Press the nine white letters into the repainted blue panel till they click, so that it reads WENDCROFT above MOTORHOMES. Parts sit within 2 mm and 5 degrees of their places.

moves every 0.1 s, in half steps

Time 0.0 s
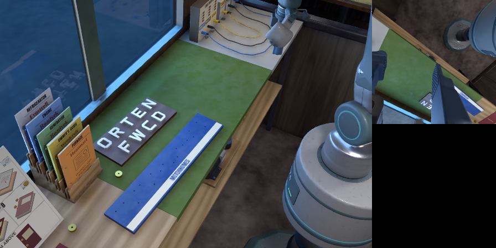C545 R591693540500600500487500401090e623580464

R502498498
B505500500
B519500500
B535500500
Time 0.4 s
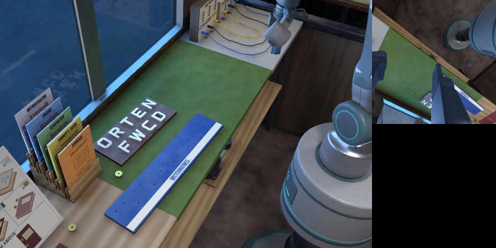C545 R587693540500600500487500401090e620580465

B546500500
B547500500
B539500500
B523500500
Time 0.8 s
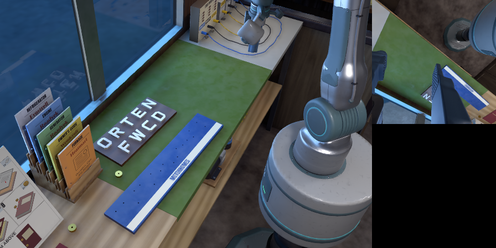C545 R568694543501600500487500401090e603580467

hold
hold
hold
hold
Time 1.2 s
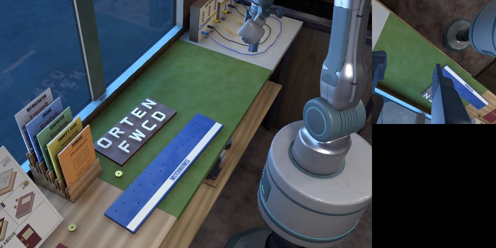C545 R569693543500600500487500401090e601579467

hold
hold
hold
R486502488500496500465
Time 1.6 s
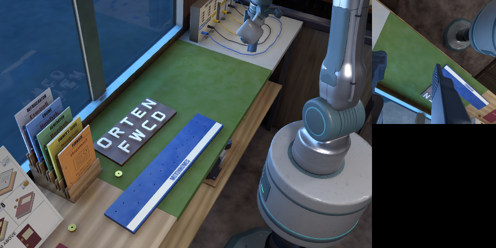C545 R568693543500600500487500401090e601580467

R465508478500490500500
R444516469498482500500
R430520463498478500500
R419524456498476500500
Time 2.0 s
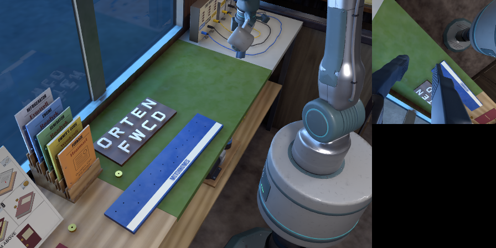C545 R558697538501600499498499400055e597580468

R412526451498476500500
R411528449498476500500
R408530451498478500500
R408532449498478502500
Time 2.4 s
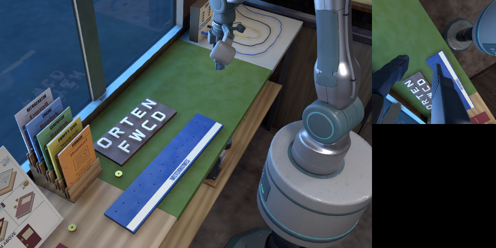C545 R537704527503600498517497401055e588582470

R410532450496476501500
R411532451496476501500
R410534453498476502500
R409538453498476501500
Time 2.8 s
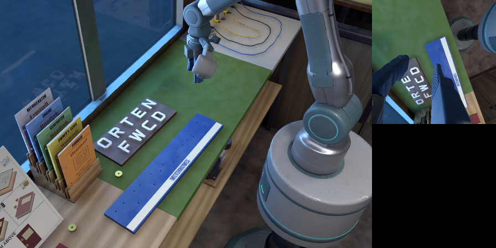C545 R518711517504600497533496406055e576587472

R410540451498476501500
R413542452497476501500
R413544454497476501500
R415548455497476501500
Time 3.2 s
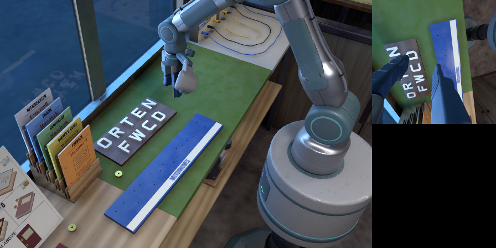C545 R500721507506600496549493413055e562594473

R415552455497478501500
R419556457497478501500
R423562458496476502500
R427568462498476503500
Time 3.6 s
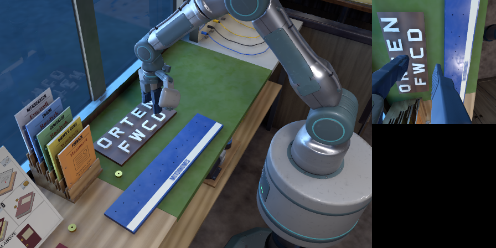C545 R483734499507600494563491423055e547605473

R434574465499476502500
R447574473499476502500
R462570480497476500500
R477558487497478500500
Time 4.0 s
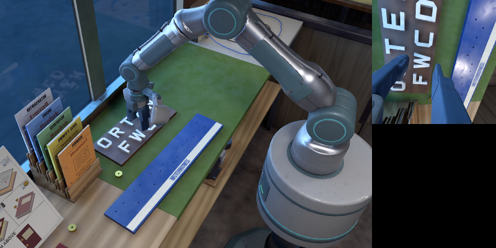C545 R474747494508600495574490433055e535617472

R488548492499478501500
R496536496499482501500
R500524497499486501500
R500512500
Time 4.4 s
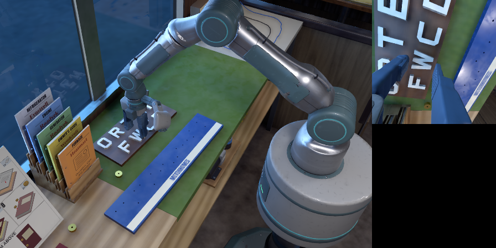C545 R472756493509599494582489444055e530624473

hold
hold
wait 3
R502494496
hold
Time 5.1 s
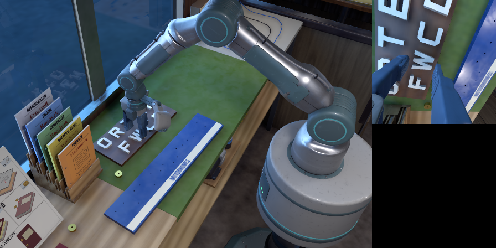C545 R472756493509599494582489444055e530624473

hold
hold
R507508502500498500500
R508516504
R508520504
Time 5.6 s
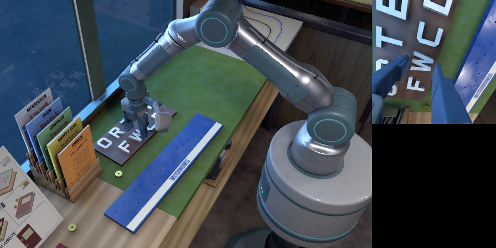C545 R472758493509599494583489445055e530625474

R503516500
R502516499
R500514500
R500512500
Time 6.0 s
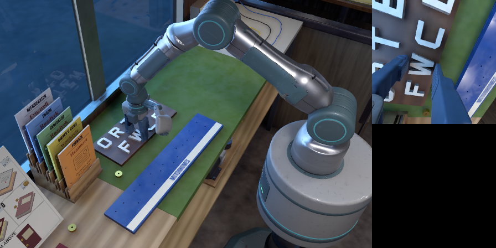C545 R472762494509599494583489445055e528627474

R500506500
R502502499
hold
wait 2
R502498499501500502483
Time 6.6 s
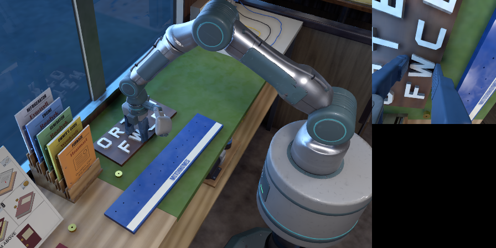C545 R472763494509599494583489445055e528628475

hold
hold
hold
hold
hold
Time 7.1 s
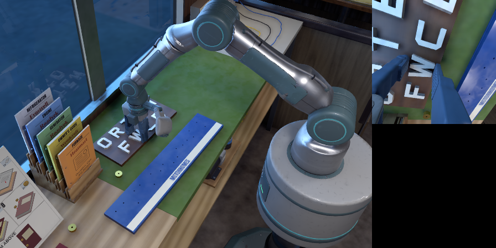C545 R472763494508600495583490445055e528628475

hold
R503498498
hold
hold
R503486498
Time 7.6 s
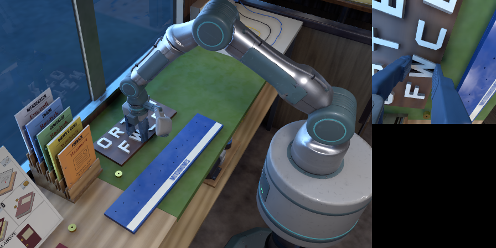C545 R472763494508600495583490445049e528628475

R502472493
R501456479
R501450459
R499458430
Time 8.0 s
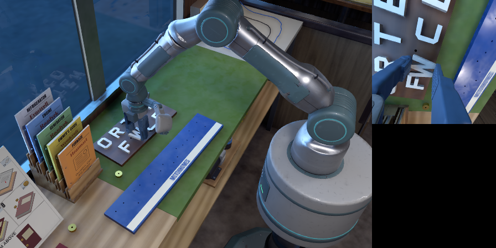C545 R472756490508600495583490445049e530622471

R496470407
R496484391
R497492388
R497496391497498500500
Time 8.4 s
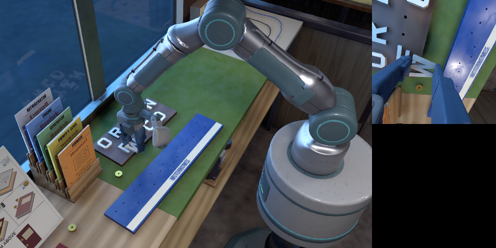C545 R471752470508600495583491445049e531618460

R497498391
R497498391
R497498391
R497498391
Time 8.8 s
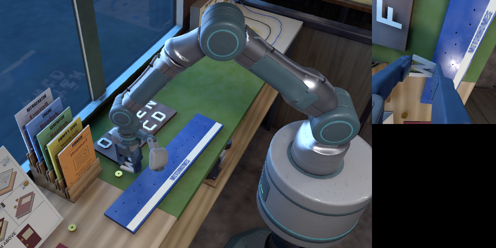C545 R470752447509599495583490445049e530617447

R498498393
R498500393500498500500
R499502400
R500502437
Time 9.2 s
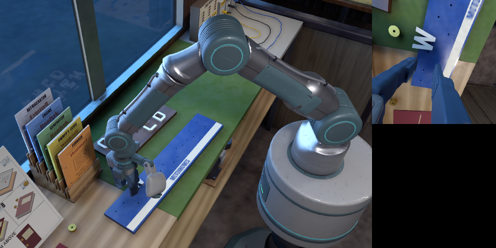C545 R469753425509600496583490446038e529618435

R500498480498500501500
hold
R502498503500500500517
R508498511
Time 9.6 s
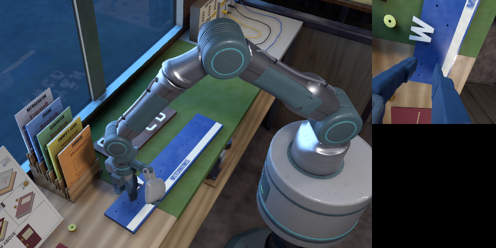C545 R469753423509600495583490446038e529618433

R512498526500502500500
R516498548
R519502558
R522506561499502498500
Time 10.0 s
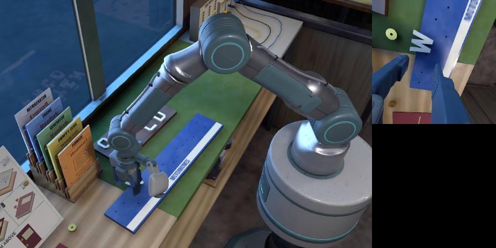C545 R472753431509600495583490445055e530617438

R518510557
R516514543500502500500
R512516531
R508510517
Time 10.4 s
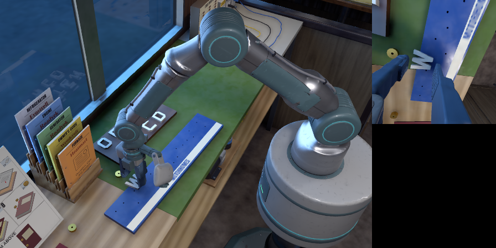C545 R475756440509599495582490444055e529617443

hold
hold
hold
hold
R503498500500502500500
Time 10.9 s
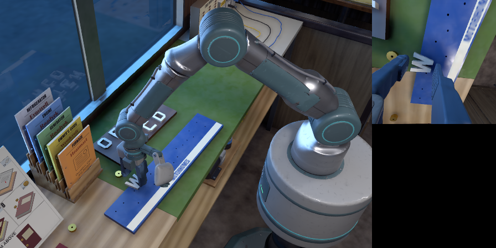C545 R475757441509599495582490444055e529617444

R501498502
R503498503500500500500
hold
hold
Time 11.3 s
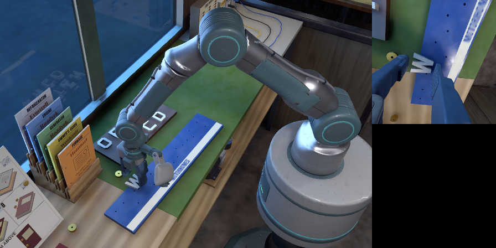C545 R475757441509599495582490444055e529618444

hold
R500508497
R499520496498500501500
R500524497
R500518500
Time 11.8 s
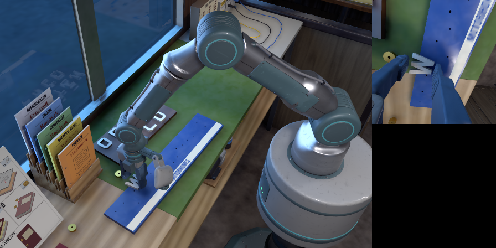C545 R475761440509599494582490444055e527620444

R501510502
R501506502
hold
hold
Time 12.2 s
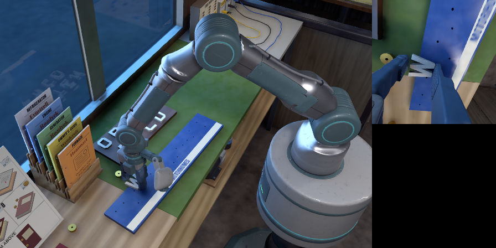C545 R475763441509599494582490444055e526621444

hold
R502498499500500500483
hold
hold
hold
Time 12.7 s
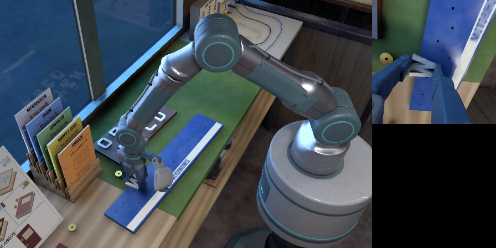C545 R475763440509599494582490444049e526621444

hold
hold
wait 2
R501486502
R502474499
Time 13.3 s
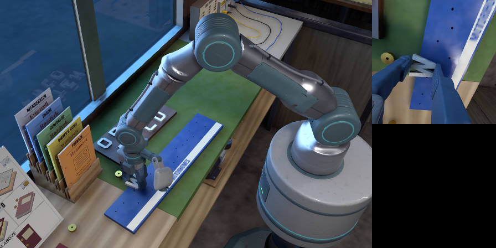C545 R474762440509599494582490444049e527621444

R501458492
R498450478
R491454453500498500500
R486468429
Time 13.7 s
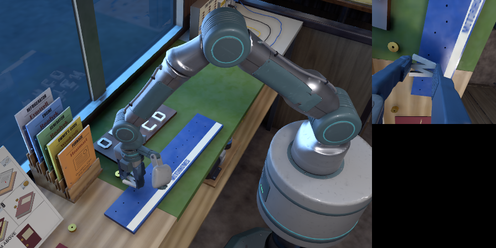C545 R473753434509599494582490444049e530616441

R481486413
R480498414501498502500
R484512426
R490522445
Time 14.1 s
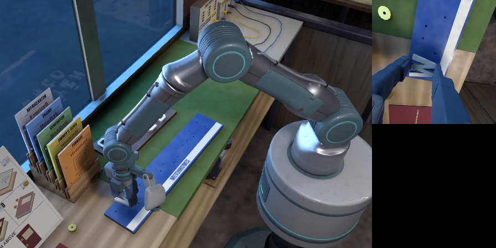C545 R469754417509600496583491445049e529619431

R495526471498498501500
R498522491
R501512502
hold
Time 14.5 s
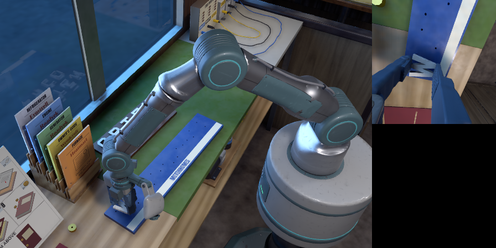C545 R468758415508600495583491446049e527622429

hold
R503496500
R503498500
R500508500
R498516501
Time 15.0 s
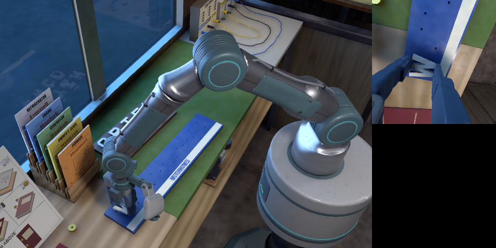C545 R468759414508600496583491446049e527623429

R498516501
R500512503
R501512502
R503514500
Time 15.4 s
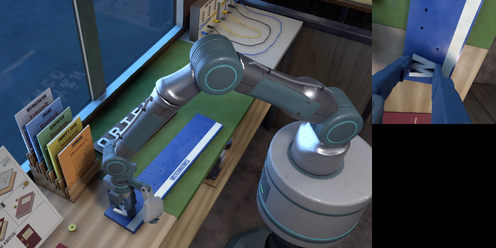C545 R468763415508600496583491446049e525625428

R503514500
R503516500
R503518500
hold
hold
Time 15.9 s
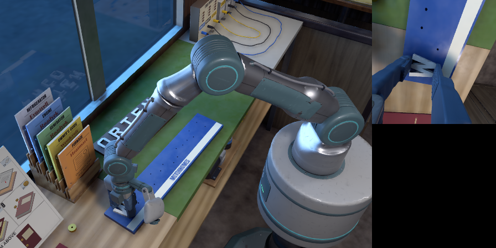C545 R468763415507600496583492445049e525626428

R503512500499500498512
R504510499
R504508499
hold
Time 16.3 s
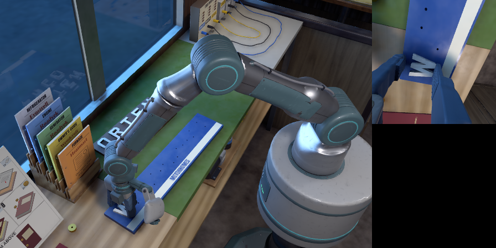C545 R468763415507600496583492445061e525626428

hold
hold
hold
R508502497
R509492496
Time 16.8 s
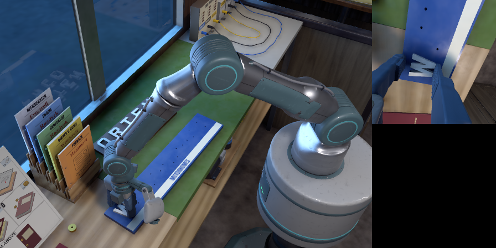C545 R468763414507600495583491445061e525626428

R511480494
R507466502
R505454524
R502448549
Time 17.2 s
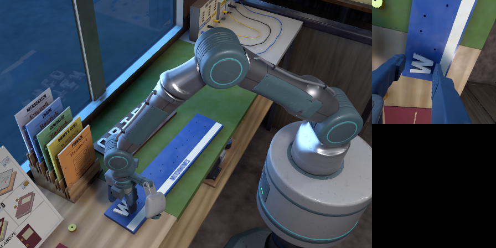C545 R469758415507600495583491446061e528621429

R503458580499500498500
R504472605
R505486619
R504492620
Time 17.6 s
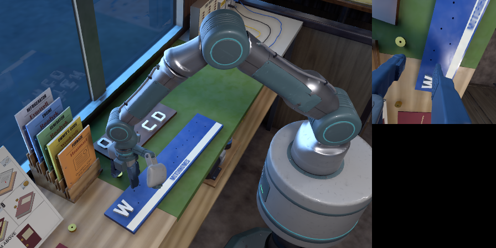C545 R469751438508600494583490446061e530617440

R505498619
R504498618
R504498618
R503498619
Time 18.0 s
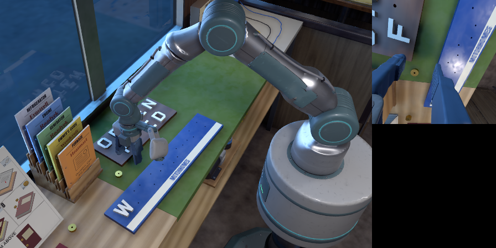C545 R470751462508599494583490446061e530617454

R503498619
R504498618502502499500
R502496617
R505496618
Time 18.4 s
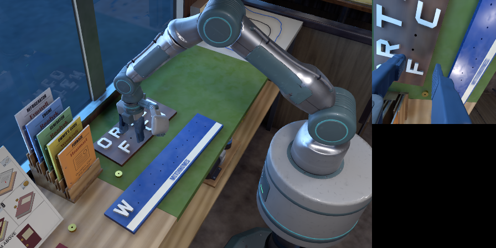C545 R470751486509599494583489445061e531620467

R503498617
R504498616
R504500616
R503504614
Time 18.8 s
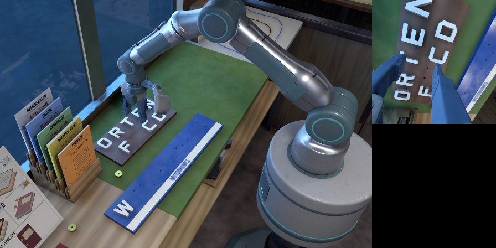C545 R470752511509599494583489445061e532626480

R502512600
R502518580
R501522547
R502524519
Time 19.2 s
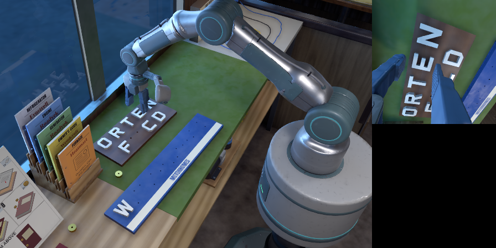C545 R470755525509599494583489445061e532634490

R503516500501502502500
hold
hold
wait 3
R500496497
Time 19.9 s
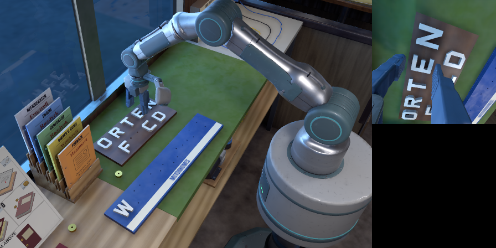C545 R471758525508599494582490444061e532635490

R501496494
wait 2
R502496499
hold
R502502499500500500494
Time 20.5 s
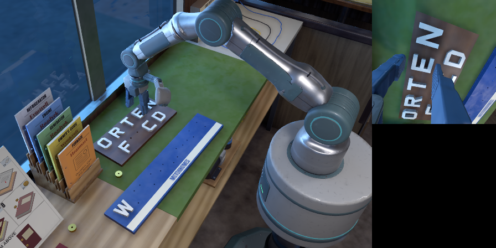C545 R470758525508599494582490444061e531635490

R503514498
R503522498
R502520499502500499500
R502514499
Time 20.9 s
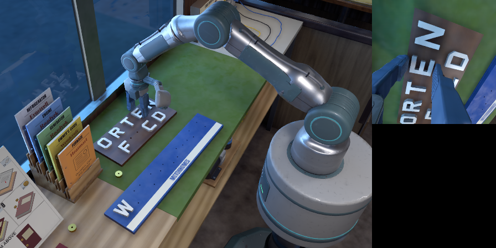C545 R470762525509599494582490444055e530638491

R500508497
hold
R502500499
R502498499
hold
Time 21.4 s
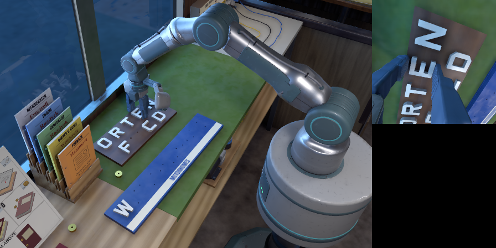C545 R470763525509599495582490444055e530639491

hold
R503498498500500500483
hold
hold
hold
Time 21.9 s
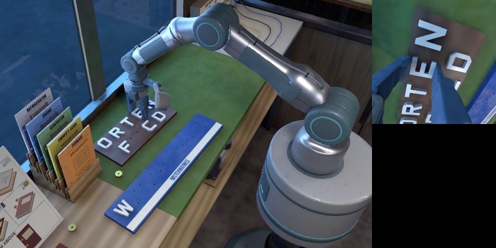C545 R470763525509599495582490444049e530639491

hold
hold
R502484499
R502470493
R503454478
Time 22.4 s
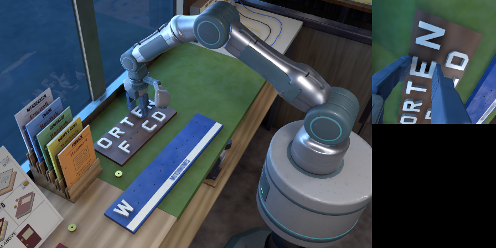C545 R470760524509599494582489444049e530637490

R505448452
R506456421
R507470395
R508486384499498498500
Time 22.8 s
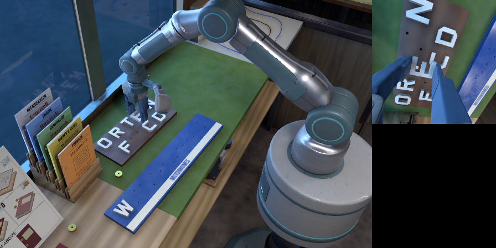C545 R471753511509600495582490444049e532626482

R508492381
R509496381
R509496381
R510498383
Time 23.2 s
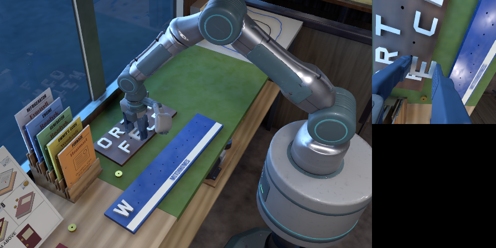C545 R473752484509599495583490445049e532620469

R509498381
R509496381
R509496381500498500500
R510498383
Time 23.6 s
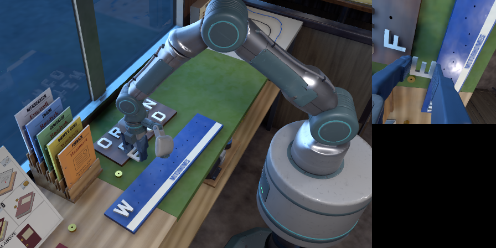C545 R474752460509599496583490445049e531616456

R509498384
R508500386
R508504386
R508510398
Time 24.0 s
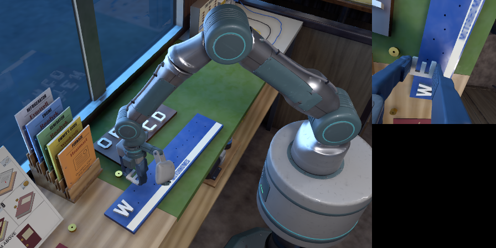C545 R476753439509599496583490445049e531614442

R507516420
R505522454
R503524480
R503516498
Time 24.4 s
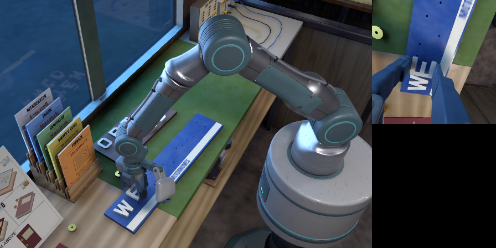C545 R476758427509599496583490446049e530617436

hold
hold
R501496502
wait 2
R502498503
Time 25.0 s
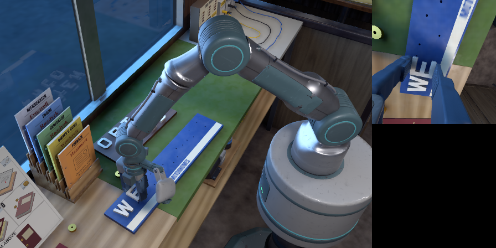C545 R476758427509599495583490446049e529618436

R501498504
hold
hold
hold
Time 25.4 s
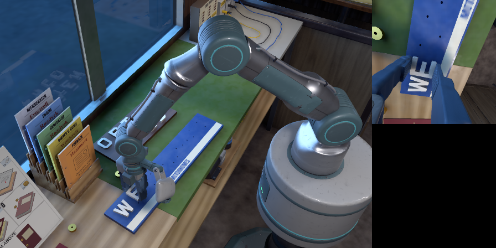C545 R476758428509599495583490446049e529618436

R504504502
R506512501502500499500
R503516500
R502512499
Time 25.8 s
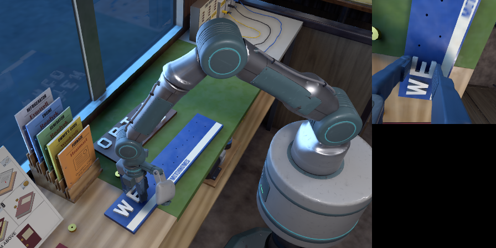C545 R476761428510599496583489445049e528620436

R503512500
R504512502
R502514503
R501516502
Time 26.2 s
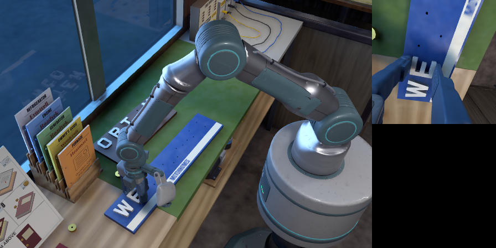C545 R476763428509600496583491445049e527621436

R503518500
R503516500
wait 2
R503512500500500497512
R504508499
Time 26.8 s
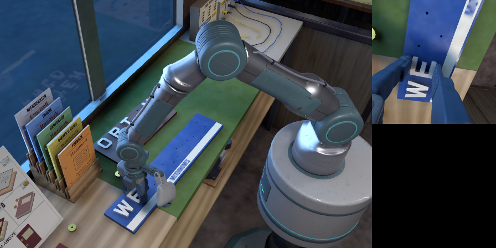C545 R476763428509600496583490446049e527621436

hold
hold
hold
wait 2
R506500501
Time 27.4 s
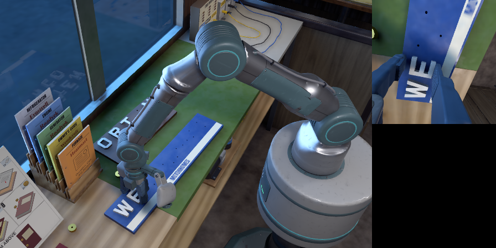C545 R477763427509600496583491445060e527621435

R509492498
R510480497
R507466502
R505454524
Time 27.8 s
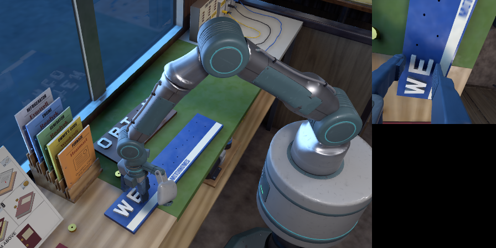C545 R478759427510599496583490446061e529618435

R504450548
R504458580
R505472605
R506486619
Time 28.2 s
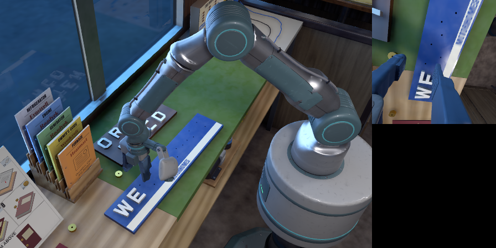C545 R478752442510599496583490446061e532613444

R504492620498500501500
R503496619
R506498619
R506500619
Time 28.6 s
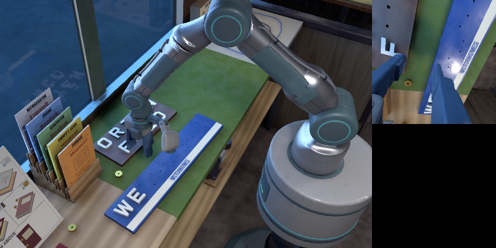C545 R479751469509599494583489446061e534614458

R503498619
R503498619
R505498618
R505498618503502500500
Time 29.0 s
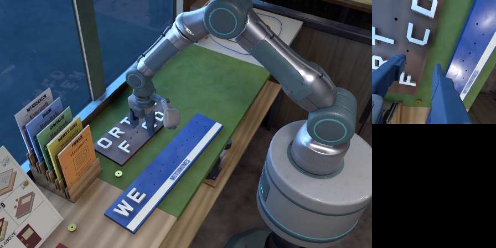C545 R479751494509599494583489446061e535617472

R504498616
R502498617
R503498617501500502500
R504500616
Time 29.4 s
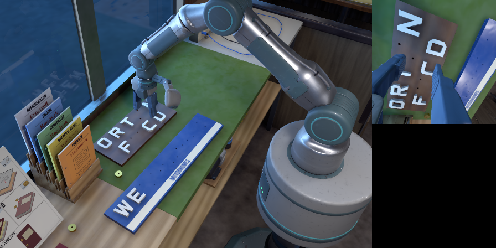C545 R479752518509599494583489445061e536623485

R505504613
R504512599
R503518579
R503524546
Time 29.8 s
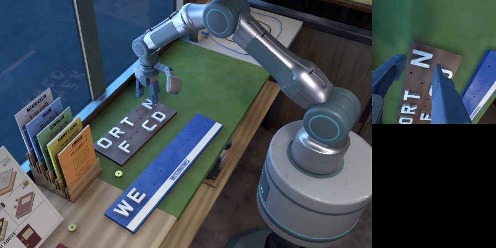C545 R480755538509599494583489445061e537632496

R502524519
R501516502500502500500
hold
hold
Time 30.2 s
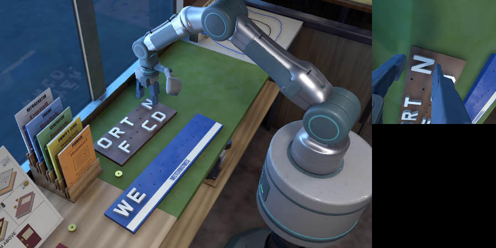C545 R480758539509599494583489445061e536636498

hold
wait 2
R503496495
R502496493
hold
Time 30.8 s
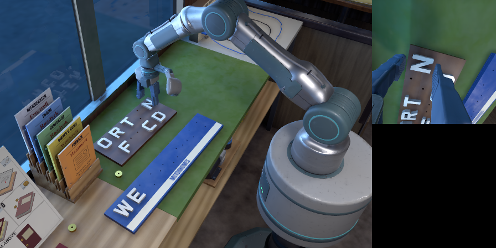C545 R480758538509599494582489445061e536635498

hold
hold
R503508498501500502494
R504518499
R503522500
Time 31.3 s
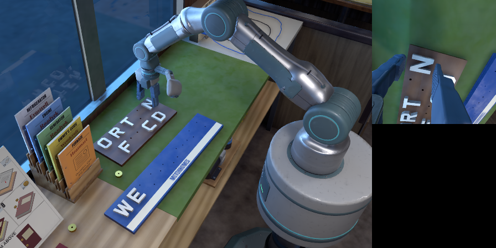C545 R480760538508599494583490445056e536636498

R500516500
R500510497
R500504497
hold
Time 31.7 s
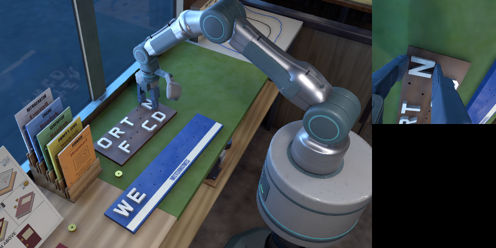C545 R480763538509599494583490445055e535638498

R502498499
hold
hold
R502498499500500500483
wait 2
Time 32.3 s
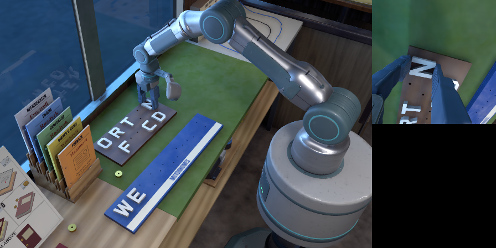C545 R480763539508599494583490445049e535639498

hold
hold
hold
R502484496
R502470493
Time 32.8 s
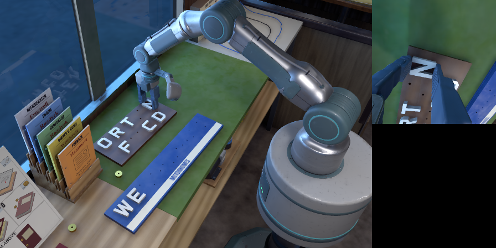C545 R480763539508599494583490445049e535638498

R503454475
R506448452
R505456419
R507470395
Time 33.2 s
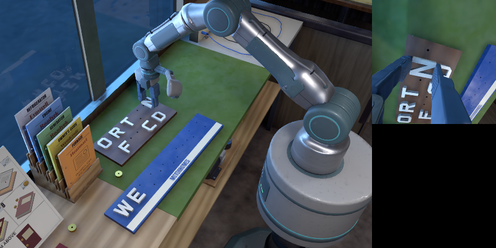C545 R480754530508600494583490444049e537628492

R506486381
R507492380500498500500
R508496380
R507498381
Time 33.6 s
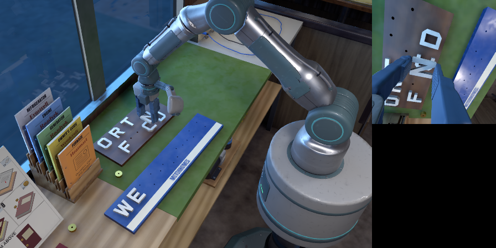C545 R481752506508600496583491445049e537619479

R507498381
R507498381
R509496380
R506498380
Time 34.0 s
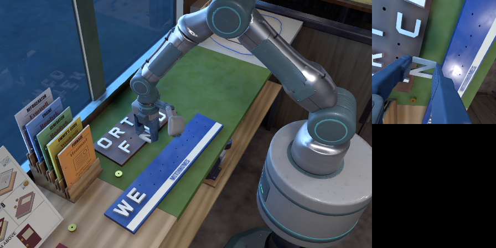C545 R482752482508600496583491445049e536614466

R507498381
R507498381499498498500
R507500381
R507504384
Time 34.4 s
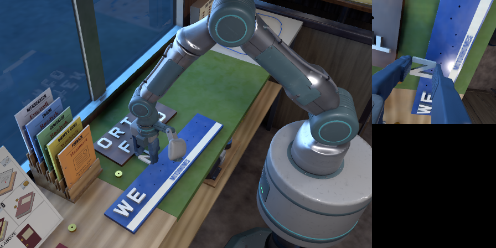C545 R484752457509600496583490446049e535611453

R505510398
R506516418
R504524452
R503524480
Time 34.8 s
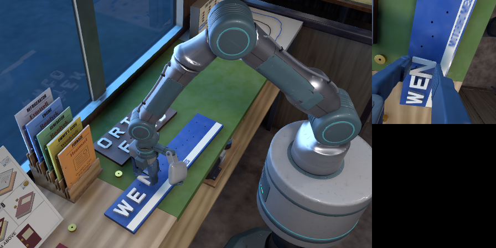C545 R484756440509599496583490446049e533612443

R502516496
hold
hold
hold
hold
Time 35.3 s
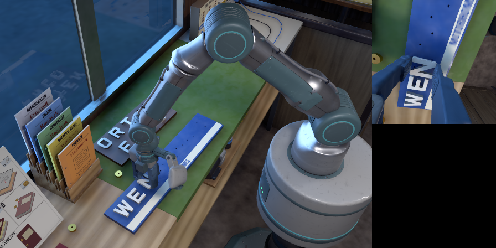C545 R484758439509599495583490446049e532614443

R502498503
R502498506
hold
hold
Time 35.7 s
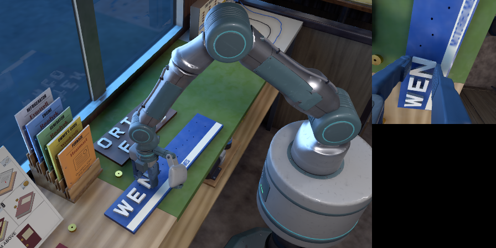C545 R484758440509599495583490446049e532614443

hold
R500506500
R500512500
R502514499
R503512500
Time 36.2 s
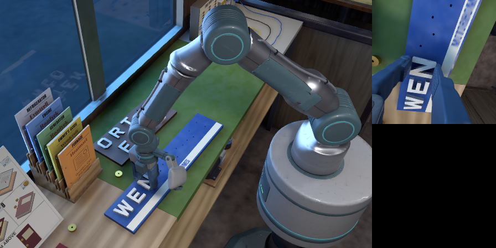C545 R484760440509599495583490446049e530616443

R503512500
R503512500
R501514502
R503518500
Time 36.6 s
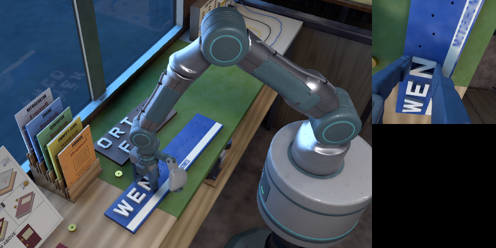C545 R484762440508600496583491446049e530617443

hold
R501516502499500498500
hold
hold
R503512500499500498512
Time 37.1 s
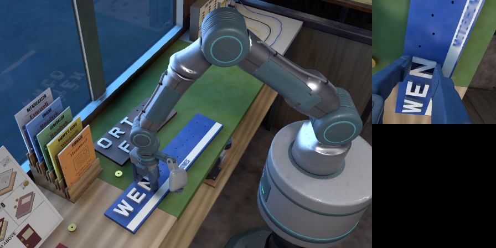C545 R484763440508600495583491446049e529617443

R503508500
hold
hold
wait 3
R506500498
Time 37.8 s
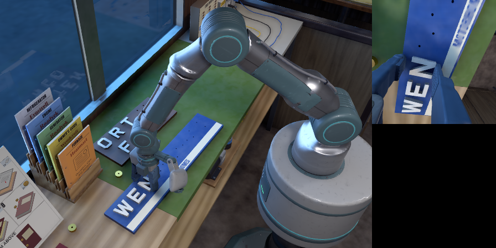C545 R484763440508600495584491446061e529617443

R509494496
R509482496
R507468502
R506454521
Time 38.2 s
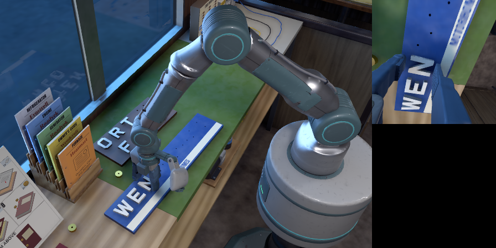C545 R485760439509600495583490446061e531615443

R505450544
R507458572
R508472597
R509486611
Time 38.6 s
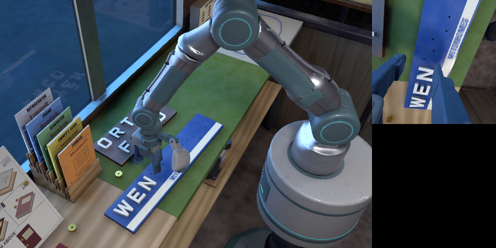C545 R486752453509599495583490446061e536609451

R509492614
R510496611
R510498611
R510500611
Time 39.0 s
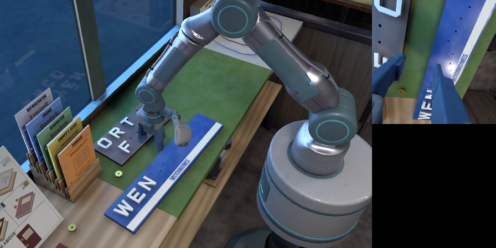C545 R488751476509599494583489446061e538610464

R510498611
R509496610503502500500
R509498610
R509502609
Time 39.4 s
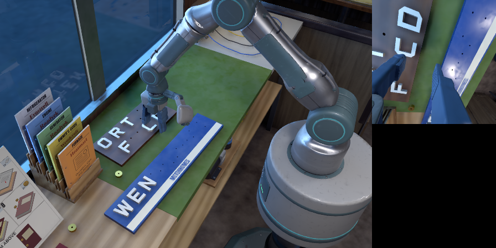C545 R489751499509599494583490445061e540613477

R508506608500500500500
R508512595
R507520573
R505524542
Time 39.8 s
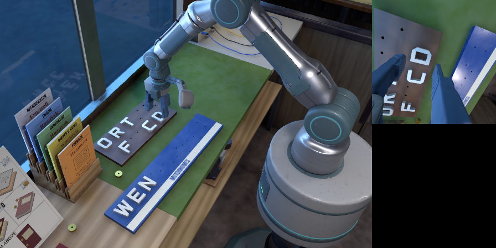C545 R491754519509599493583489445061e541620488

R502524516
R501514502
hold
hold
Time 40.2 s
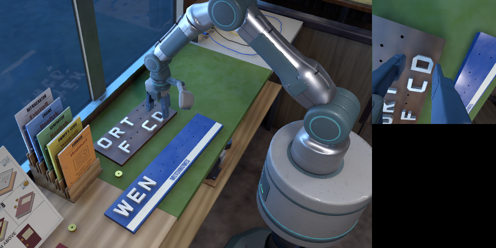C545 R491758521509599494583489445061e540622490

hold
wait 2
R501496494
hold
R501496494
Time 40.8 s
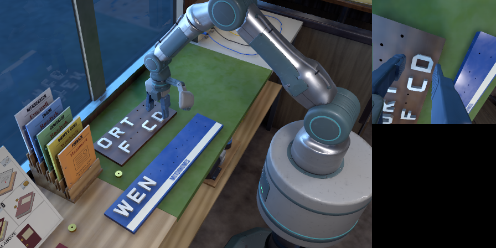C545 R491758520509599494583489445061e539622489

hold
hold
hold
R503508498500502500494
R503518498
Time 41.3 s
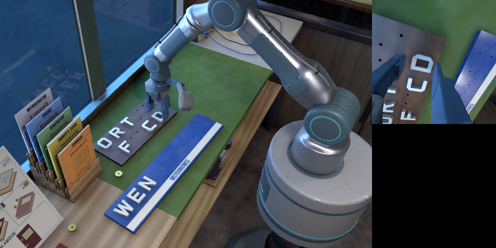C545 R491759520509599494583489445059e539623490

R502522499
R500516500
R500510500
R502506499
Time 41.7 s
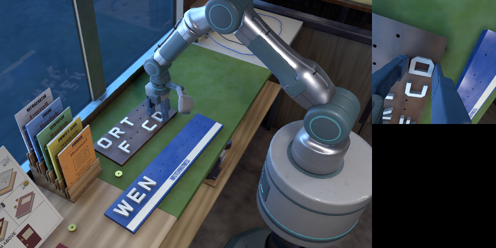C545 R491763521509599494582489444055e538625491

hold
hold
R502498499500502500483
hold
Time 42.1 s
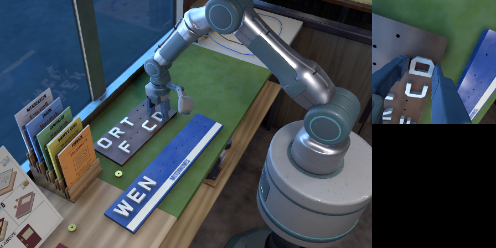C545 R490763521508599494582490444055e538626491

hold
hold
hold
hold
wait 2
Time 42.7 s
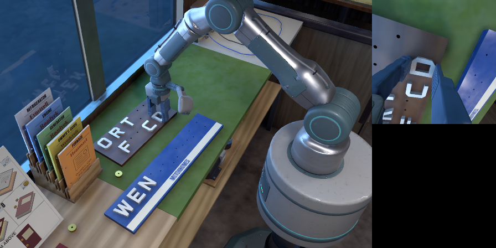C545 R490763521508599494582490444049e538626491

R502486496
R502472493
R501456479
R504450458
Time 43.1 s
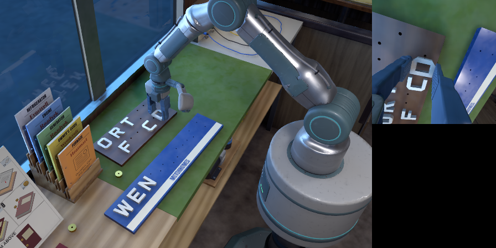C545 R490757518508599494582490444049e539622489

R503456428502498499500
R505470404
R504484389
R503492388
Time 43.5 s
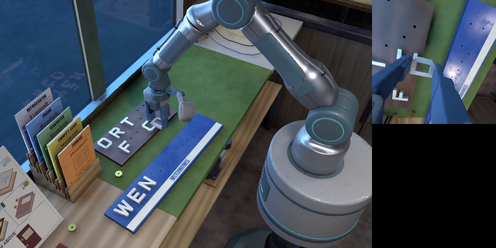C545 R491752499509599495582490444049e540614478

R503496388
R503498388
R503498388498498501500
R503498388
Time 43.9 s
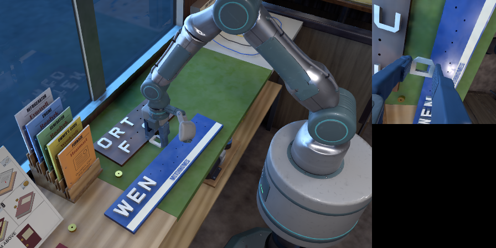C545 R491752476509600496583490445049e539610466

R504500388
R504504391
R504512404
R502518425497498500500
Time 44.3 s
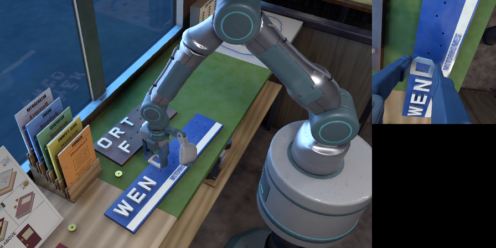C545 R492754455509600496583490445049e538608453

R503524455
R501524482
hold
R501504502
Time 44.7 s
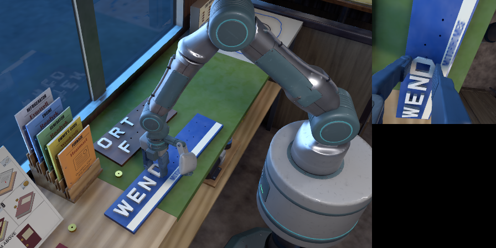C545 R492758451509599494583489446049e535611450

hold
R503498500
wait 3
R502498503
hold
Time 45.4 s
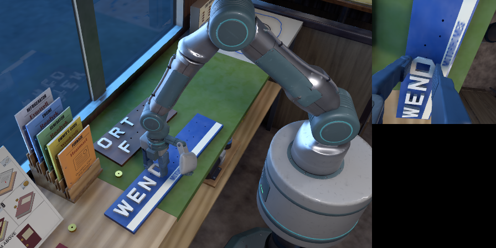C545 R492758452509599494583489446049e535611451

hold
hold
R502504499
R502512499
R502516499
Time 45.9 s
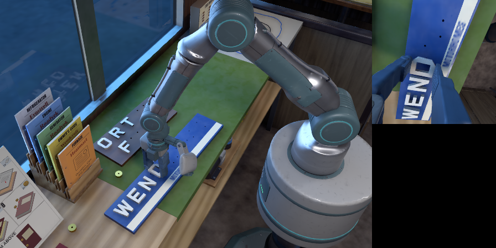C545 R492760452509599494583489446049e534612451

R503514500
R503512500
R503512500
R502514499
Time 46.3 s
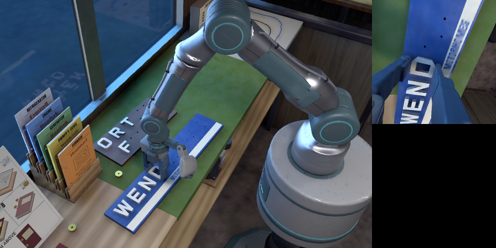C545 R492762452509599495583490446049e532614451

R502518499
hold
hold
R502512499499500498512
R503510498
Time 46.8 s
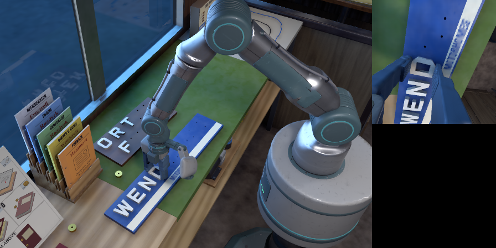C545 R492763452508600495583491446049e532614451

R503508498
hold
hold
hold
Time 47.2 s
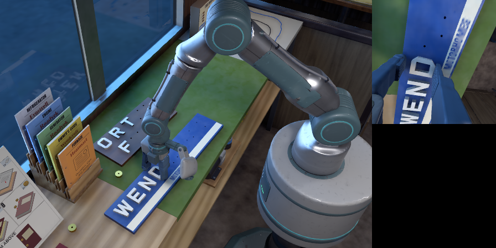C545 R492763451508600495583491445060e532614451

R503506500
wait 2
R506500498
R509494496
R509482496
R506468501
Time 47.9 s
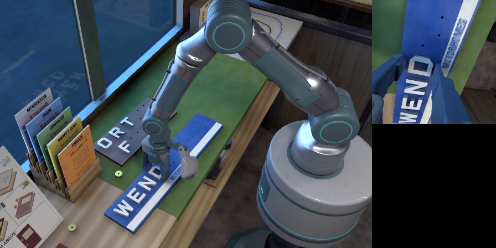C545 R493761451509599495583490446061e533613450

R499456518
R496452541
R488458570500502500500
R483470593
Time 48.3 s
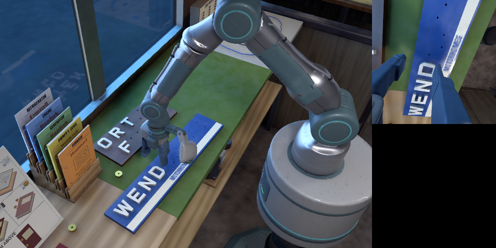C545 R491753461508599494583490445061e538608454

R481484606
R481492609
R481498609
R483498608
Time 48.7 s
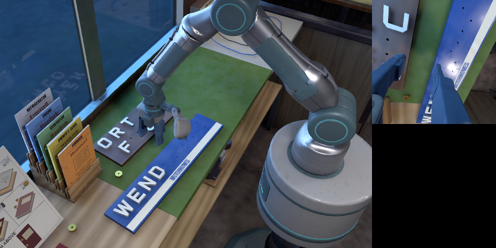C545 R487752483509599494583489445061e538611467

R483500608
R482504606
R483512592
R487520571
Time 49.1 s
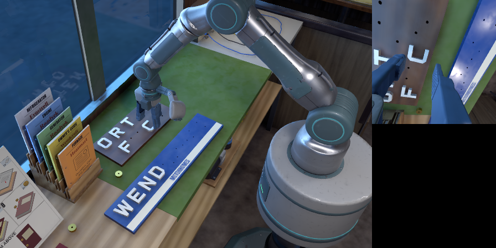C545 R483753502509599493583489445061e537618478

R494524541
R497524515
R501514502
hold
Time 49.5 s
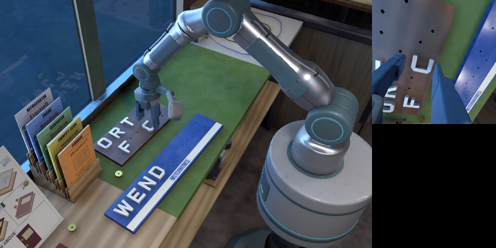C545 R482758508509599494583489445061e535623482

hold
hold
R500498497
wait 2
R501498494
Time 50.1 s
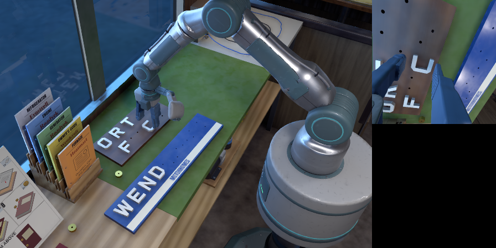C545 R482758508509599494583490445061e535623482

hold
hold
hold
R503508500500502500494
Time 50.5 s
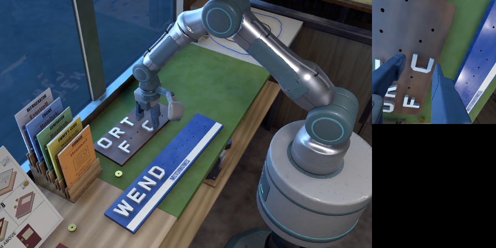C545 R482758507509599494583490445061e535623482

R503518500
R501522502500502500500
R500516500
R500510500
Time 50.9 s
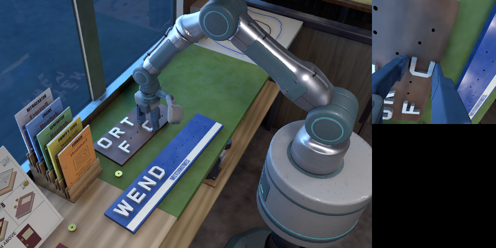C545 R482763508509599494582489444055e533626483

R502504499
R502500499
hold
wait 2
R500498497500500500483
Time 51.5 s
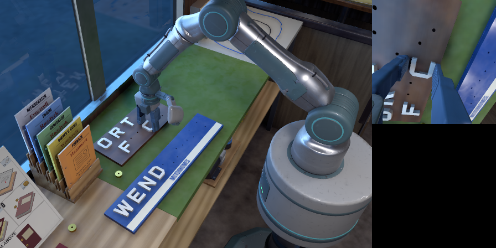C545 R482763508508599494582490444055e533626483

hold
hold
R503500498
hold
hold
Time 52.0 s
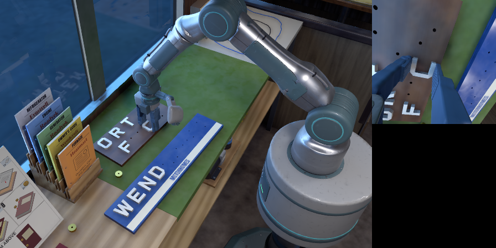C545 R482763508508600494582490444049e533626483

R503486498
R503472495
R509456480
R519450459
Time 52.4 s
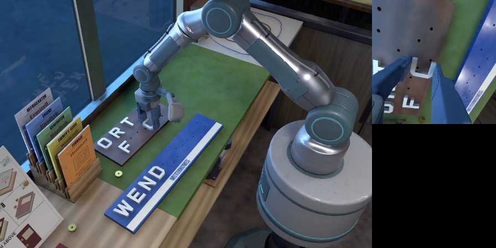C545 R483757505508599494582490444049e535623482

R530456432
R539470410499498498500
R544486398
R545494396499498498500
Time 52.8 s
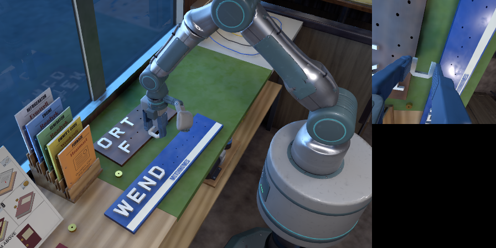C545 R490752488509599495583490445049e539612472

R545500396
R544502397499498498500
R538510409
R532518427
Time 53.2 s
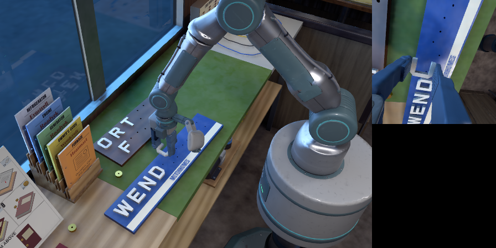C545 R498753470509599495583490445049e540607461

R520524457
R511524481500498500500
R503514498
hold
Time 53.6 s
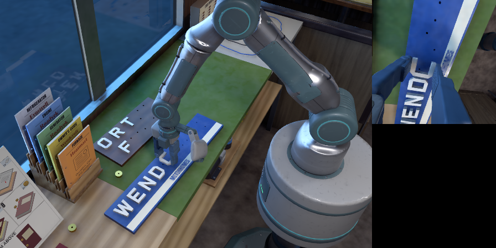C545 R500758464509599495584489446049e538609459

hold
hold
R502498499
hold
R503498500
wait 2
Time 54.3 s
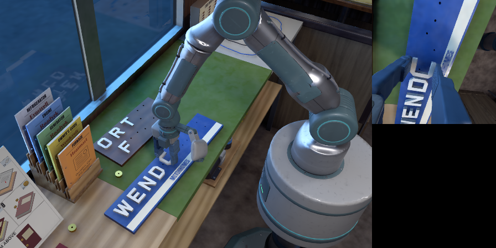C545 R500758465509599495584490446049e538609459

hold
R502506499
R502512499500502500500
R503514500
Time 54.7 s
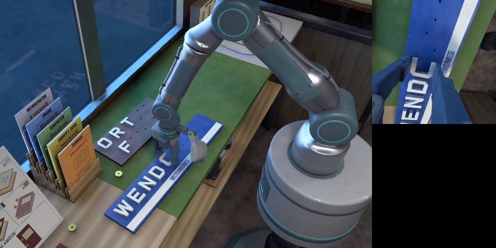C545 R500760465509599495583489446049e537610459

R503512500
R502512499
R502514499
R500514500500500503500
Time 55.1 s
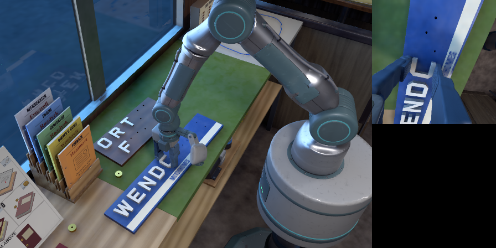C545 R500762465509599495583490445049e535612459

R503516500
R503516500
hold
hold
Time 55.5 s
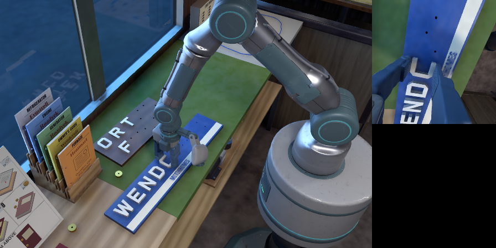C545 R500763465507600496583492446049e535612459

R503510500499500496512
R503508500
hold
R502506499
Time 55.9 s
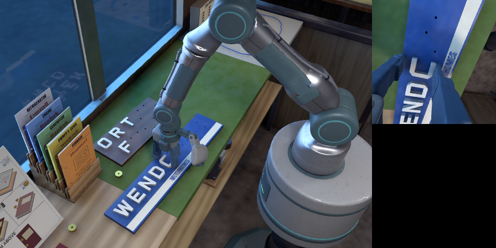C545 R501763464508600496583491446061e535612459

hold
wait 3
R506500498
R509494496
R509482496
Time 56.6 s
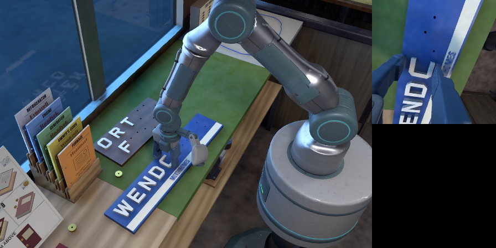C545 R501762464509599495583490446061e536612459

R504468499
R487456510
R467450523
R440458541
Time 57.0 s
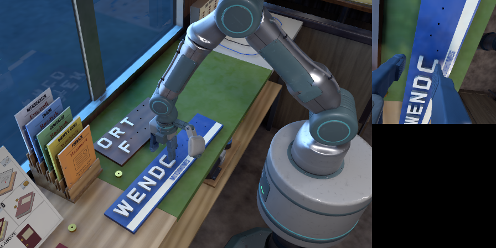C545 R498755466509599495583490446061e539608459

R421472555
R409486562498502501500
R406492565
R408496564
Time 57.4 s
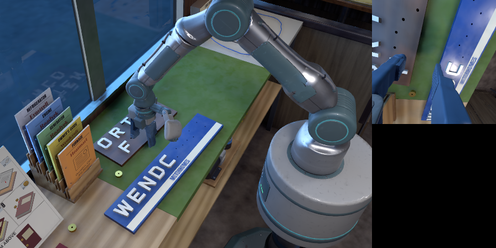C545 R478751480509599494583489445061e535614465

R409498562
R408500560
R410504561
R423512554
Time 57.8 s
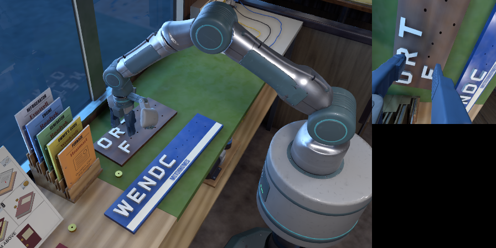C545 R459752493510599494583489445061e527628471

R437520543
R462526523
R485526510
R500514500
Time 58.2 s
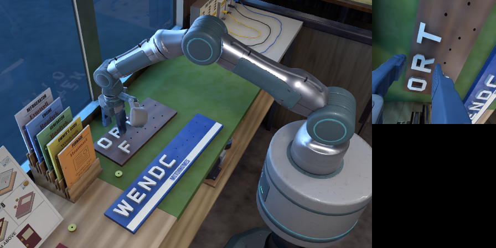C545 R452758497509599494583489445061e522640475

hold
hold
hold
R500510497500502500494
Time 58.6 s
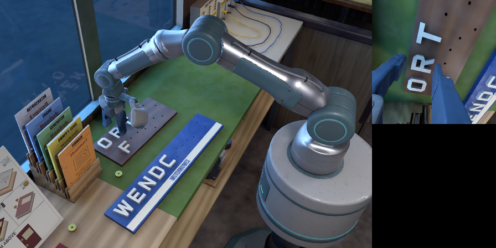C545 R452758497509599494583490445061e522640475

R502518496
R503522498500502500500
R502516499
R502510499
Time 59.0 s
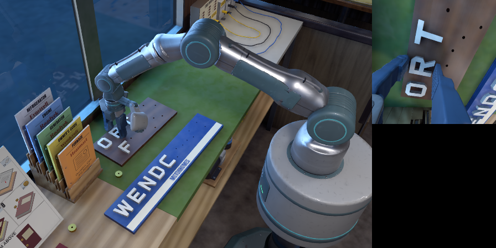C545 R452762497509599494582489444055e521642475

R500506500
hold
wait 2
R503498497500500500483
hold
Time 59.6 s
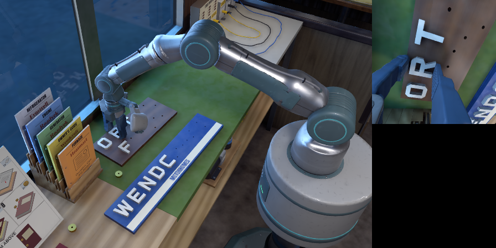C545 R452763497509599494582490444055e521643475

hold
hold
R502498499
hold
hold
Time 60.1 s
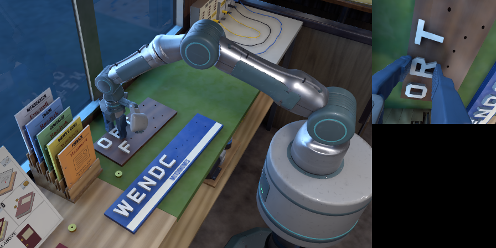C545 R452763497509599494582490444049e521643475

hold
R502484499
R505470496
R521454491
R545450482
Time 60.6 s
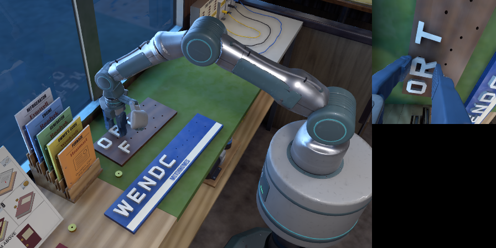C545 R452760497508599494582490444049e522639474

R571456471
R594470464
R606486459499498498500
R607492458
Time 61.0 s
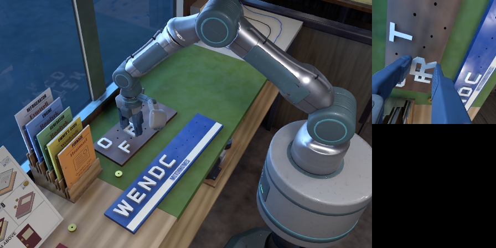C545 R470752490508600494582491444049e531621471

R608498456
R608498456
R609502458
R605504459
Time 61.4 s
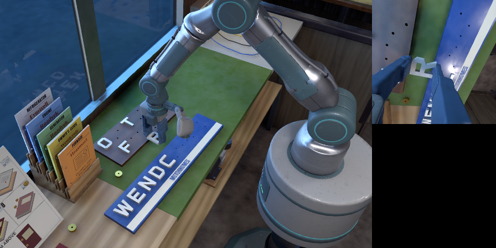C545 R492752482508600494583490445049e540610468

R593512463499498498500
R573518471
R545524483
R519522493
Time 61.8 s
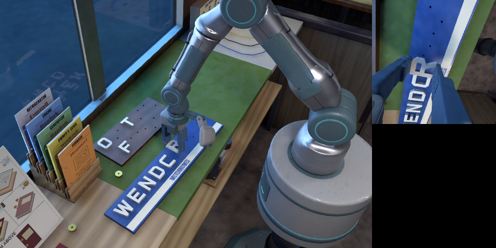C545 R507756476508599494583490445049e543606466

R506514498
R502504499
hold
hold
R503506498
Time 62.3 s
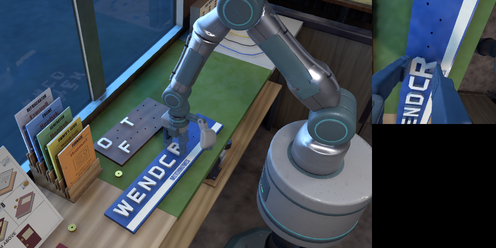C545 R508758476509599494583489445049e542607467

R504514499503500500500
R503516500
R502512499
R502510499
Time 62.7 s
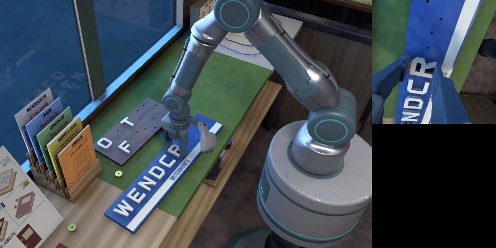C545 R508761476509599495583490445049e540609467

R502512499
R502514499
R502518499
hold
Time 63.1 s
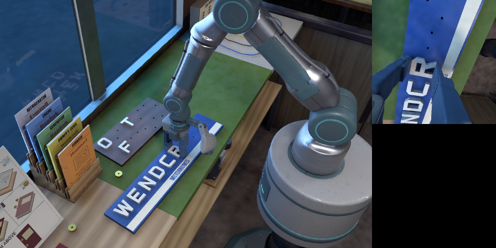C545 R508763476508600495583491445049e539610467

hold
R503512498499500498512
R503508498
hold
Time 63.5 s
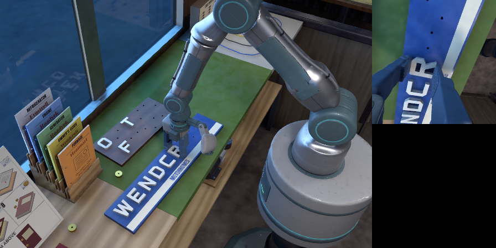C545 R508763476507600495583491445051e539610467

hold
hold
hold
hold
R505500496
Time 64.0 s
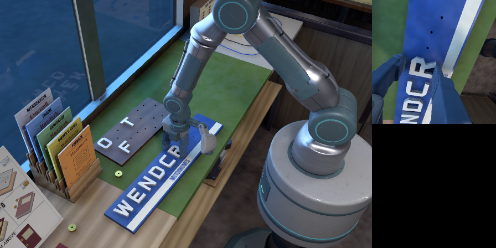C545 R508763476508600495583491445061e539610467

R508494494
R510482493
R505468496
R487456500
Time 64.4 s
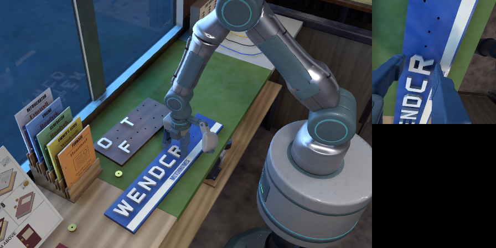C545 R509759475508600495583491445061e541608466

R465450504
R433458508
R410470511
R399486512499500498500
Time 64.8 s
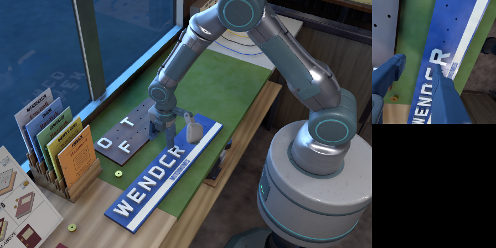C545 R494752477509599495583490445061e541607465

R396492512
R396496513
R396496513
R396498513
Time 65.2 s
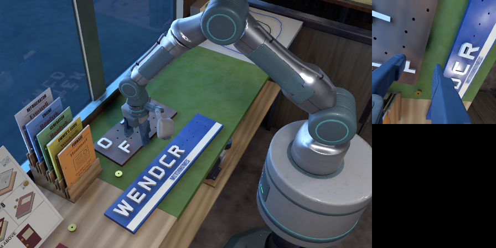C545 R472751480510599494583489445061e532617465

R396498513
R396500511
R399504511
R411514509
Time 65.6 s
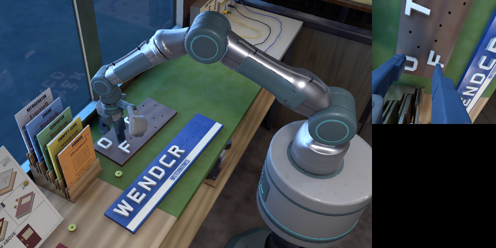C545 R451752482510599494583489445061e523632466

R429520507
R460524504
R484524502
hold
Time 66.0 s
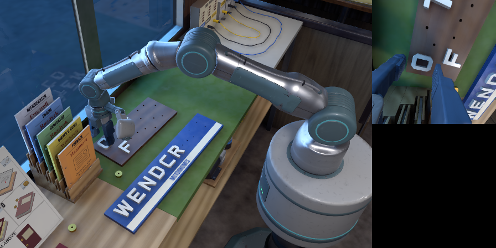C545 R443757483509599494583489445061e518644467

R503504500
hold
hold
R502508499500502500494
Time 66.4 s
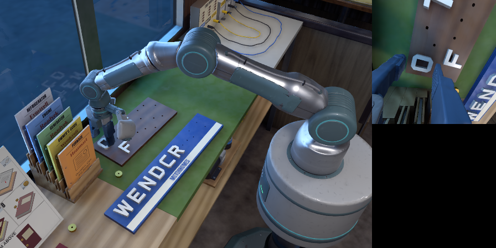C545 R443758483509599494583490445061e518644467

R502518499500504500500
R500524500
R501518502
R503510500
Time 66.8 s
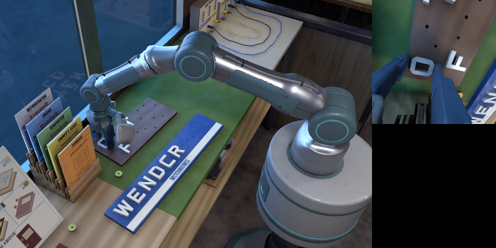C545 R443762484509599494582489444055e517648467

R502504499
R502502499
hold
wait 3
R502498499500500500483
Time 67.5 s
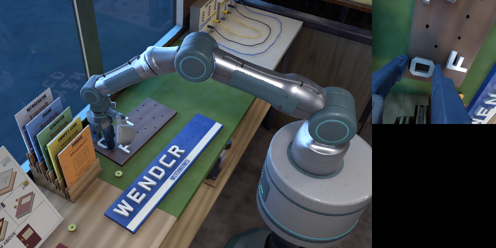C545 R443763484509599494582490444055e517648467

hold
hold
hold
hold
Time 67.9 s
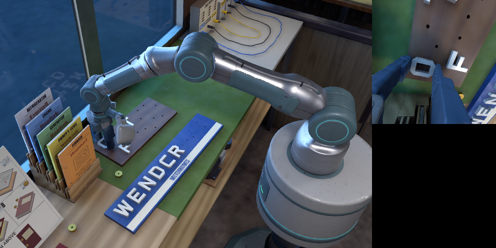C545 R443763484509599494582490444049e517648467

hold
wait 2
R504484499
R507470499
R523454500
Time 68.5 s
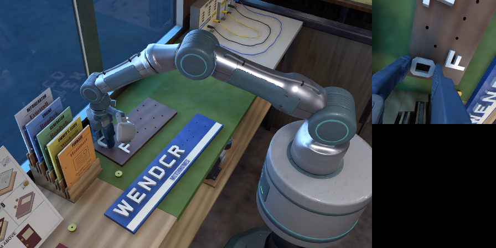C545 R443760484509599494582490444049e517646467

R547450501
R578456504
R603470504
R616484504
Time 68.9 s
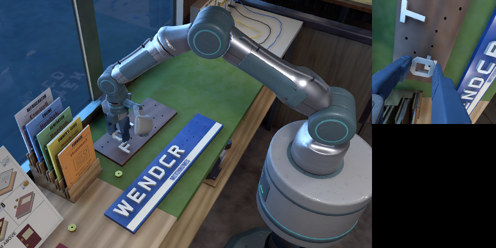C545 R457753485508600494582490444049e525629468

R617492506500498497500
R617498506
R619500506
R619498506
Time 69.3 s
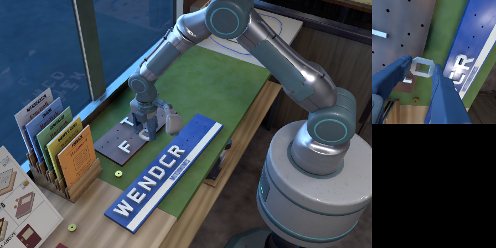C545 R484752486508600495583490445049e535615469

R619498506500498497500
R616500506
R615504505
R602510505
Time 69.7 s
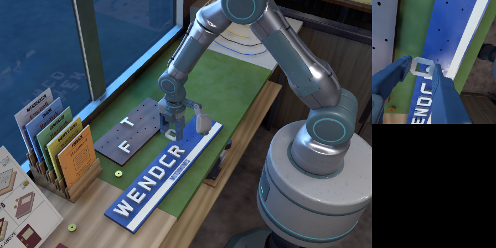C545 R504753487508600495583490445049e545606472

R584516504
R550522502500498497500
R522524499
R506516498
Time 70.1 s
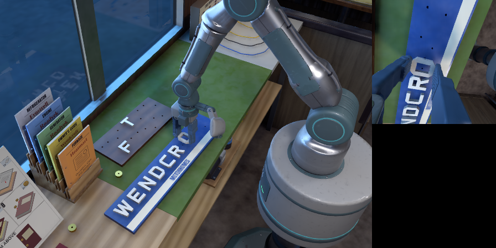C545 R516758488510599495583489446049e546606474

hold
R502496499
hold
hold
hold
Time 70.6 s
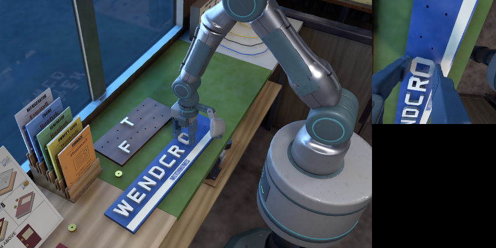C545 R516758488510599495583489446049e546606475

R502506499
R502514499
R500516500
R500512497
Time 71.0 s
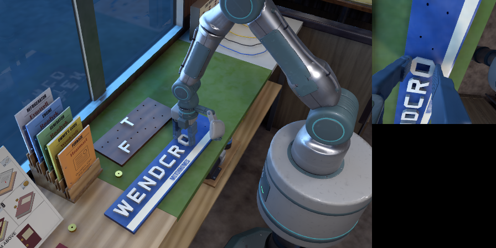C545 R516761488510599495583489446049e544608475

R500510497
R502512499
R502514499
R502516499
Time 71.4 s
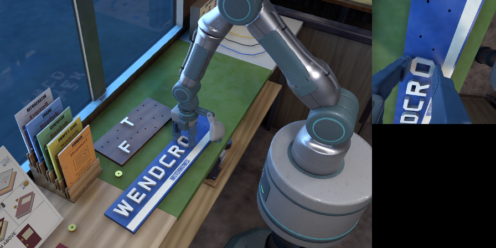C545 R516762488509599495584490446049e543609476

R502518499
R502516499499500498500
hold
hold
R502512499499500498512
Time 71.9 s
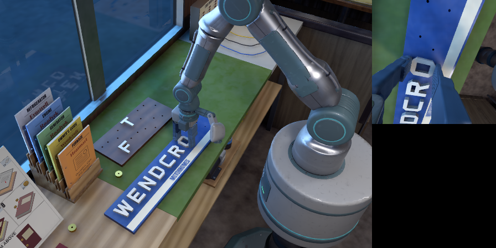C545 R516763488508600495584491446049e543610476

R503508498
hold
hold
R502504499
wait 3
R505500496
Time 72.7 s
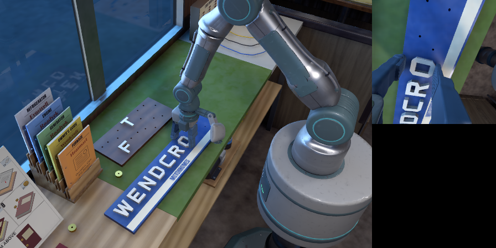C545 R516763488508600495584491446061e543610476

R508494494
R508482494
R504470495
R488458494
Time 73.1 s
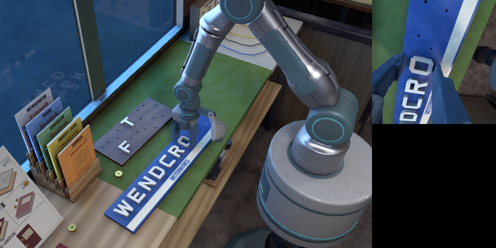C545 R517760488509599495583490446061e545607475

R466452491
R435458487
R411470482
R400484481
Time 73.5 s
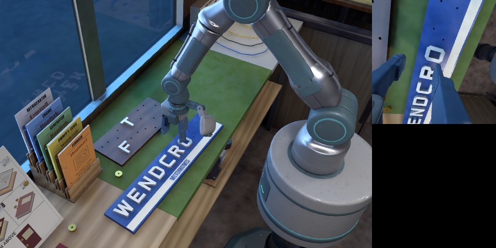C545 R505752485509599495583490446061e544606470

R397492480498502501500
R397496481
R396496480
R396500480
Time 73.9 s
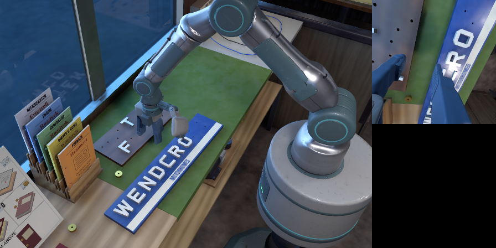C545 R483751481510599494583489445061e536613467

R400506482
R414514484
R430520486500502503500
R460524491
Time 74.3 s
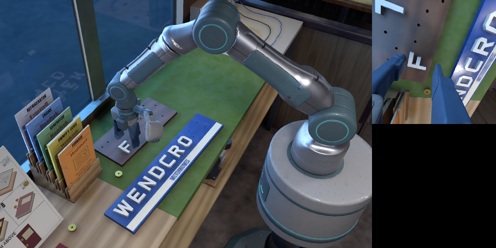C545 R465754478510599494583489445061e527625465

R485524497
R500514500
hold
hold
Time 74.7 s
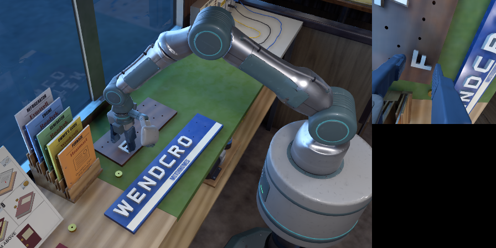C545 R462758478509599494582489444061e525628465

hold
R500508500500500500494
R500518500
R500522500
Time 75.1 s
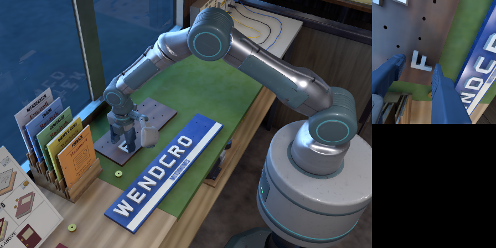C545 R462760478509599494582489444060e524629465

R500516500501502502500
R502510499
R502506499
hold
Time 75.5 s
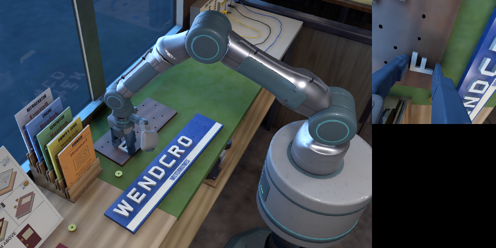C545 R462763478508599494582490444055e523631465

hold
hold
R503498500500500500483
hold
hold
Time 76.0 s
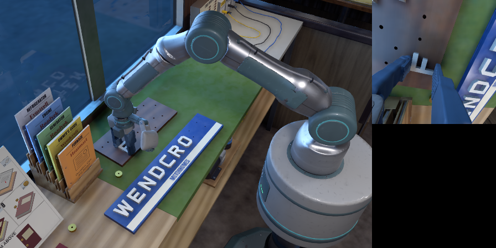C545 R462763478508600494582490444049e523631465

hold
hold
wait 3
R502486499
R504472499
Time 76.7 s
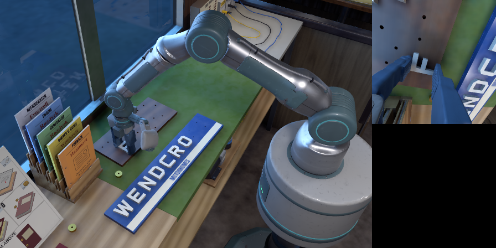C545 R462762478508599494582490444049e524631465

R518456503
R536452510500498500500
R562456520
R584470528
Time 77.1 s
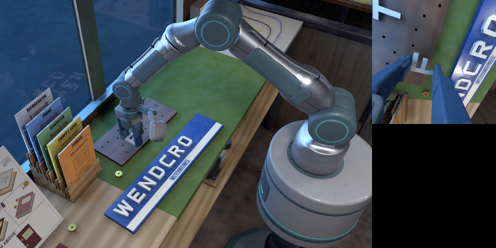C545 R468754480508600494583490444049e529622466

R599484532
R600492534
R600496531500498497500
R599498532
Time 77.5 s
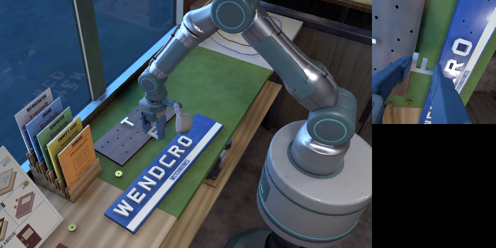C545 R491752488508600494583490445049e539612470

R600498531502498499500
R600498532
R599500530
R596504530
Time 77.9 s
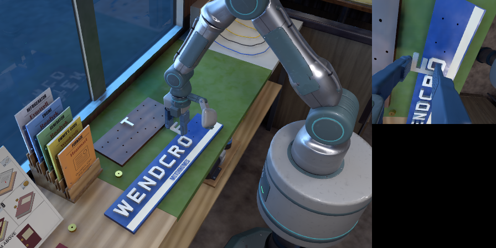C545 R511752495508600495583491446049e547605475

R585512526502498499500
R568518521
R541522512
R518522504
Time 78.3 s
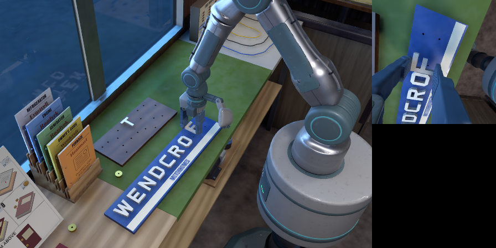C545 R522757499508600495584491446049e551605481

R504514499
R500504497502500499500
hold
R503496498
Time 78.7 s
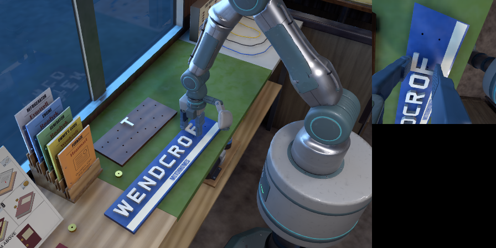C545 R522758499509600496584490446049e550606481

hold
hold
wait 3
R502504496
R502512496502500499500
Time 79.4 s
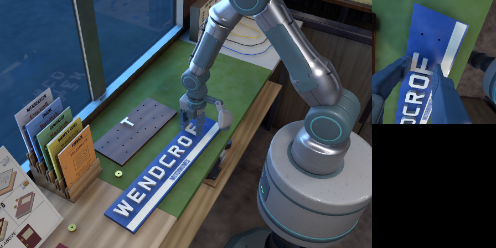C545 R523758499509600496584490446049e550606481

R502516499
R502512499
R502512499
R500512497
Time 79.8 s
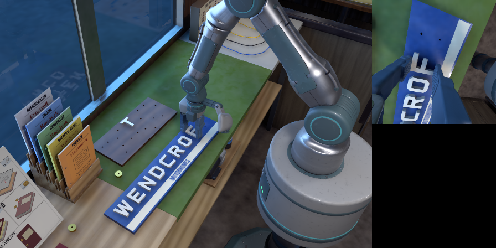C545 R523761499509600496584490446049e548609482

R500514497
R502514499
R503514498
hold
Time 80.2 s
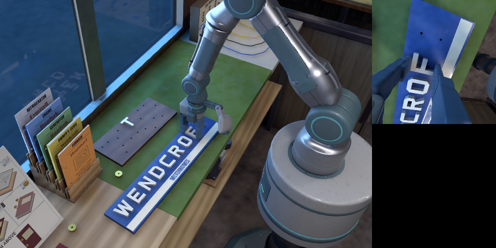C545 R523763499508600497584492446049e547609483

hold
R503510498500500497512
R503506498
hold
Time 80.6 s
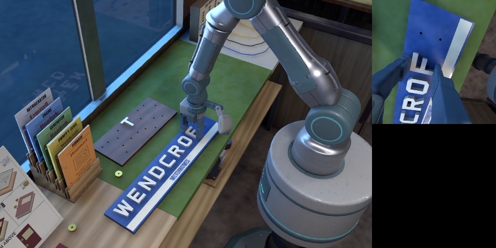C545 R523763499508600497584492446050e547609483

hold
hold
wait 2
R506498495
R508492494
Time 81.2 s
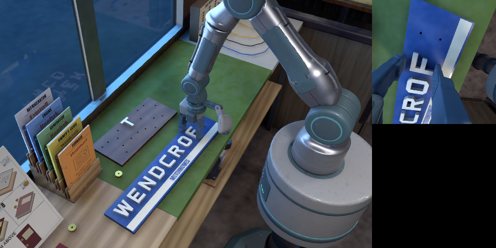C545 R523763499509600496584491446061e547609483

R508482494
R502470496
R487458500
R468452504
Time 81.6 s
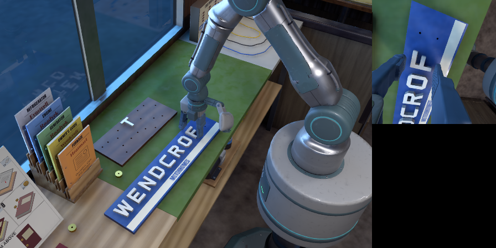C545 R523758498509600497584491446061e550606480

R437456512
R416470517497500500500
R404484518497502500500
R402492518
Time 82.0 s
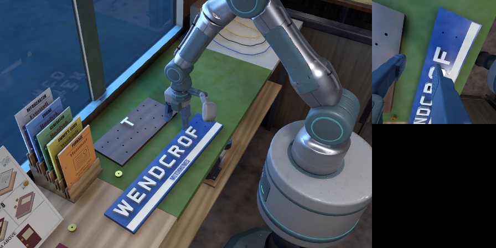C545 R510752501509599496584490446061e547607479

R402494519
R402496520
R402498520500500503500
R401498518
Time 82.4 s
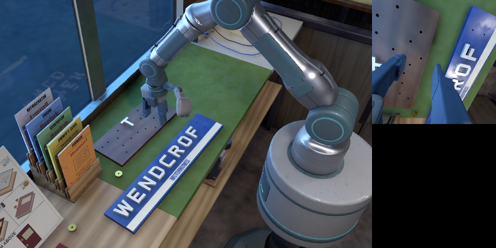C545 R486751506510599495583489446061e539616480

R401500518500502503500
R403504519
R417514517
R433520512500500503500
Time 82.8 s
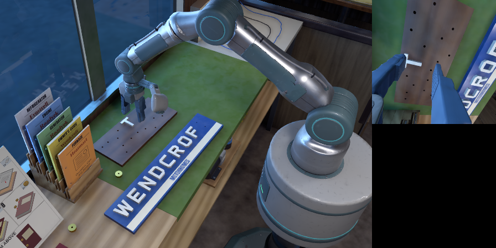C545 R469752510510599494583489445061e530630481

R462524507
R487522503
R502514499
R503504498
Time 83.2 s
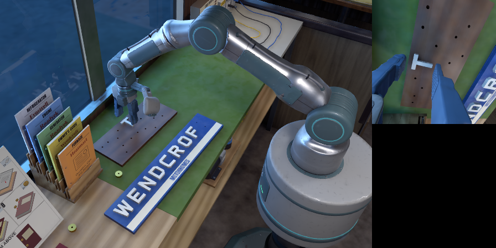C545 R462757511509599494583489445061e527636482

hold
hold
R503508498500502500494
R502518496
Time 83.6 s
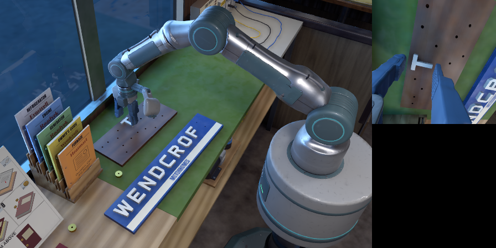C545 R462759511509599494582489444061e527637482

R500522497
R499516498
R502510499
R502506499
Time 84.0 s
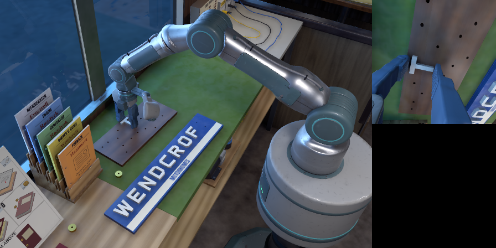C545 R461763511509599494582489444055e525640483

hold
hold
hold
R502496499501500502483
hold
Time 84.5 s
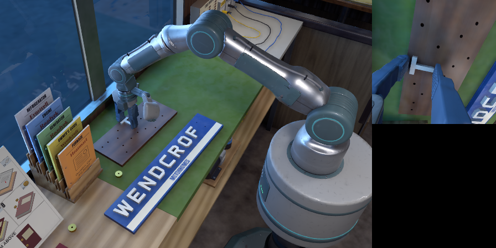C545 R461763511508599494582490444053e525640483

R503498498500500500500
R503498498
hold
hold
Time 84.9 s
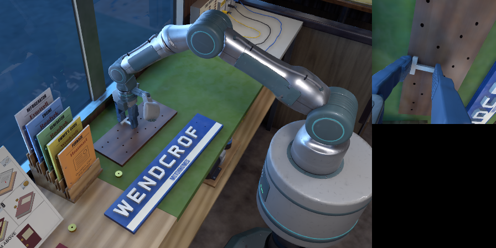C545 R461763511509599494582490444048e525640483

R503484498
R506470498
R522456498
R544452498
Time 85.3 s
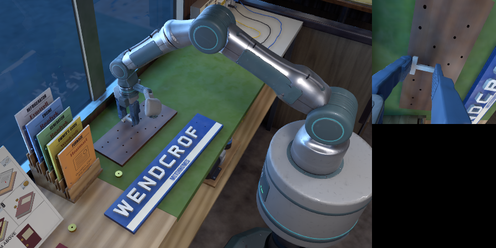C545 R464757511508599494582490444048e527636482

R574456500
R598470499
R611484499
R614492500500498497500
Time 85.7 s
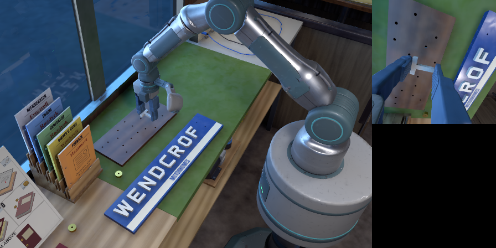C545 R483752511507600494583491444048e537621483

R612496501
R612498501
R614498501
R614498500
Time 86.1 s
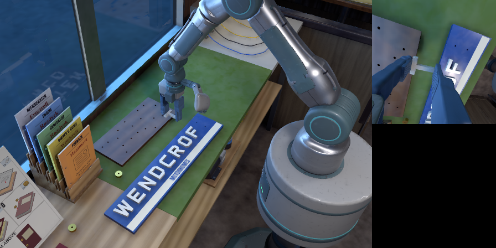C545 R506752512508600494583490445048e547611485

R614500500
R611504500499498498500
R597510498
R579516498
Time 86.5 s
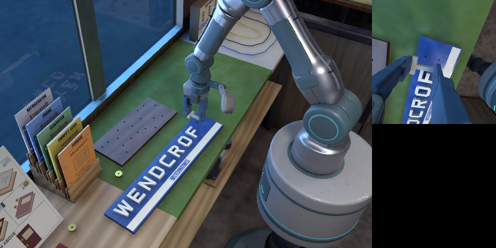C545 R527754512508599494584490446048e556605488

R549522498
R522524499
R504514499
hold
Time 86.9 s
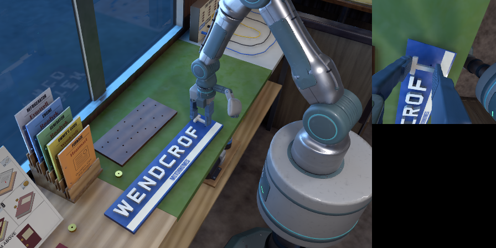C545 R531758513509599494584489446048e556606491

R502496499
hold
R502500499
R502506499
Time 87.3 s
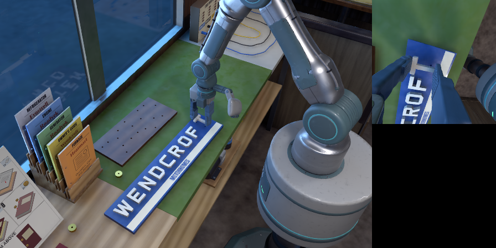C545 R532758513509599494583489446048e556606491

R502512499503498500500
R502514499
R502512496
R502512496
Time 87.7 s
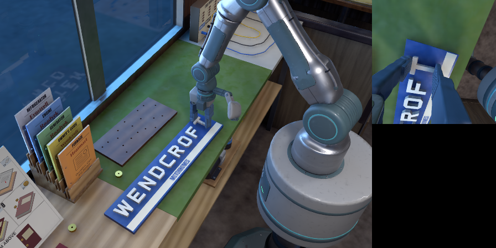C545 R532761513509599495584490447048e555608492

R502512499
R502514499
R502516499
hold
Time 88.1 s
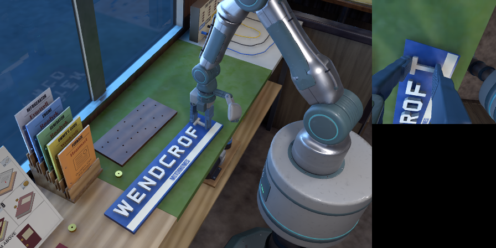C545 R532762513508600495584491447048e554609492

hold
R503510498499502498513
R503506498
hold
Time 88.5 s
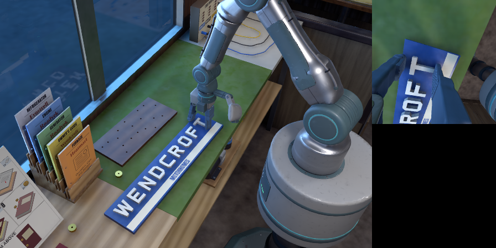C545 R532763513507600495584491446061e554610493

hold
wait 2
R505498496
R508492494
R508480494
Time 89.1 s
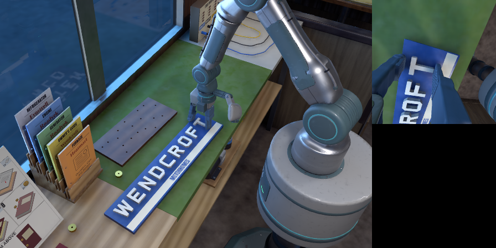C545 R532763512508600495584490446061e554609492

R506464495
R508444494
R513428490
R518422487
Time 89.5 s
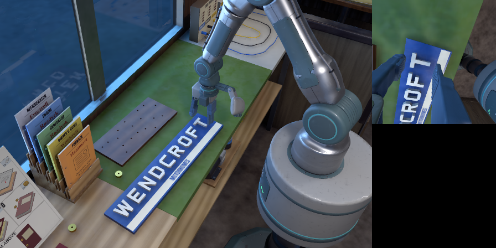C545 R534753511508600495584491446061e560602487

R522426483
R521442484
R518460487
R511480492
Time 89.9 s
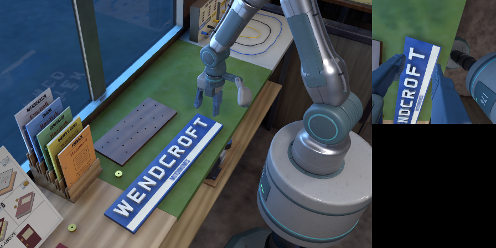C545 R538741509508600495584491446061e568593481

hold
hold
R502498499
hold
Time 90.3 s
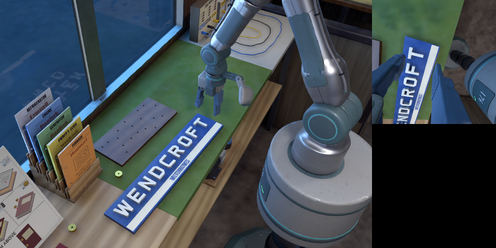C545 R538740509508600495584490446061e569593480

hold
hold
hold
hold
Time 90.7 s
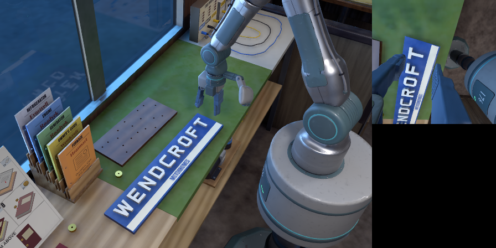C545 R538740509508600495584490446061e569593480

hold
hold
hold
hold
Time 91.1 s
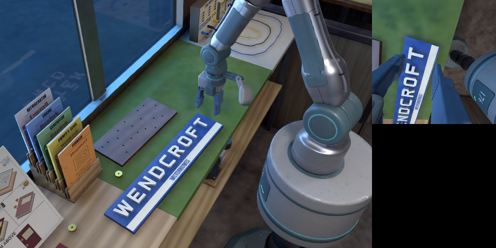C545 R538740509508600495584490446061e569593480

done
